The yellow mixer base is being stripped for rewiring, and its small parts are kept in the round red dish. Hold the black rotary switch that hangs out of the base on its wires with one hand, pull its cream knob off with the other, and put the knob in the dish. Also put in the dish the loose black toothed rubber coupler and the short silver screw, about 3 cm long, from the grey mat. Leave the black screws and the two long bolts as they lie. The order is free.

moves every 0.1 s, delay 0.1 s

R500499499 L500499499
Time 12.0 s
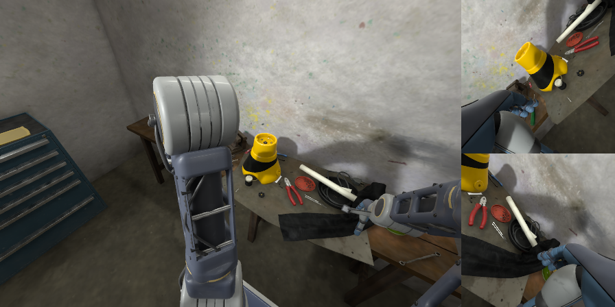C540 R605642331500600500555500583081t513490603i518589604m503590605r489590602e563534263 L477640377500600500445500416080t513510603i518411604m503411605r489410602e488535308

Rm500499500
Ri498500500m500484499r500491501
Ri496500500m500463488r500464495
Ri496500500m501452468r502446473
R499499499i497500500m502462462r502454456
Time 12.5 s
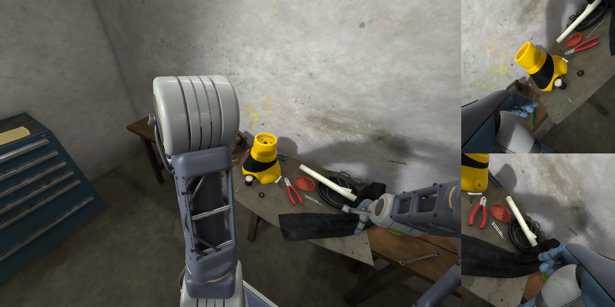C540 R605642331500600500555500583070t513490603i515589604m503555594r489556598e563534263 L477640377500600500445500416080t513510603i518411604m503411605r489410602e488535308

Rm502482471r502477459
Rm501495487 L499499499
Rm500498494
Rt500501500i500499500m500500496r500500497
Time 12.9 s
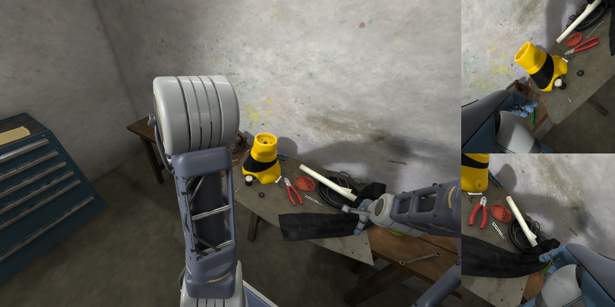C540 R605642331500600500555500583061t513490603i513589604m505537566r491533558e563534263 L477640377500600500445500416080t513510603i518411604m503411605r489410602e488535308

R496501502500498500500t500508501i499491500
R491504508500496500500t500512496i499488495
R482508516500492500500t500515490i500485488
R472512524500488500500t500513487i500488487
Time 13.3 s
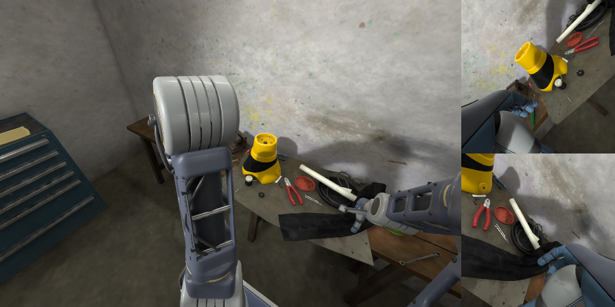C540 R602643334500600500552500586046t513499603i512578602m505537563r491533556e563534264 L477640377500600500445500416080t513510603i518411604m503411605r489410602e488535308

R465515530501486500500t500511489i501490491
R463517532501485500500t501511494i501490497
R463517533500484500500t501511498i501489500
R463517533500484500500t501512499i501489500
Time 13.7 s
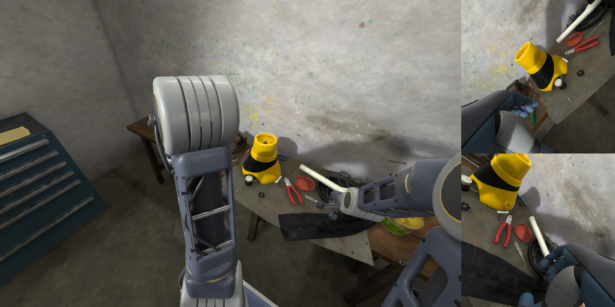C540 R588650346500600500533500595024t513513591i513564591m505537563r491533556e565538273 L477640377500600500445500416080t513510603i518411604m503411605r489410602e488535308

R462517533500484500500t500507499i501494498m500500499r500501499
R462517533500484500500t500499500i501496500m500499500r500501500
R463516533501484500500t500502500i500496499m500500499
R463516533501484500500t501508497i503485494m500500498r500500498
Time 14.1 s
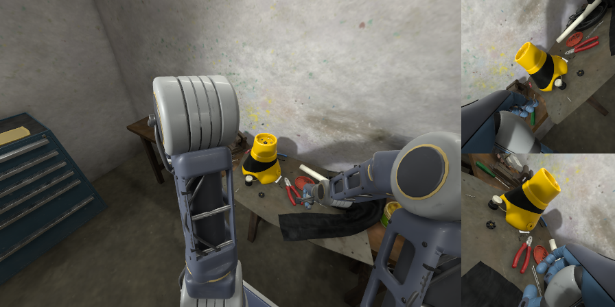C540 R572657361500600499509501600013t514521590i515556591m505536562r491534555e566544286 L477640377500600500445500416080t513510603i518411604m503411605r489410602e488535308

R463517533500484500500t500501500i500500501m500501500r500499500
R463517533500484500500t500503499i500498500m500500501
R463516533501484501500t500498502i498508504r500500501
R463516533501484501500
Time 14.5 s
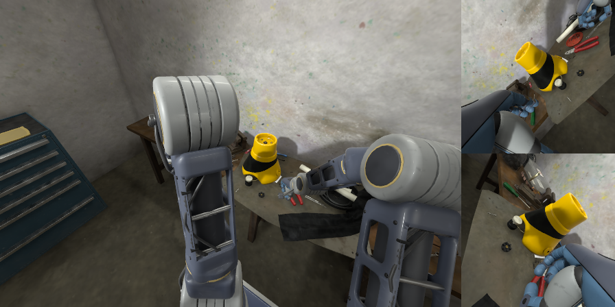C540 R554666377500600500483500598007t514525590i515551591m505537562r491533555e568556301 L477640377500600500445500416080t513510603i518411604m503411605r489410602e488535308

R463517533500484500500i499504501
R462517533500484500500
R463516533501484500500
R463516532501484500500
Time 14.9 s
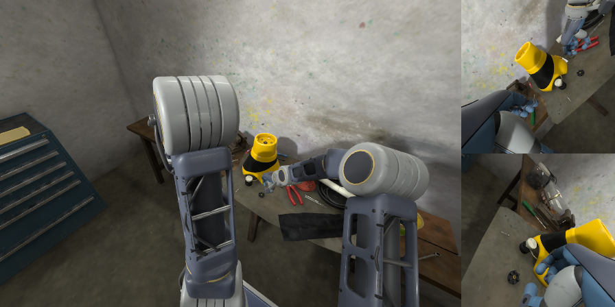C540 R540672390500600499463501593009t514524591i514555592m505536562r491534555e569566310 L477640377500600500445500416080t513510603i518411604m503411605r489410602e488535308

R463517532500484500500
R463518533500484500500
R465521532501484500500
R466525530501485501500
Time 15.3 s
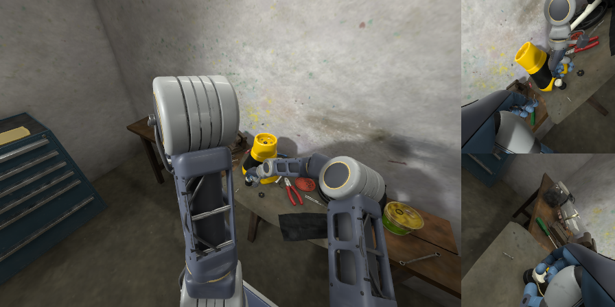C540 R524680404500600499442501581009t514524591i514555592m505536562r491534555e569585322 L477640377500600500445500416080t513510603i518411604m503411605r489410602e488535308

R470530526501485501500
R476535522501485500500
R484533515501488500500
R492525508500491500500
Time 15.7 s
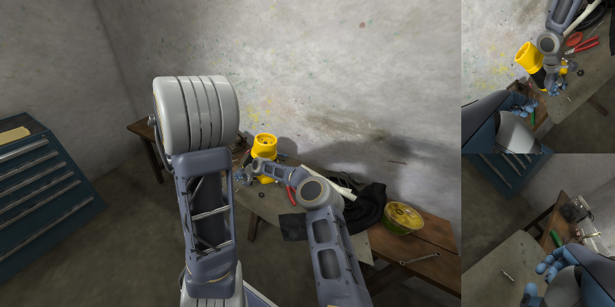C540 R512696415500600500424500565009t514524591i514555592m505536562r491534555e561618331 L477640377500600500445500416080t513510603i518411604m503411605r489410602e488535307

R497514503501495500500
hold
hold
R500498500500500500500
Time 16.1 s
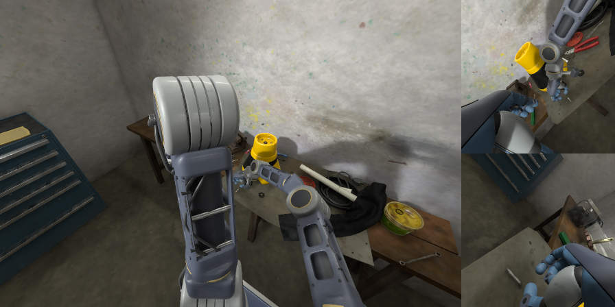C540 R511700416500600500421500562009t514524591i514555592m505536562r491534555e558624331 L477640377500600500445500416080t513510603i518411604m503411605r489410602e488535308

hold
R500499499
R499500497
R499501496
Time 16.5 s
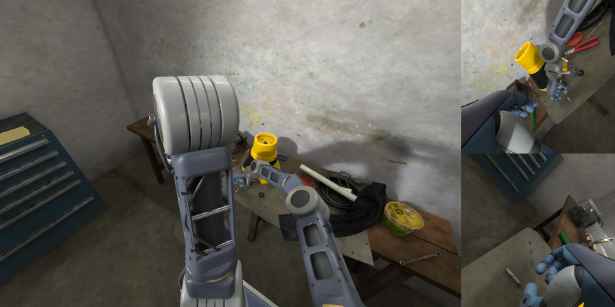C540 R511700416500600500421500561009t514524591i514555592m505536562r491534555e558624331 L477640377500600500445500416080t513510603i518411604m503411605r489410602e488535308

R498501495
R498501496500499500500
R498502496
R498503496500499500500
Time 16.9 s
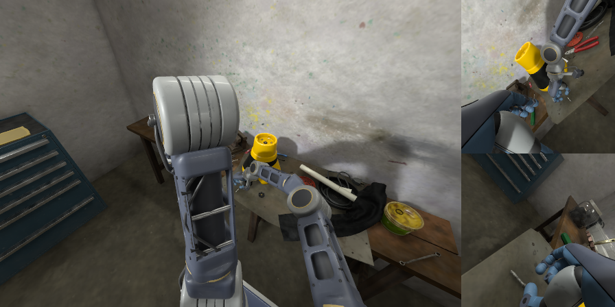C540 R510701414500600500421500561009t514524591i514555592m505536562r491534555e559623331 L477640377500600500445500416080t513510603i518411604m503411605r489410602e488535308

R499503496
R499503496500499500500
R499503497
R498504497
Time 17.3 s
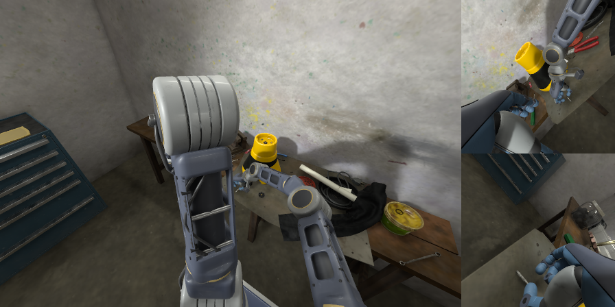C540 R510703413500600500420500560009t514524591i514555592m505536562r491534555e559624331 L477640377500600500445500416080t513510603i518411604m503411605r489410602e488535308

R498504498
R499504498
R500504498
R500504498
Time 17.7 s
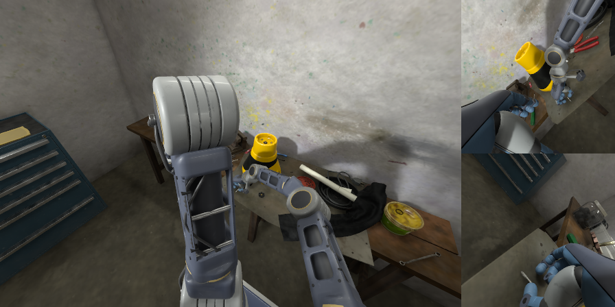C540 R509705413500600500420500560009t514524591i514555592m505536562r491534555e559625331 L477640377500600500445500416080t513510603i518411604m503411605r489410602e488535308

R500504498
R500504499
R500504499
R500499499
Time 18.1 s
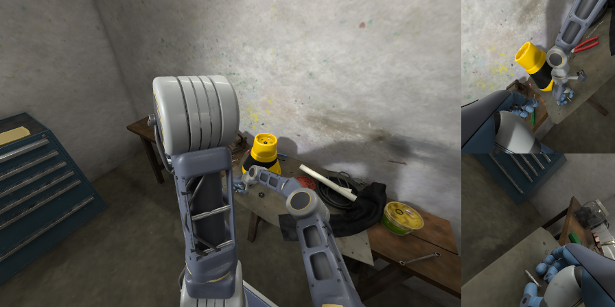C540 R509707413500600500420500560009t514524590i515554591m505536562r491534555e559626331 L477640377500600500445500416080t513510603i518411604m503411605r489410602e488535308

hold
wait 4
Rt500505500i500496501
hold
Ri500495500
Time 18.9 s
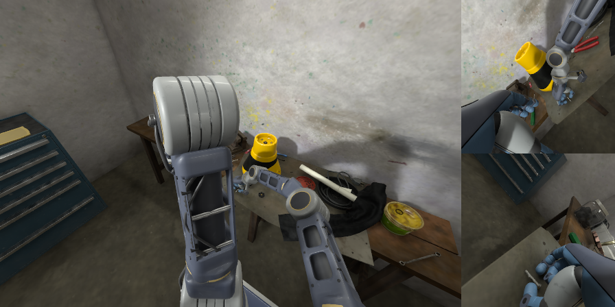C540 R509706413500600500420500560007t514526591i515553592m505536562r491534555e558626331 L477640377500600500445500416080t513510603i518411604m503411605r489410602e488535308

Ri501495500
Ri501495500
Rt500501500i500495500
Rt500503500i500495500
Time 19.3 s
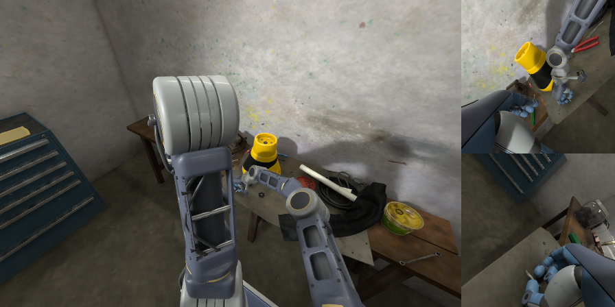C540 R509707413500600500420500560001t514529591i516548592m505536562r491534555e558626331 L477640377500600500445500416080t513510603i518411604m503411605r489410602e488535308

Rt500504500i500495500
Rt500504500
Rt500504500
R500500499t500501499i500498499
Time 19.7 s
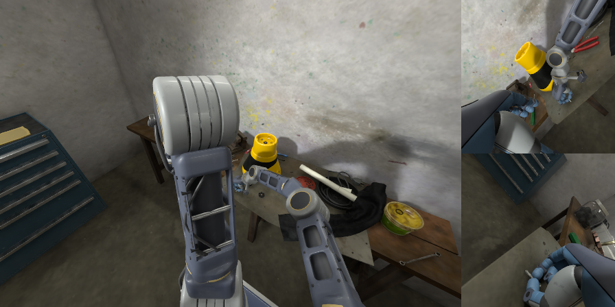C540 R509706413500600500420500560000t514532591i516544592m505536562r491534555e558626331 L477640377500600500445500416080t513510603i518411604m503411605r489410602e488535308

Rt501503497i501496497m500500497r500500498
hold
Rt501504498i501496498r500500497
Rm500500497
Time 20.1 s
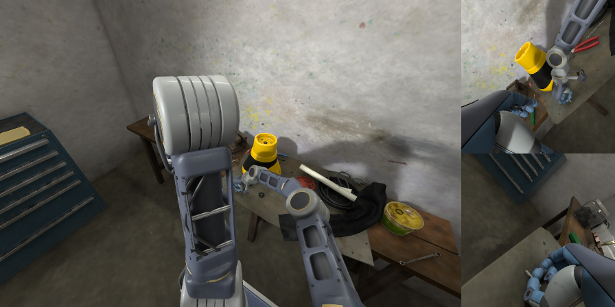C540 R509707413500600500420500560000t515532590i516543591m505537560r491534554e558626331 L477640377500600500445500416080t513510603i518411604m503411605r489410602e488535308

Rr500500498
Rm500500497r500500498
R500499498
R500494498m500500497r500500498
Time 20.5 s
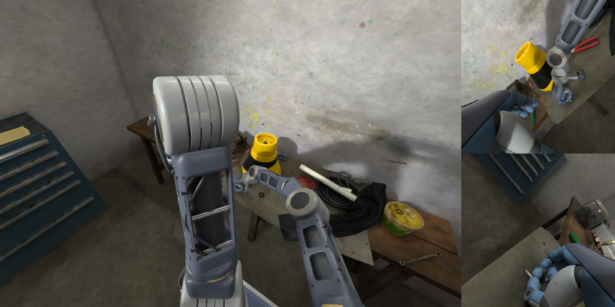C540 R509707413500600500420500560000t515532590i516543591m505537557r491534551e558626331 L477640377500600500445500416080t513510603i518411604m503411605r489410602e488535308

R500488499
R500477500501501500500
R502468499500502500500m500501499r500501499
R511459499500506500500
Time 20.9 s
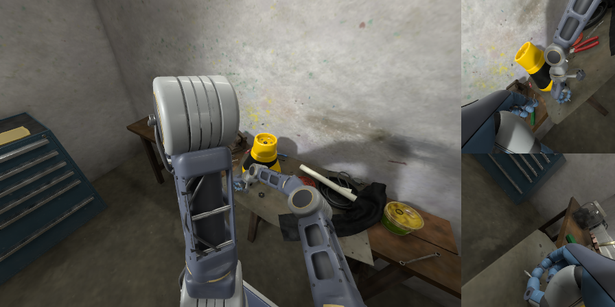C540 R509700413500600500420500561000t515532590i516543592m505537554r491534550e561619331 L477640377500600500445500416080t513510603i518411604m503411605r489410602e488535308

R521456498500510500500
R535463497500513500500
R545475497500515500500
R552487497500516500500
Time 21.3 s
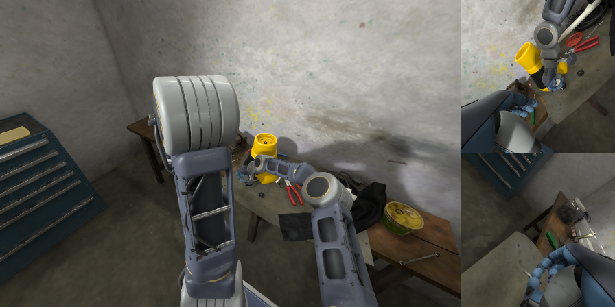C540 R518686412500600500429500570000t515532590i516543592m505538554r491535549e567605328 L477640377500600500445500416080t513510603i518411604m503411605r489410602e488535308

R554495497500517500500
R555500497500518500500
R554500499500518500500
R554500501500519500500
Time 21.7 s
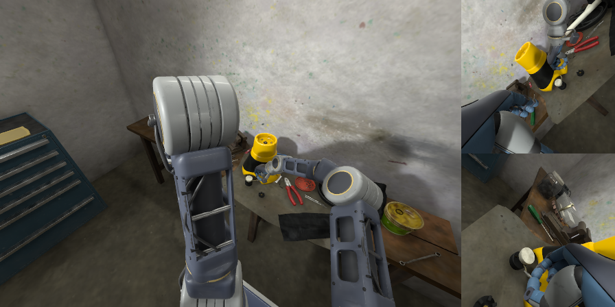C540 R541683411500600500448500586000t515532590i516543592m505538554r491535549e576595323 L477640377500600500445500416080t513510603i518411604m503411605r489410602e488535308

R553501503500519500500
R553501505500519499500
R553501507500518499500
R553500510500518500500
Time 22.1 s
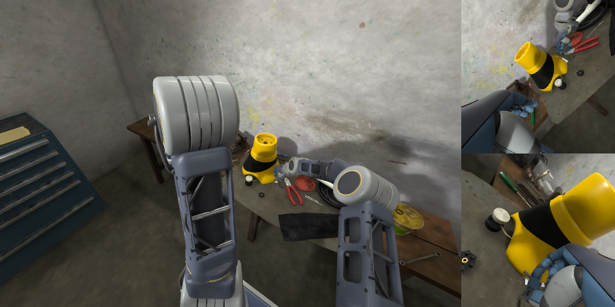C540 R564684413500600500474500597000t515532590i516543592m505538554r491535549e580592321 L477640377500600500445500416080t513510603i518411604m503411605r489410602e488535308

R553501511500518500500
R552503512500517500500
R552505513500516499500i500495497r500501499
R549512512500514499500
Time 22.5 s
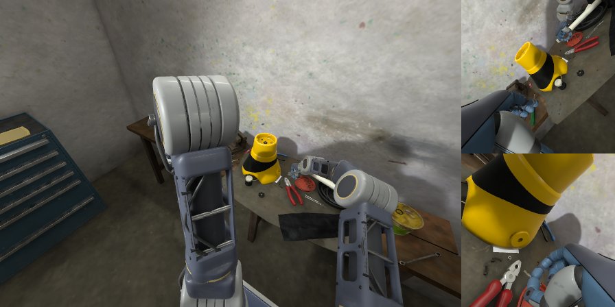C540 R586684418499600500500500600000t515532590i516543592m505538554r491535549e582598322 L477640377500600500445500416080t513510603i518411604m503411605r489410602e488535308

R541518511501512499500
R526521506501509500500
R511519502500505500500
R502511500500503500500
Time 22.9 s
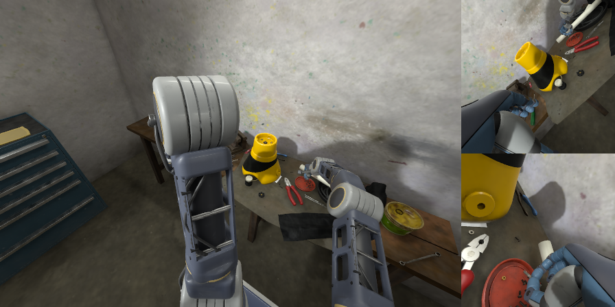C540 R604693423500600500518500598000t515532590i516543592m505538554r491536548e583615324 L477640377500600500445500416080t513510603i518411604m503411605r489410602e488535308

hold
hold
R500499499
R500500499
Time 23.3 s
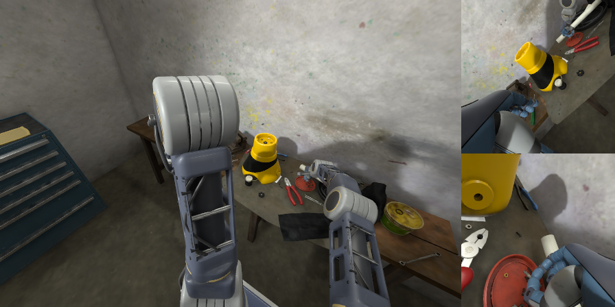C540 R604695423500600500520500598000t515532590i516543592m505538554r491536548e582616325 L477640377500600500445500416080t513510603i518411604m503411605r489410602e488535308

R500506499
R500513499
R499518498
R499518498
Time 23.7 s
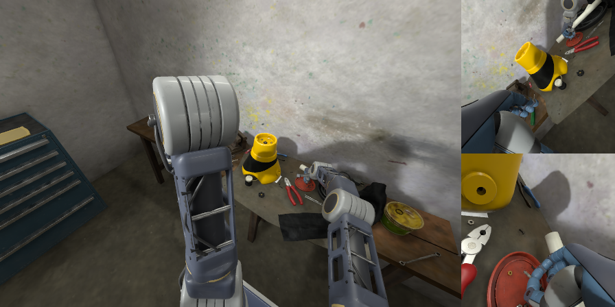C540 R604699423500600500520500598000t515532590i516543592m505538554r491536548e582619325 L477640377500600500445500416080t513510603i518411604m503411605r489410602e488535308

R500514499
R500510499
R500504499
hold
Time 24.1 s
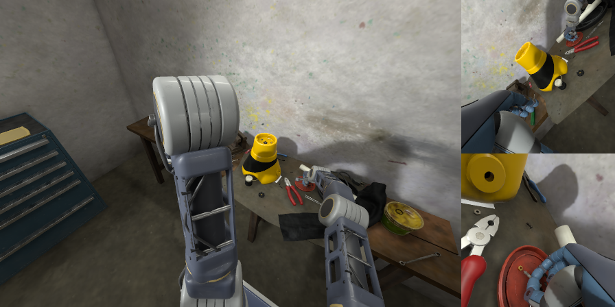C540 R604705423500600500520500598000t515532590i516543592m505538554r491536548e582626325 L477640377500600500445500416080t513510603i518411604m503411605r489410602e488535308

hold
hold
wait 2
R499498498
hold
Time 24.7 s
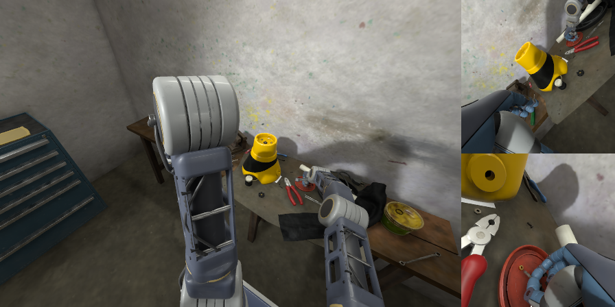C540 R604705423500600500520500598000t515532590i516543592m505538554r491536548e582625325 L477640377500600500445500416080t513510603i518411604m503411605r489410602e488535308

hold
Rt500503499i501495496
hold
R500498499t500502499i501496497
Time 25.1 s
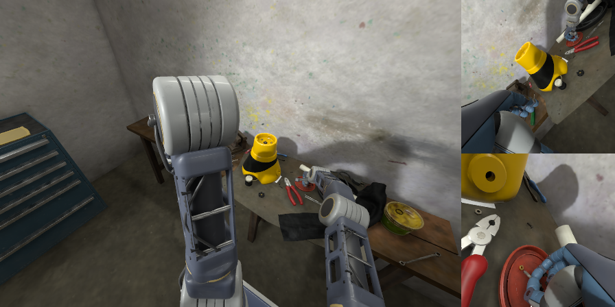C540 R604705423500600500520500598000t515532590i516543592m505538554r491536548e582625325 L477640377500600500445500416080t513510603i518411604m503411605r489410602e488535308

Rt500501500i500498499
Rt500499500i500501500
Rt500497500i499503500
Rt500495500i499505500
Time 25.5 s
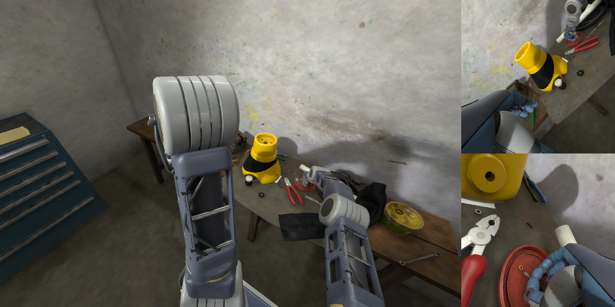C540 R604704423500600500520500598000t515531591i516543592m505538554r491536548e582625325 L477640377500600500445500416080t513510603i518411604m503411605r489410602e488535308

Rt500494500i499509500m500499503r500499503
Rt500497500i499507500m500499504r500498505
Rm500499506r500498506
Rm500500505
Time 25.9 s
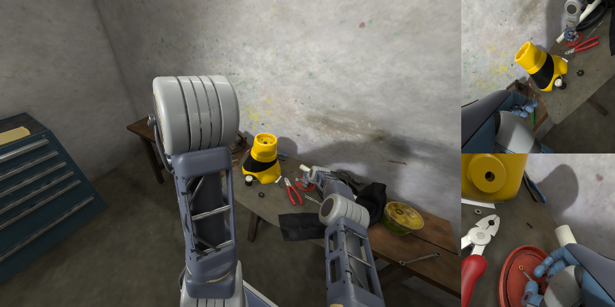C540 R604704423500600500520500598005t515526590i515551592m505537556r491535550e582625325 L477640377500600500445500416080t513510603i518411604m503411605r489410602e488535308

R500495499m500500504r500500503
R499490499
R499482498m500500502
R498475498
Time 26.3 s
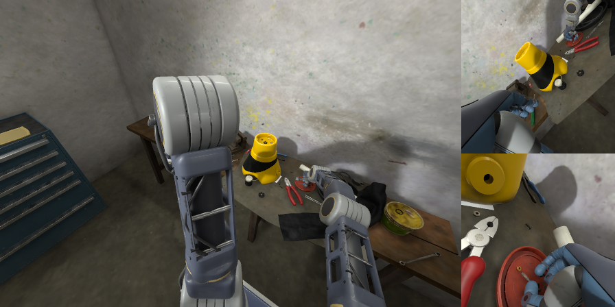C540 R604703423500600500520500598005t515526590i515553592m505536561r491534555e582623325 L477640377500600500445500416080t513510603i518411604m503411605r489410602e488535308

R494468496
R489464494
R487469493
R489479493
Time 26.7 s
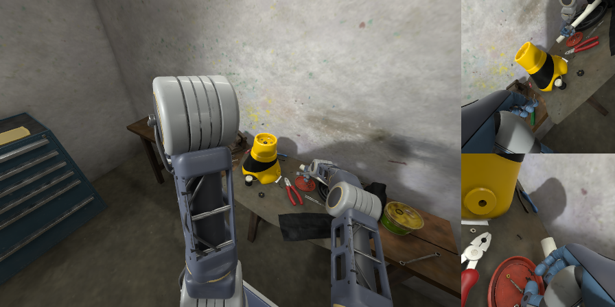C540 R601691421500600500520500598005t515526590i515553592m505536562r491534555e582608324 L477640377500600500445500416080t513510603i518411604m503411605r489410602e488535308

R493489495
hold
R499498499
hold
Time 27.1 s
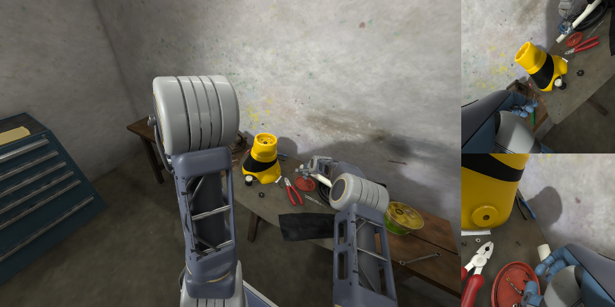C540 R598685420500600500520500598005t515526590i515553592m505536562r491534555e580601323 L477640377500600500445500416080t513510603i518411604m503411605r489410602e488535308

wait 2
Rt500500501i500501502
Rt500495506i499507508
Rt500482513i498520513
Rt499471513i498529511
Rt500469507i499526505
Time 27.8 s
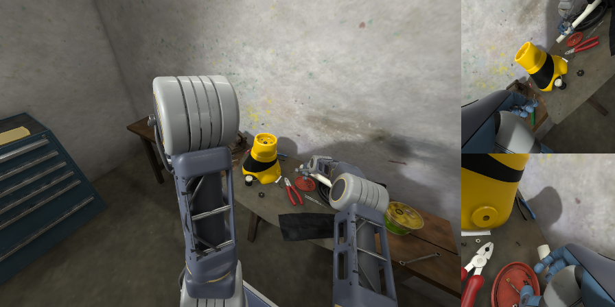C540 R598685420500600500520500598021t515517600i513565603m505536562r491534555e580601323 L477640377500600500445500416080t513510603i518411604m503411605r489410602e488535308

Rt498479501i500518499
Rt498488498
hold
hold
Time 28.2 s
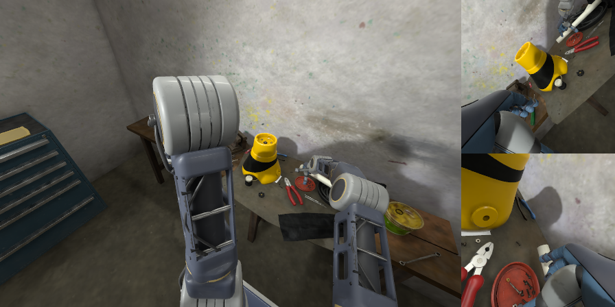C540 R598685420500600500520500598060t513490603i513589604m505536562r491534555e580601323 L477640377500600500445500416080t513510603i518411604m503411605r489410602e488535308

Rt500499500
R496499498500499500500t500516501i500490501
R490498496500496500500t500517502i500489502
R479498493501493500500t500515501i500488501
R466498490501489500500t500510500i500488500
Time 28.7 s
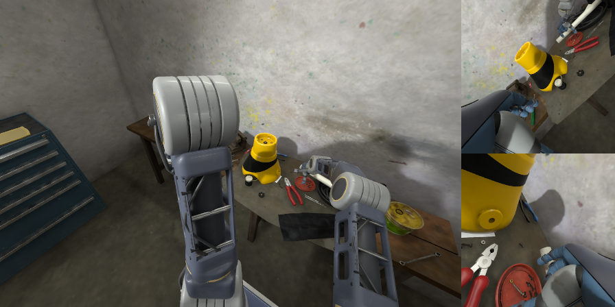C540 R596685419500600500517500599043t512503605i513580605m505536563r491534555e580600323 L477640377500600500445500416080t513510603i518411604m503411605r489410602e488535308

R456497487500486500500t500504500i500489500
R451497486500485500500t500506500i500496500
R450497485500484500500i500496500
R449497485500484500500m500500499
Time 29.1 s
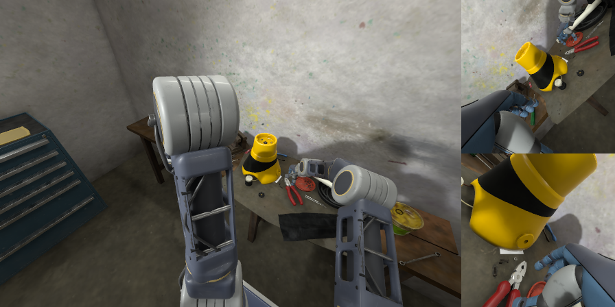C540 R577684414500600500496500600031t512510605i513569606m505536563r491534555e578592321 L477640377500600500445500416080t513510603i518411604m503411605r489410602e488535308

R450498485500484500500t500501500m499500500
R449501486500483500500t500502500i500497500
R452505486499484500500t501500500i500499500
R455511487499485500500
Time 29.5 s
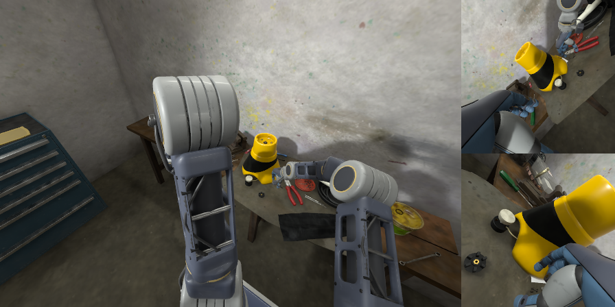C540 R553685407500600500470500595026t512512605i513566606m505536562r491534555e575587321 L477640377500600500445500416080t513510603i518411604m503411605r489410602e488535308

R464515489500487501500
R478516493500490501500
R491512496500494500500
R497506498
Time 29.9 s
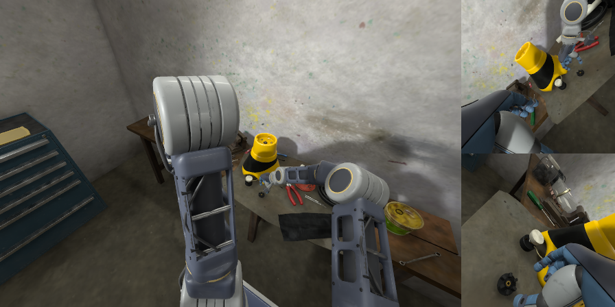C540 R543691404500600500456500590027t513512605i513566606m505536562r491534555e575591322 L477640377500600500445500416080t513510603i518411604m503411605r489410602e488535308

hold
hold
R498505499
R497512498
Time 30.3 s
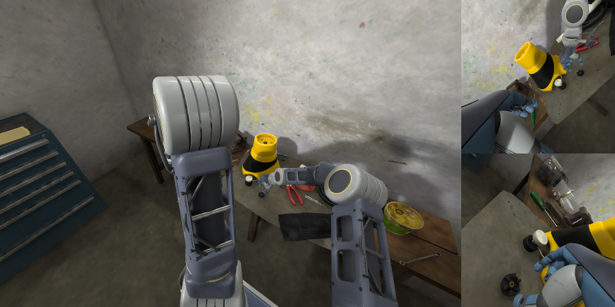C540 R543692404500600500455500590027t513512605i513566606m505536562r491534555e575593323 L477640377500600500445500416080t513510603i518411604m503411605r489410602e488535308

R497517498
R498518499
R499515499
R500510499
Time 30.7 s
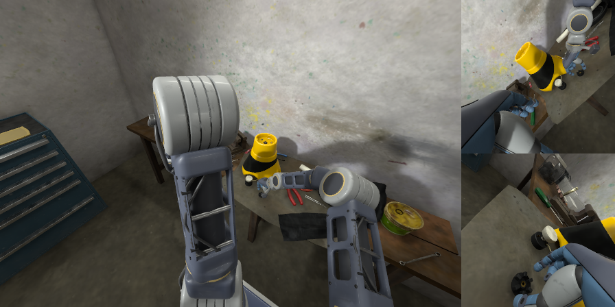C540 R541700404500600500456500590027t513512605i513566606m505536562r491534555e574598325 L477640377500600500445500416080t513510603i518411604m503411605r489410602e488535308

R500504499
R500501499
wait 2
Rt500505500i500495500m501500500
hold
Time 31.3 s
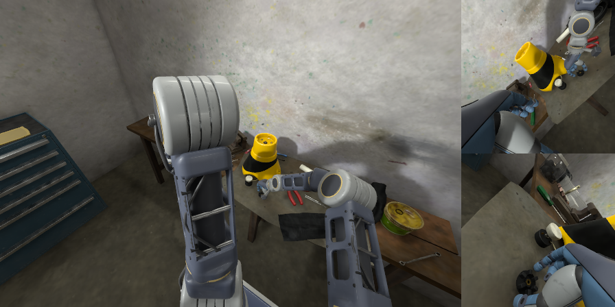C540 R541702404500600500456500590026t513512605i513566606m505536562r491534555e574600325 L477640377500600500445500416080t513510603i518411604m503411605r489410602e488535308

Ri500495500
Rt500505500i500494500
Rt500505500i500494500
Ri500494500
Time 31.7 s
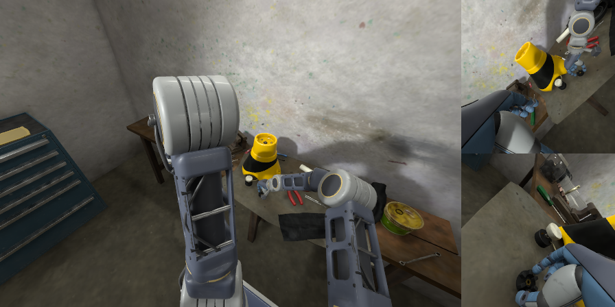C540 R541702404500600500456500590017t513518605i513559606m506536562r491534555e574599325 L477640377500600500445500416080t513510603i518411604m503411605r489410602e488535308

Rt499505500i500494500
Rt499503499i500496499
Rt500507498i501493498m500500498r500500498
Rm500500497
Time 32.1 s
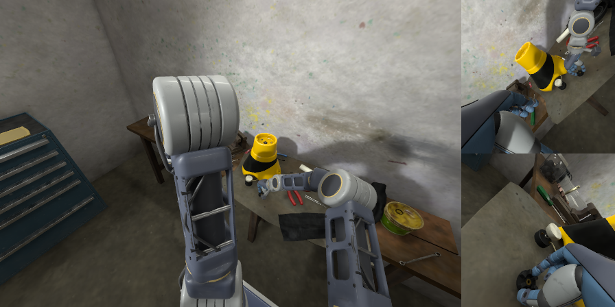C540 R541702404500600500456500590014t513520605i513556606m506536562r491534555e574599325 L477640377500600500445500416080t513510603i518411604m503411605r489410602e488535308

Rt500506499r500500497
Rm500500497
Rr500500498
Rr500501498
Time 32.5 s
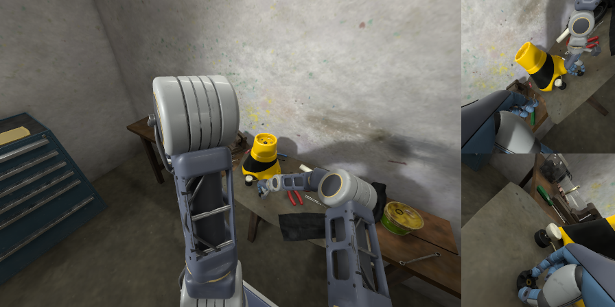C540 R541702404500600500456500590010t513522604i513554605m506536558r491534552e574599325 L477640377500600500445500416080t513510603i518411604m503411605r489410602e488535308

hold
hold
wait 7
R500495499
R500488499
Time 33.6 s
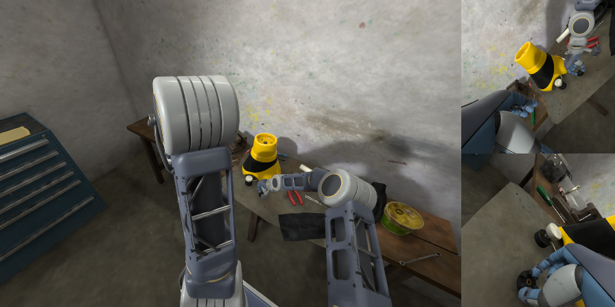C540 R541701404500600500456500590010t513522604i513554605m506536558r491535551e574599325 L477640377500600500445500416080t513510603i518411604m503411605r489410602e488535308

R501477500
R504469500500502500500
R515464503500504500500
R527463505500505500500
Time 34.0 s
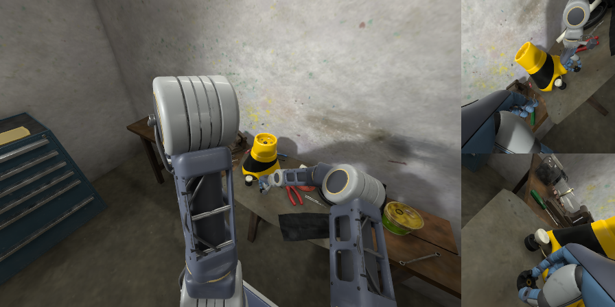C540 R543692404500600500457500590010t513522604i513554605m506536558r491535551e574593323 L477640377500600500445500416080t513510603i518411604m503411605r489410602e488535308

R539471508500507500500
R546481510500508500500
R550490511500508500500
R551495511501508500500
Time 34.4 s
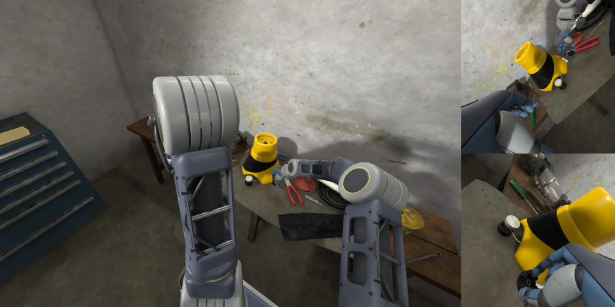C540 R563681409500600499468501595010t513522604i513554605m506536558r491535551e583589318 L477640377500600500445500416080t513510603i518411604m503411605r489410602e488535308

R551497511501508500500
R552498511500508500500
R552499511500508500500e519523497
R550503510500508500500
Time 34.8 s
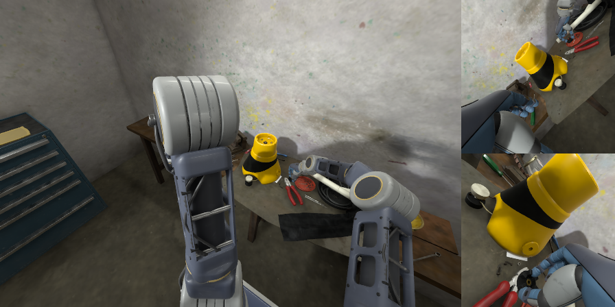C540 R582681413500600500478500598010t513522604i513554605m506536558r491535551e589594317 L477640377500600500445500416080t513510603i518411604m503411605r489410602e488535308

R546510509500507500500
R538517508501506500500i500495499m500501499
R524520504
R509517501500502500500
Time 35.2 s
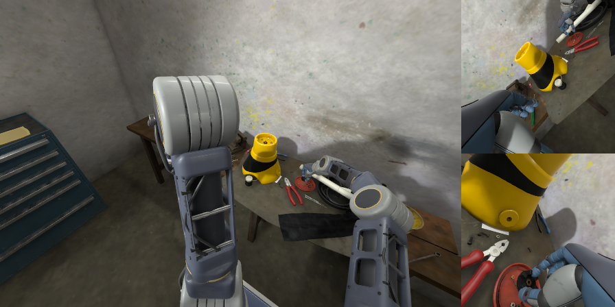C540 R601687417500600500488500599011t513522604i513554605m506537557r491535551e595610318 L477640377500600500445500416080t513510603i518411604m503411605r489410602e488535308

R501509500m500500499
hold
hold
R499499499
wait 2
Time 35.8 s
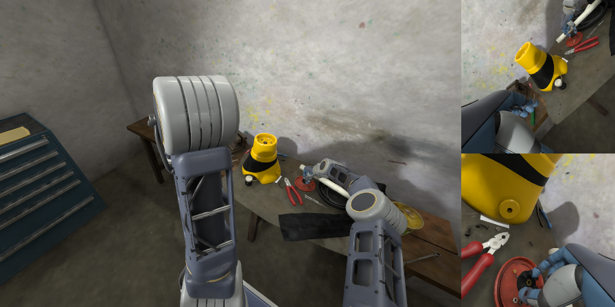C540 R601690418500600500488500599011t512522604i513554605m506537556r491535551e594612318 L477640377500600500445500416080t513510603i518411604m503411605r489410602e488535308

R500507499
R499515499
R499519499
R500517500
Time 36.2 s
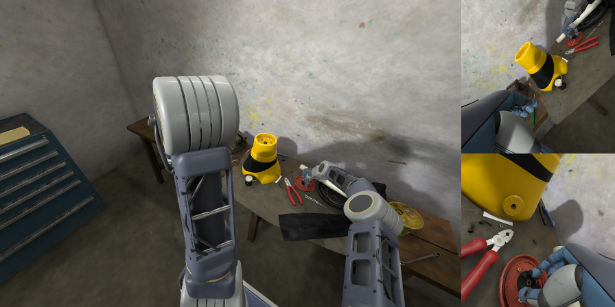C540 R601695418500600500489500599011t512522604i513554605m506537556r491535551e594616319 L477640377500600500445500416080t513510603i518411604m503411605r489410602e488535308

R499514499
R499509499
R499504499
hold
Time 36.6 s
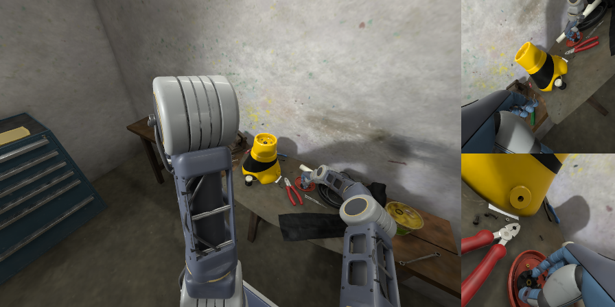C540 R601700418500600500488500599011t512522604i513554605m506537556r491535551e593620319 L477640377500600500445500416080t513510603i518411604m503411605r489410602e488535308

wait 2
Ri501497499
Rt500501500i501500500m500500502r500499502
Rt500498500i500504500m499501503r500499504
Rt500496500i499505500m499499506r500499504
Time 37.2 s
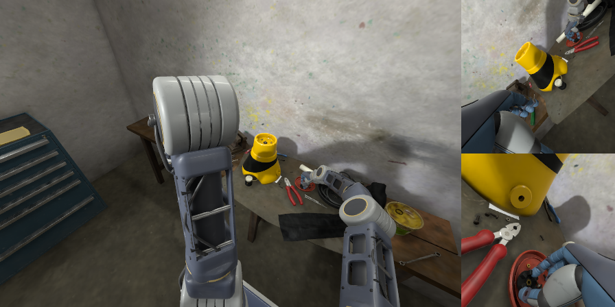C540 R601700418500600500488500599011t513522604i513554605m506537557r491535551e593620319 L477640377500600500445500416080t513510603i518411604m503411605r489410602e488535308

Ri499506500r500500503
Rt500497500i499503500m500499503
Rt500498500i500501500
hold
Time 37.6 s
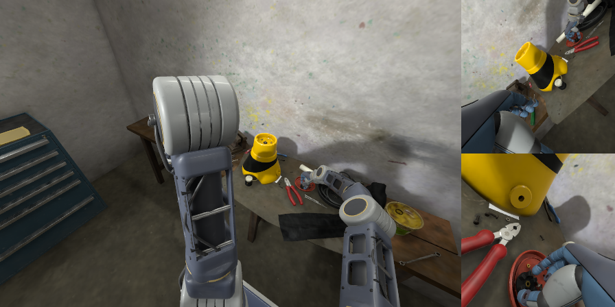C540 R601700418500600500489500599017t512519604i512560605m505536562r491534555e593620319 L477640377500600500445500416080t513510603i518411604m503411605r489410602e488535308

R500496499
R500490499
R498480499
R495470498t501501500
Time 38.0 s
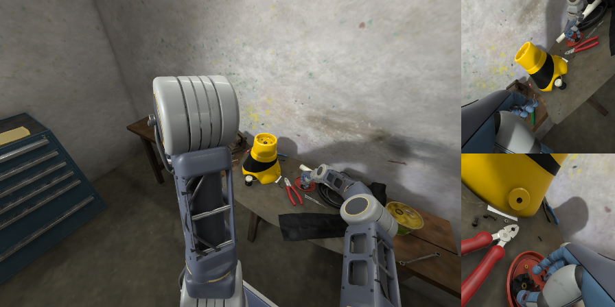C540 R601696418500600500489500599018t512518604i513560605m505536562r491534555e594616319 L477640377500600500445500416080t513510603i518411604m503411605r489410602e488535308

R490468497t500501500
R484474497
R484484497
hold
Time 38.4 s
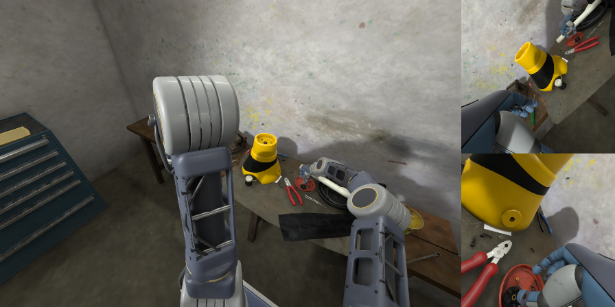C540 R596686417500600500488500599017t513519604i513560605m505536562r491534555e593607318 L477640377500600500445500416080t513510603i518411604m503411605r489410602e488535308

R498497498
hold
hold
Lm500501500
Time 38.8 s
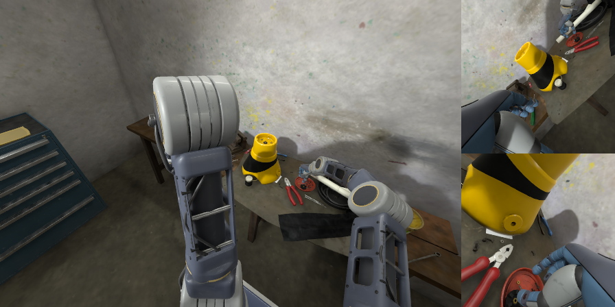C540 R595685417500600500489500599017t512519604i513560605m505536562r491534555e593604318 L477640377500600500445500416080t513510603i518411604m503411605r489410602e488535308

Li498500500m500513500r500507501
Li497500500m500540488r500532497
Li496500500m501547471r501553476
Lm502538460r502548460
Li498500500m502517467r502526457
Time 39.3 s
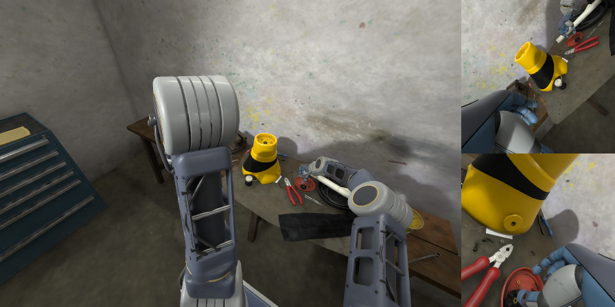C540 R595685417500600500489500599017t512519604i513560605m505536562r491534555e593604318 L477640377500600500445500416065t513510603i514411604m504453588r491452592e488535308

hold
hold
Lr500500496
Rt500499501i500502501m500500501
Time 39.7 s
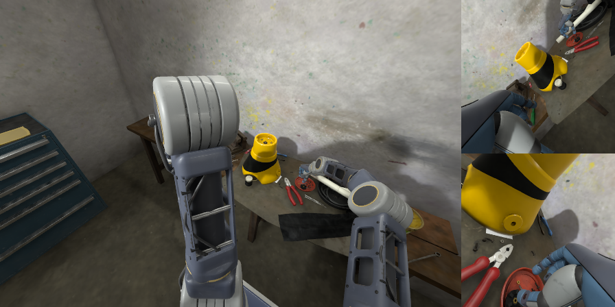C540 R595685417500600500489500599017t512519604i513560605m505536562r491534555e593604318 L477640377500600500445500416061t513510603i513411604m505463563r492466557e488535308

Rt500493502i501509502m500501510
Rt500483501i501518501m499510527
Rt500476499i504523499m499535540
Rt500477497i505521497m500547534
Ri506513497
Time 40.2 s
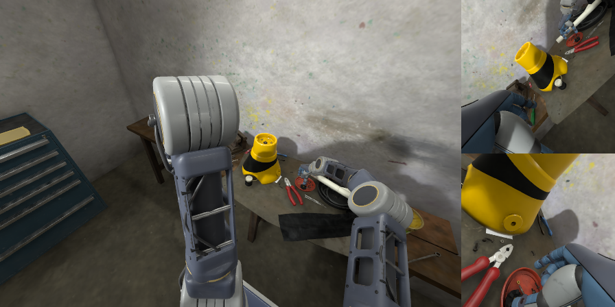C540 R595685417500600500489500599043t512505606i514576607m504544588r491534555e593604318 L477640377500600500445500416061t513511603i513411604m505463563r492466555e488535308

Rm501526502
Rm501512499
Ri501501500
hold
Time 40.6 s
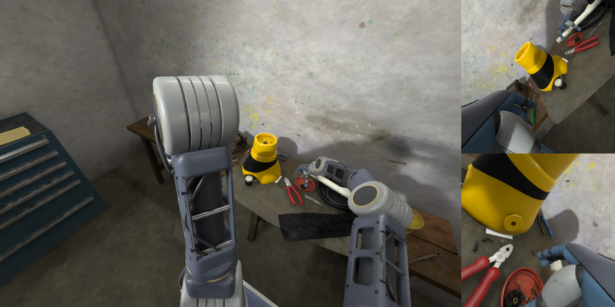C540 R595685417500600500489500599081t512490603i520589604m505587605r491534555e593604318 L477640377500600500445500416061t513511603i513411604m505463563r492466555e488535308

Rm500501500
hold
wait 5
R492498496t500511501i500491501m500493500 L502503504500499498500t500494501i500506501
R481497492t500517501i500485501m500488500 L505508510499497495500t500488501i500511501
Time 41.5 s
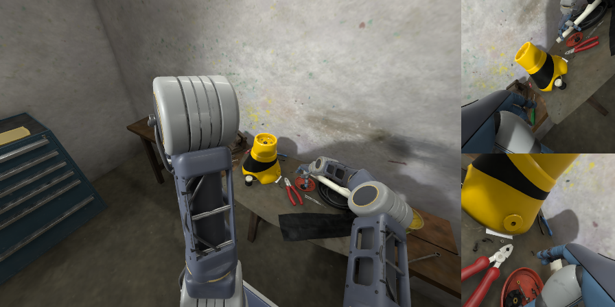C540 R595685416500600500489500599081t512490603i520589604m505589605r491534555e593604318 L477640377500600500445500416061t513511603i513411604m505463563r492466555e488535308

R467496486i500486501 L509515518497495491500t500487501i500511501
R457495480t500511500i500488500m500488500 L513521524497493488500t500493501i500506501
R450494477500497500500i500495500m500490500 L515525529496491487500t501477500i501523500m500500498r500500498
R449494477500494500500i500496500m500495500 L515526531496490486500t500494500i500507500m500501500r500500501
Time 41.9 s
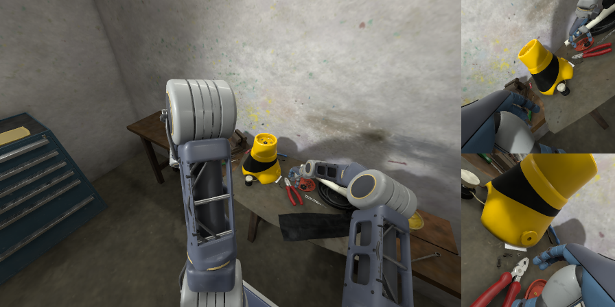C540 R580684410500600500488500599054t512507604i520572606m505575605r491534555e587593318 L482647386515599496453504412042t513498605i513423606m505463562r492466555e488540319

R448494479500492500500t500503500i500500499m500500499 L516526531496491485500t501476497i501523497m500500498r500500499
R446494483500490500500t500506500i500498500m500499500r500500499 L516526531497491485500t500507499i499492499m500500501r500500501
R445494492500489500500t500501500i500499500m500499500r500499500 L516527531497491486500
R446494504500489500500t500499500m500497500 L517527530496491486500t499513500
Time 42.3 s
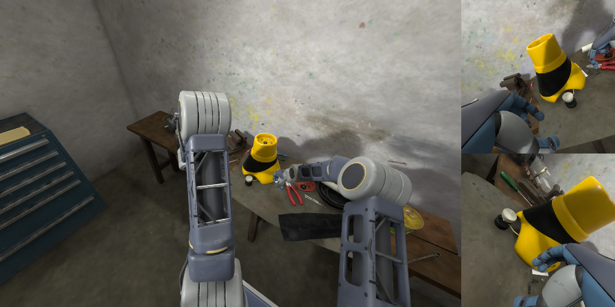C540 R557682402500600500475500597047t512511604i520570605m505572605r491534555e577582317 L490659399536593494466507406021t513484604i513437605m505463561r492466555e486551336

R452495520500489500500m500498500r500500501 L517527530496491485500
R459496534500489500500 L517527530497490485500
R465499541500490500500 L518528529497490486500
R469501539500491500500 L520528526496491486500
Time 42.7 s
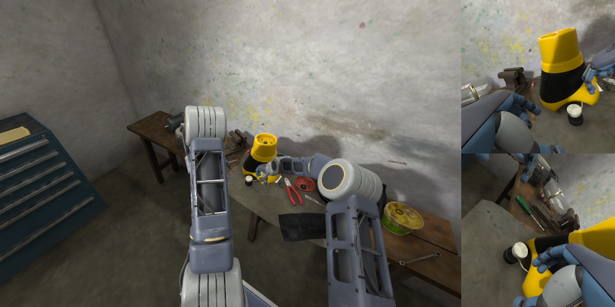C540 R538681413500600500460500592047t512510604i520569605m505569605r491534556e569588323 L498671413556583495481507402036t513494604i513428605m505463562r492466555e484565350

R476506527500494500500 L522529523496491485500
R483508513500497500500 L524530520496491485500
R491505504 L525530514497491486500
L526527508497491488500
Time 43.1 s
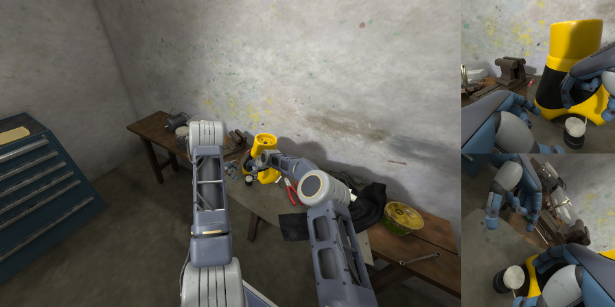C540 R528683423500600499453501588047t512510604i520569605m505569605r491534556e562604329 L508683423573569498495503400036t513494604i513428605m505463562r492466555e483581359

L521521503498493491500
L515513500498496494500
L507506499499498496500
hold
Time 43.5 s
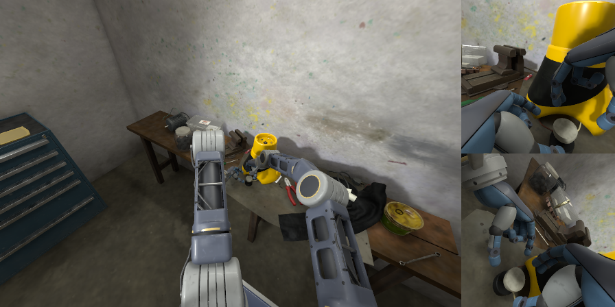C540 R528684423500600500453500588047t512510604i520569605m505569605r491534556e561604329 L516691424581559502503500400036t512494604i513428605m505463562r492466555e483592364

R500499499
hold
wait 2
L499498498
L499497498
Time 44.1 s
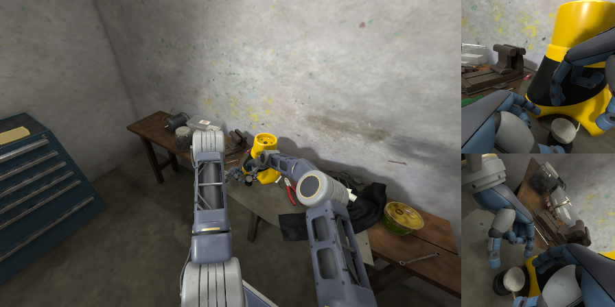C540 R528684423500600500453500588047t512510604i520569605m505569605r491534556e561604329 L516691424581558503504500400036t512494604i513428605m505463562r492466555e483593364

hold
hold
hold
R500499500 L505502499
R499499501 L511507499
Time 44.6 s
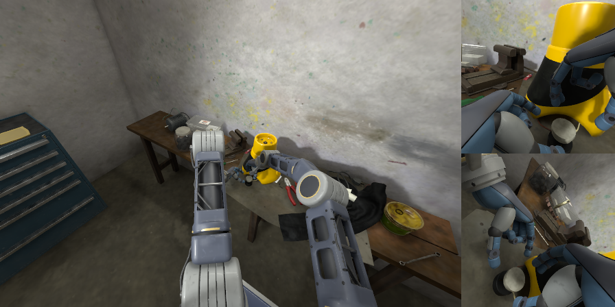C540 R528684423500600500453500588047t512510604i520569605m505569605r491534556e561604329 L516691424581558503504500400036t512494604i513428605m505463562r492466555e483592364

R498501501 L516512499
R497501502 L517516500
R498501503 L514517499
R498502503 L509516499
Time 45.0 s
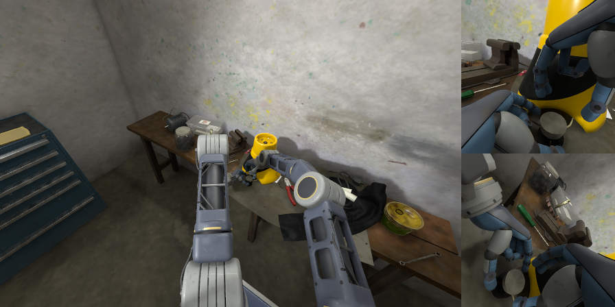C540 R527684424500600500453500588047t512510604i520569605m505569605r491534556e560606329 L523697424581558503504500400036t512494604i513428605m505463562r492466555e486597365

R498502502 L505513499
L503509499
R499498500 L501504499
hold
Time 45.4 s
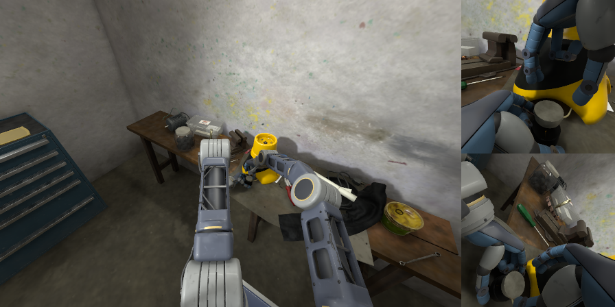C540 R527685425500600500453500589047t512510604i520569605m505569605r491534556e559609330 L525703424581558503504500400036t512494604i513428605m505463562r492466555e488602367

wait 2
Lt500494500i500506500
hold
Lt500494500
Lt500495500i500505500
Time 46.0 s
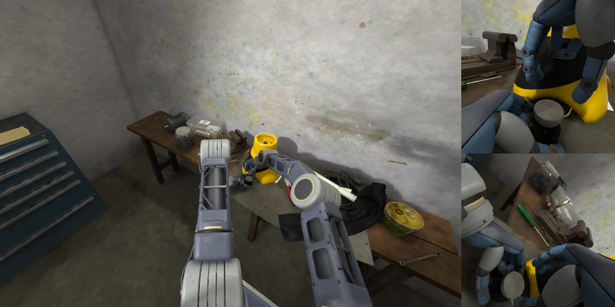C540 R527685425500600500453500588047t512510604i520569605m505569605r491534556e559609330 L525703424581558503504500400031t513491604i513431605m505463562r492466555e488602367

Li500505500
Lt500496500i500505500
Lt500501500i500501500
Lt501486498i502514498m500500499r500500499
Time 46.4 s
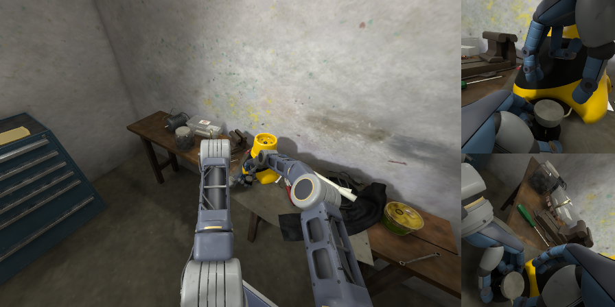C540 R527685425500600500453500588047t512510604i520569605m505569605r491534556e559609330 L525703424581558503504500400025t513487604i513436605m505463562r492466555e488602367

Lt502471493i503527492m500500497r500500498
Lt504461486i505536485
Li505536485m500500497r500500497
Lt504462485i506536484m500500497
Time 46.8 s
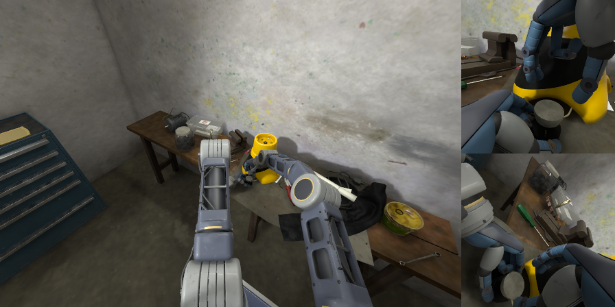C540 R527685425500600500453500588047t512510604i520569605m505569605r491534556e559609330 L525703424581558503504500400022t513485604i512438605m505463560r492466553e488602367

Lt504462485r500500498
Li505538483m500500497r500500498
hold
R499503498 Lt504461484m500500498r500500498
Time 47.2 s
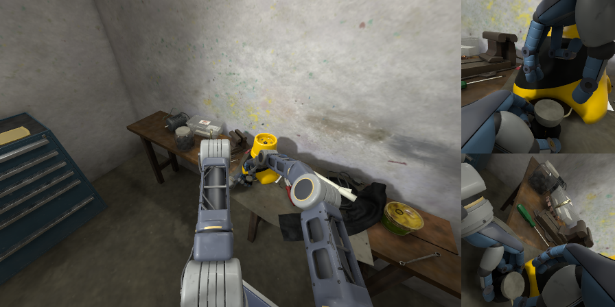C540 R527685425500600500453500588047t512510604i520569605m505569605r491534556e559609330 L525703424581558503504500400022t513484604i513438605m505463557r492466551e488602367

R498510497 Li505538483m500500498r500499498
R497515497
R498517497
R500515498 Lm500499498r500499498
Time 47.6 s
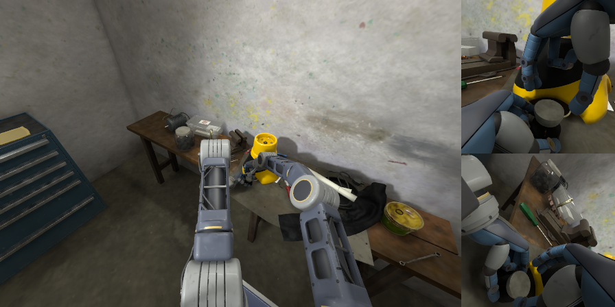C540 R526689425500600500453500588047t512510604i520569605m505569605r491534556e558611330 L525703424581558503504500400021t513484604i513437605m505463555r492466549e488602367

R500512499
R500507499
R500502499
L500499499
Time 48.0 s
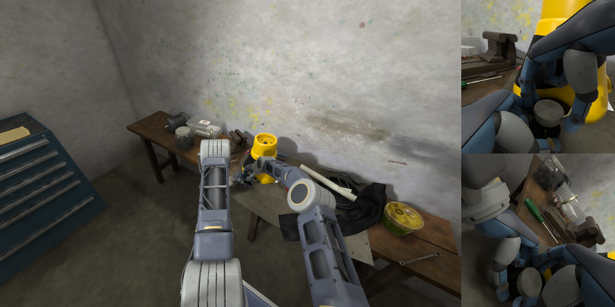C540 R526695425500600500453500588047t512510604i520568605m505569605r491534556e558615331 L524703424581558503504500400022t513484605i512438605m505462553r492465547e488602367

hold
hold
hold
Rt500505500i500495500m500495500
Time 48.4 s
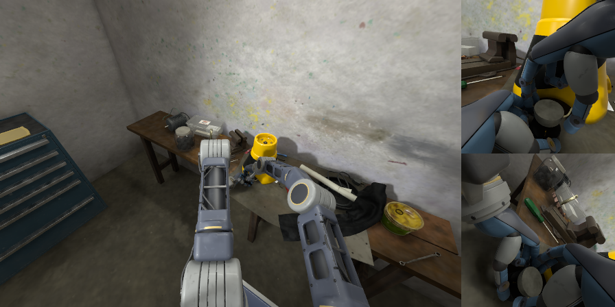C540 R526695425500600500453500588047t512510604i520568605m505569605r491534556e558615331 L524703424581558503504500400022t513484605i512438605m505462553r492465547e488602367

hold
Ri500495500m500495500
Rt500504500i500495500m500495500
Rt500504500i500495500m500495500
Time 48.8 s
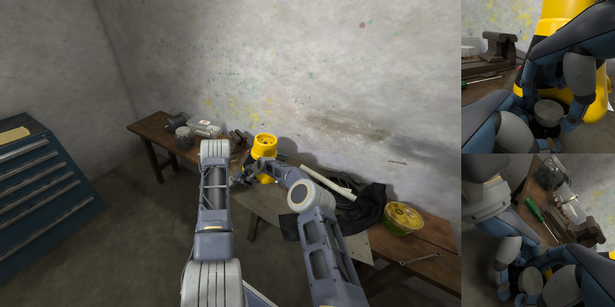C540 R526695424500600500453500588037t512514604i520563605m505564605r491534556e558615331 L524703424581558503504500400022t513484605i512438605m505462553r492465547e488602367

Rt500499500i500495500m500495500
Ri500499500m500495500
Rt501505499i500498499m500498499
Rt501516497i499494498m500495498r500500498
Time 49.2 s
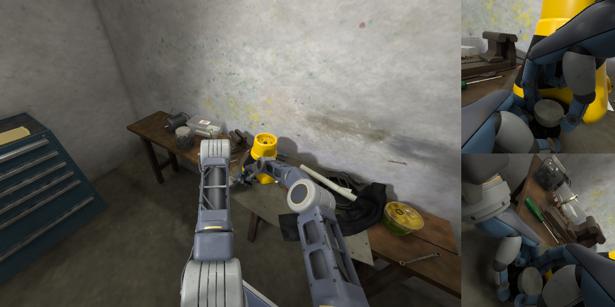C540 R526695425500600500453500588035t512513604i520560606m505560606r491534556e558615331 L525703424581558503504500400022t513484605i512438605m505462553r492465547e488602367

Rt502525494i499488497m500490496
Rt502526493i498487497m500488496r500500497
Rm500487496
Ri498487497r500500498
Rr500500498
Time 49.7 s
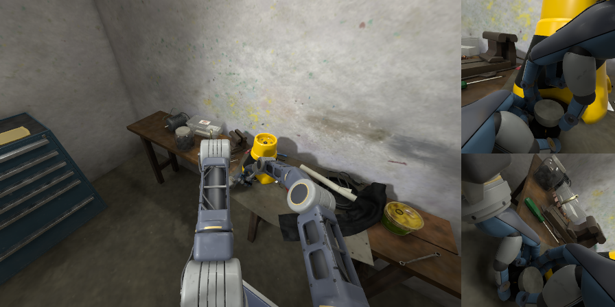C540 R526695424500600500453500588031t513516604i520559605m506559605r491534552e558615331 L524703424581558503504500400022t513484605i512438605m505462553r492465547e488602367

Rr500500498
R500498499
R500496499r500500498
R500494499
R500491499
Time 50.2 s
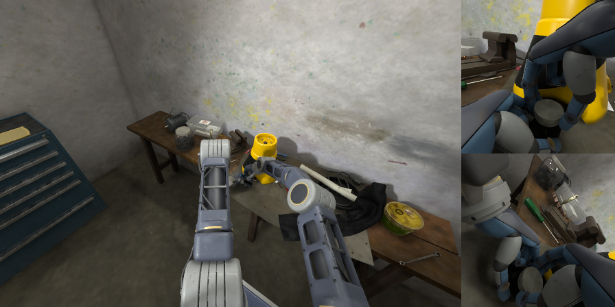C540 R526695424500600500453501588031t513516604i520559605m506559605r491534550e558615331 L525703424581558503504500400022t513485605i512438605m505462553r492465547e488602367

R500489499r500501498
R500487499
R500485500
R500484500
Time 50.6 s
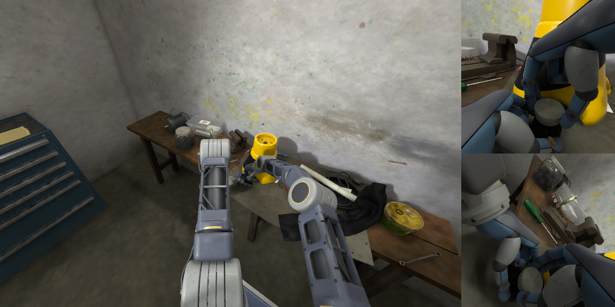C540 R526692425500600500453500589031t512517604i520560605m506560606r491535548e558613331 L524702424581558503504500400022t514485605i513438605m505462553r492465547e488602367

R500490498m499487494r500501499
R500491498
R500492499
R500494499
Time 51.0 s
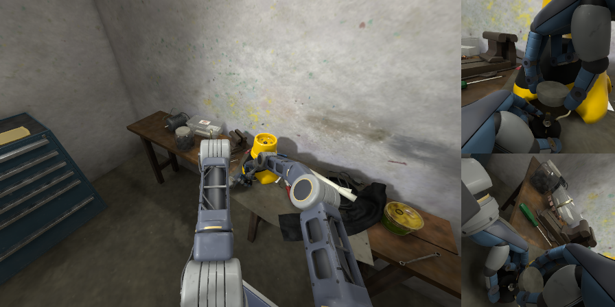C540 R526687425500600500453500588030t512517604i520559605m505560605r491536547e558609330 L524703424581558503504500400022t514485605i512438605m505462553r492465547e488602367

R500495499
hold
hold
hold
R504499493501502500500t502522495i499488497m500489497 Lt503463486i506535486m500500501r500499501
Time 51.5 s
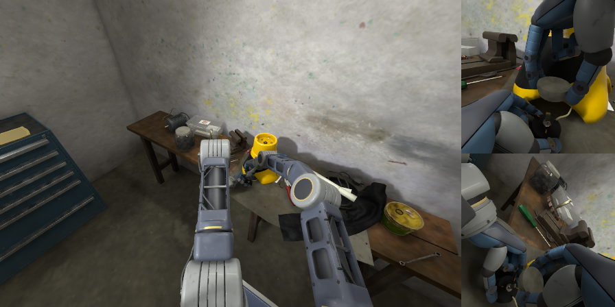C540 R526686425500600500453500588030t512517604i520559605m505560605r491536547e559608330 L524703424581558503504500400022t514485605i512438605m505462553r492465547e488602367

R511498485501506500500t501520495i499489497m500490497 Lt501480495i503519495m500501504r500501504
R522496476501512500500t501518496i499490497 Lt500501500i501497500m500502507r500501506
R532496471501516501500t501518496i499491498m499491497 Lt499509500i501490500m500501506r500500506
R542495474501518501500t502517496 Lt499510500i500489500m500500505r500500505
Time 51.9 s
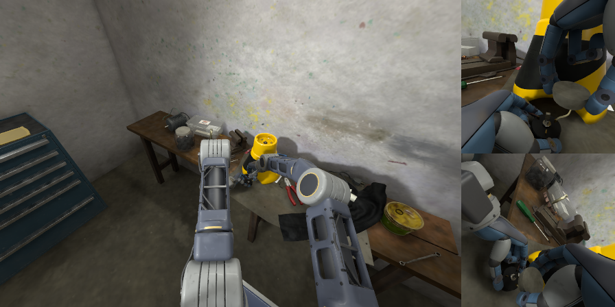C540 R532686418500600501464499593031t512516604i520559605m505560605r491536547e561593326 L524703424581558503504500400024t513486605i513436605m505464557r492465551e488602367

R548495482501519500500i499492498 Lt499510500i500489500m500500504r500501503
R550495493501519500500m500492497 Lt500504500i500496500
R551495503501519500500t501516497 L500498499i499500500r500501501
R551495510501519500500 L499494499t500499500i500502500
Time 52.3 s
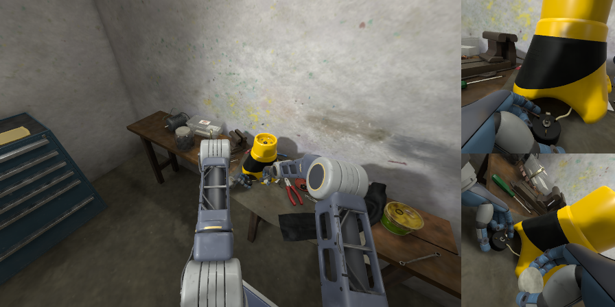C540 R553684412500600503491497600031t512516604i520559605m505560605r491536547e562586323 L525703424581558503504500400038t513496605i513425605m505464562r492466555e488602367

R549495514501519500500m500492498 L498489499t500499500
R548495516501519500500 L495483499
R548496517502519500500m500493498 L491478499
R549498517502519500500 L483472499
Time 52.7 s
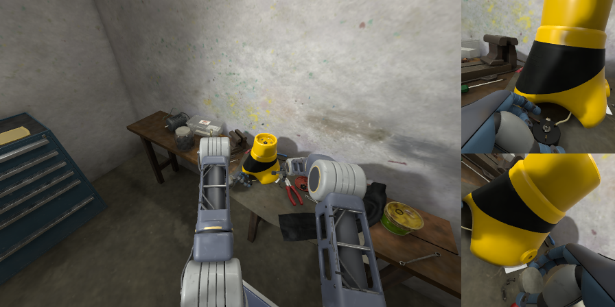C540 R571683418500600504516496599031t512515604i520559605m505559605r491536547e562589325 L524699424581558503504500400037t513495605i513427605m505464562r492466555e487599366

R548501516501519500500 L475468499
R545508514501518500500 L468465498
R540515511502517500500 L466465498
R528518506502513499500 L467467498
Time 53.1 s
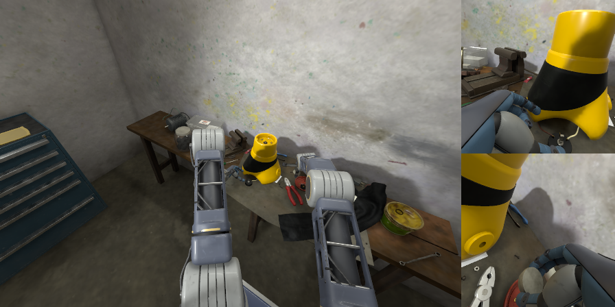C540 R591684425501600505542495590031t512515604i520559605m505559605r491536547e564601328 L514686424581559503504500400037t513495605i513427605m505464562r492466555e482588362

R514516502501509499500 L469470498
R504510500 L476478498
L485485498
L494492499
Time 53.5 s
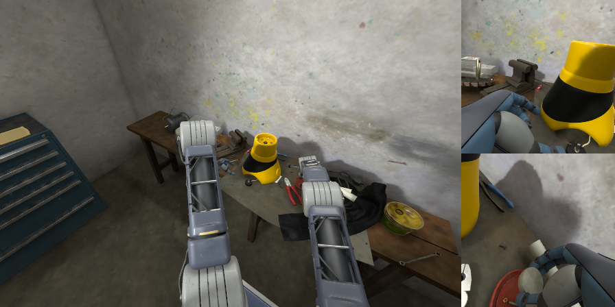C540 R599691427502600506555494583031t512515604i520559605m505559605r491536547e564613330 L501675424581559503504500400037t513495605i513427605m505464562r492466555e477580357

L498497499
hold
hold
R500506499
R501514498
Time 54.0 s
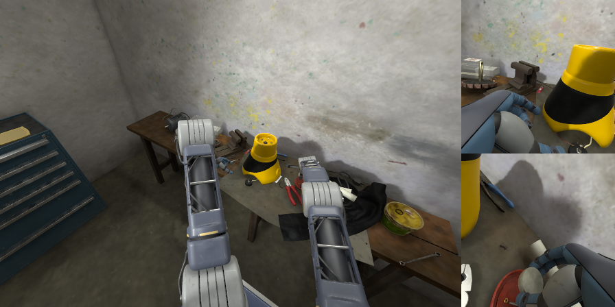C540 R599691427502600507555493583031t512515604i520559605m505559605r491536547e564613330 L499673424581558503504500400037t513495605i513427605m505464562r492466555e476578357

R501519498500501500500 L500499499
R500517499t503516497
R499514499
R500509499
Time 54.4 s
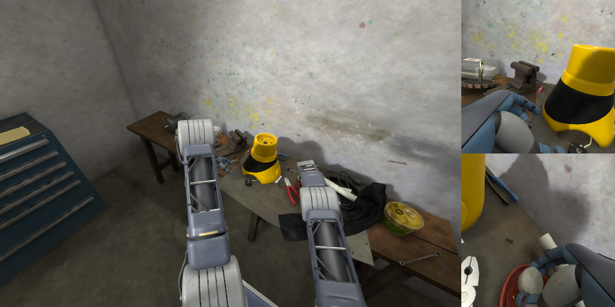C540 R599698427502600506555493583031t512515604i520559605m505559605r491536547e564620330 L500673424581558503504500400037t513495605i513427605m505464562r492466555e476578357

hold
hold
hold
hold
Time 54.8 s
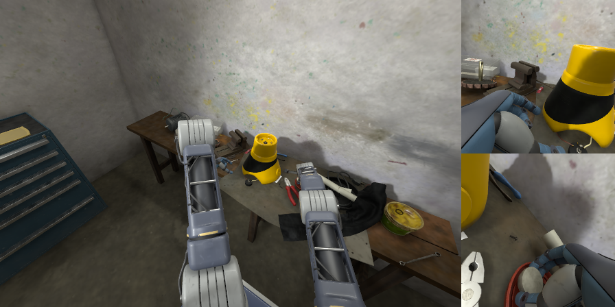C540 R599701427502600507555493583031t513515604i520559605m505559605r491536547e564622330 L499673424581558503504500400037t513495605i513427605m505464562r492466555e476578357

Rt500508499i499496499m500496499
Rt499500500i500499500m500499500
Rt500498500i500502500m500502500
Rt500497500i500504500m500504500
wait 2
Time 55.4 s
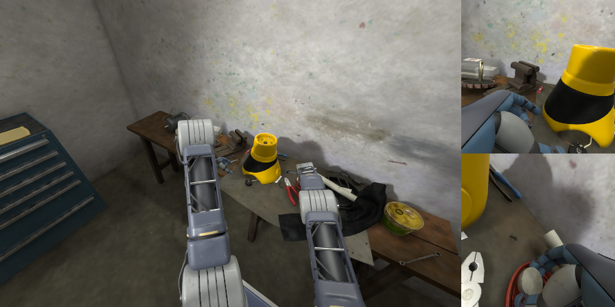C540 R599701427502600507555493583037t513512605i520562605m505562605r491536547e564622330 L499673424581558503504500400037t513495605i513427605m505464562r492466555e476578357

R500497499t500501500i500502500m500502500r500499502
R500493499t500501500
R500487498r500499503
R500480498t500501500r500499504
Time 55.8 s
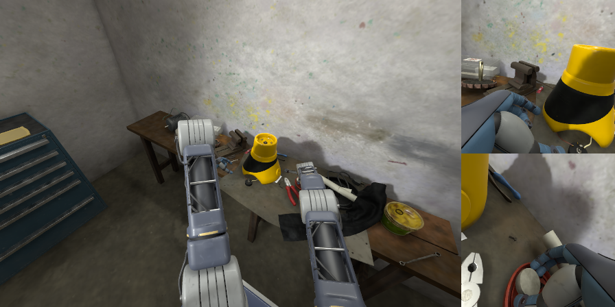C540 R600699427502600506555493583039t513513605i520564605m505564605r491535549e564620330 L499673424581558503504500400037t513495605i513427605m505464562r492466555e476578357

R499470498r500499505
R499459495t500501500
R498452488r500500503
R497451479
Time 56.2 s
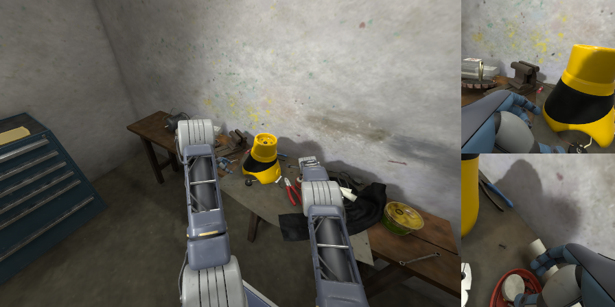C540 R599688426502600507555493583039t513513605i520564605m505564605r491534553e563610329 L499673424581558503504500400037t513495605i513427605m505464562r492466555e476578357

R496457470r500500502
R496464463
R495474464
R496483472
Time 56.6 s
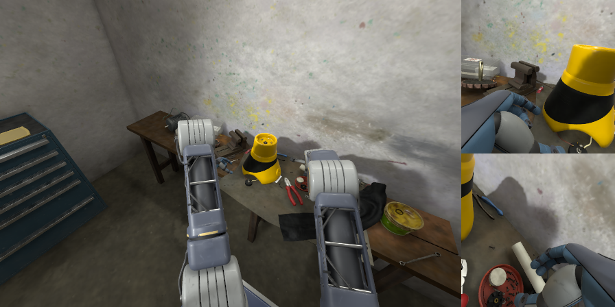C540 R598670415502600507555493583038t513513605i520564605m505564605r491534555e559584323 L499673424581558503504500400037t513495605i513427605m505464562r492466555e476579357

R498492483
R499496492
hold
R500499499
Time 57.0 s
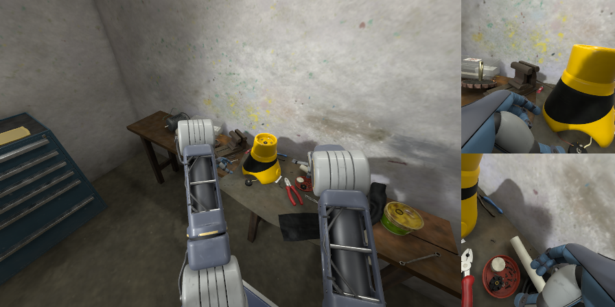C540 R597666407502600507555493583038t513513605i520564605m505564605r491534556e557575319 L500673424581558503504500400037t513495605i513427605m505464562r492466555e476579357

hold
hold
hold
hold
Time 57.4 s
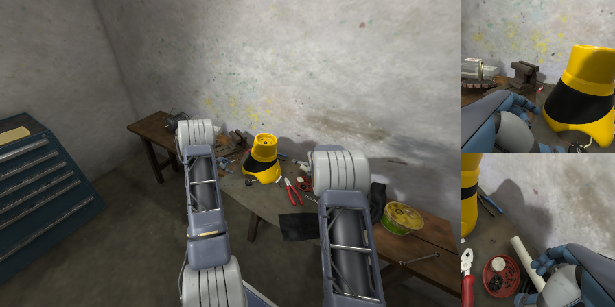C540 R597666407502600507555493583038t513513605i520564605m505564605r491534556e557575319 L500673424581558503504500400037t513495605i513427605m505464562r492466555e476578357

hold
hold
hold
hold
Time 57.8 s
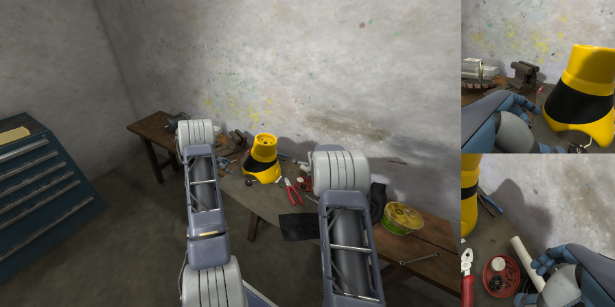C540 R597666407502600507555493583038t513513605i520564605m505564605r491534556e557575319 L499673424581558503504500400037t513495605i513427605m505464562r492466555e476578357

done
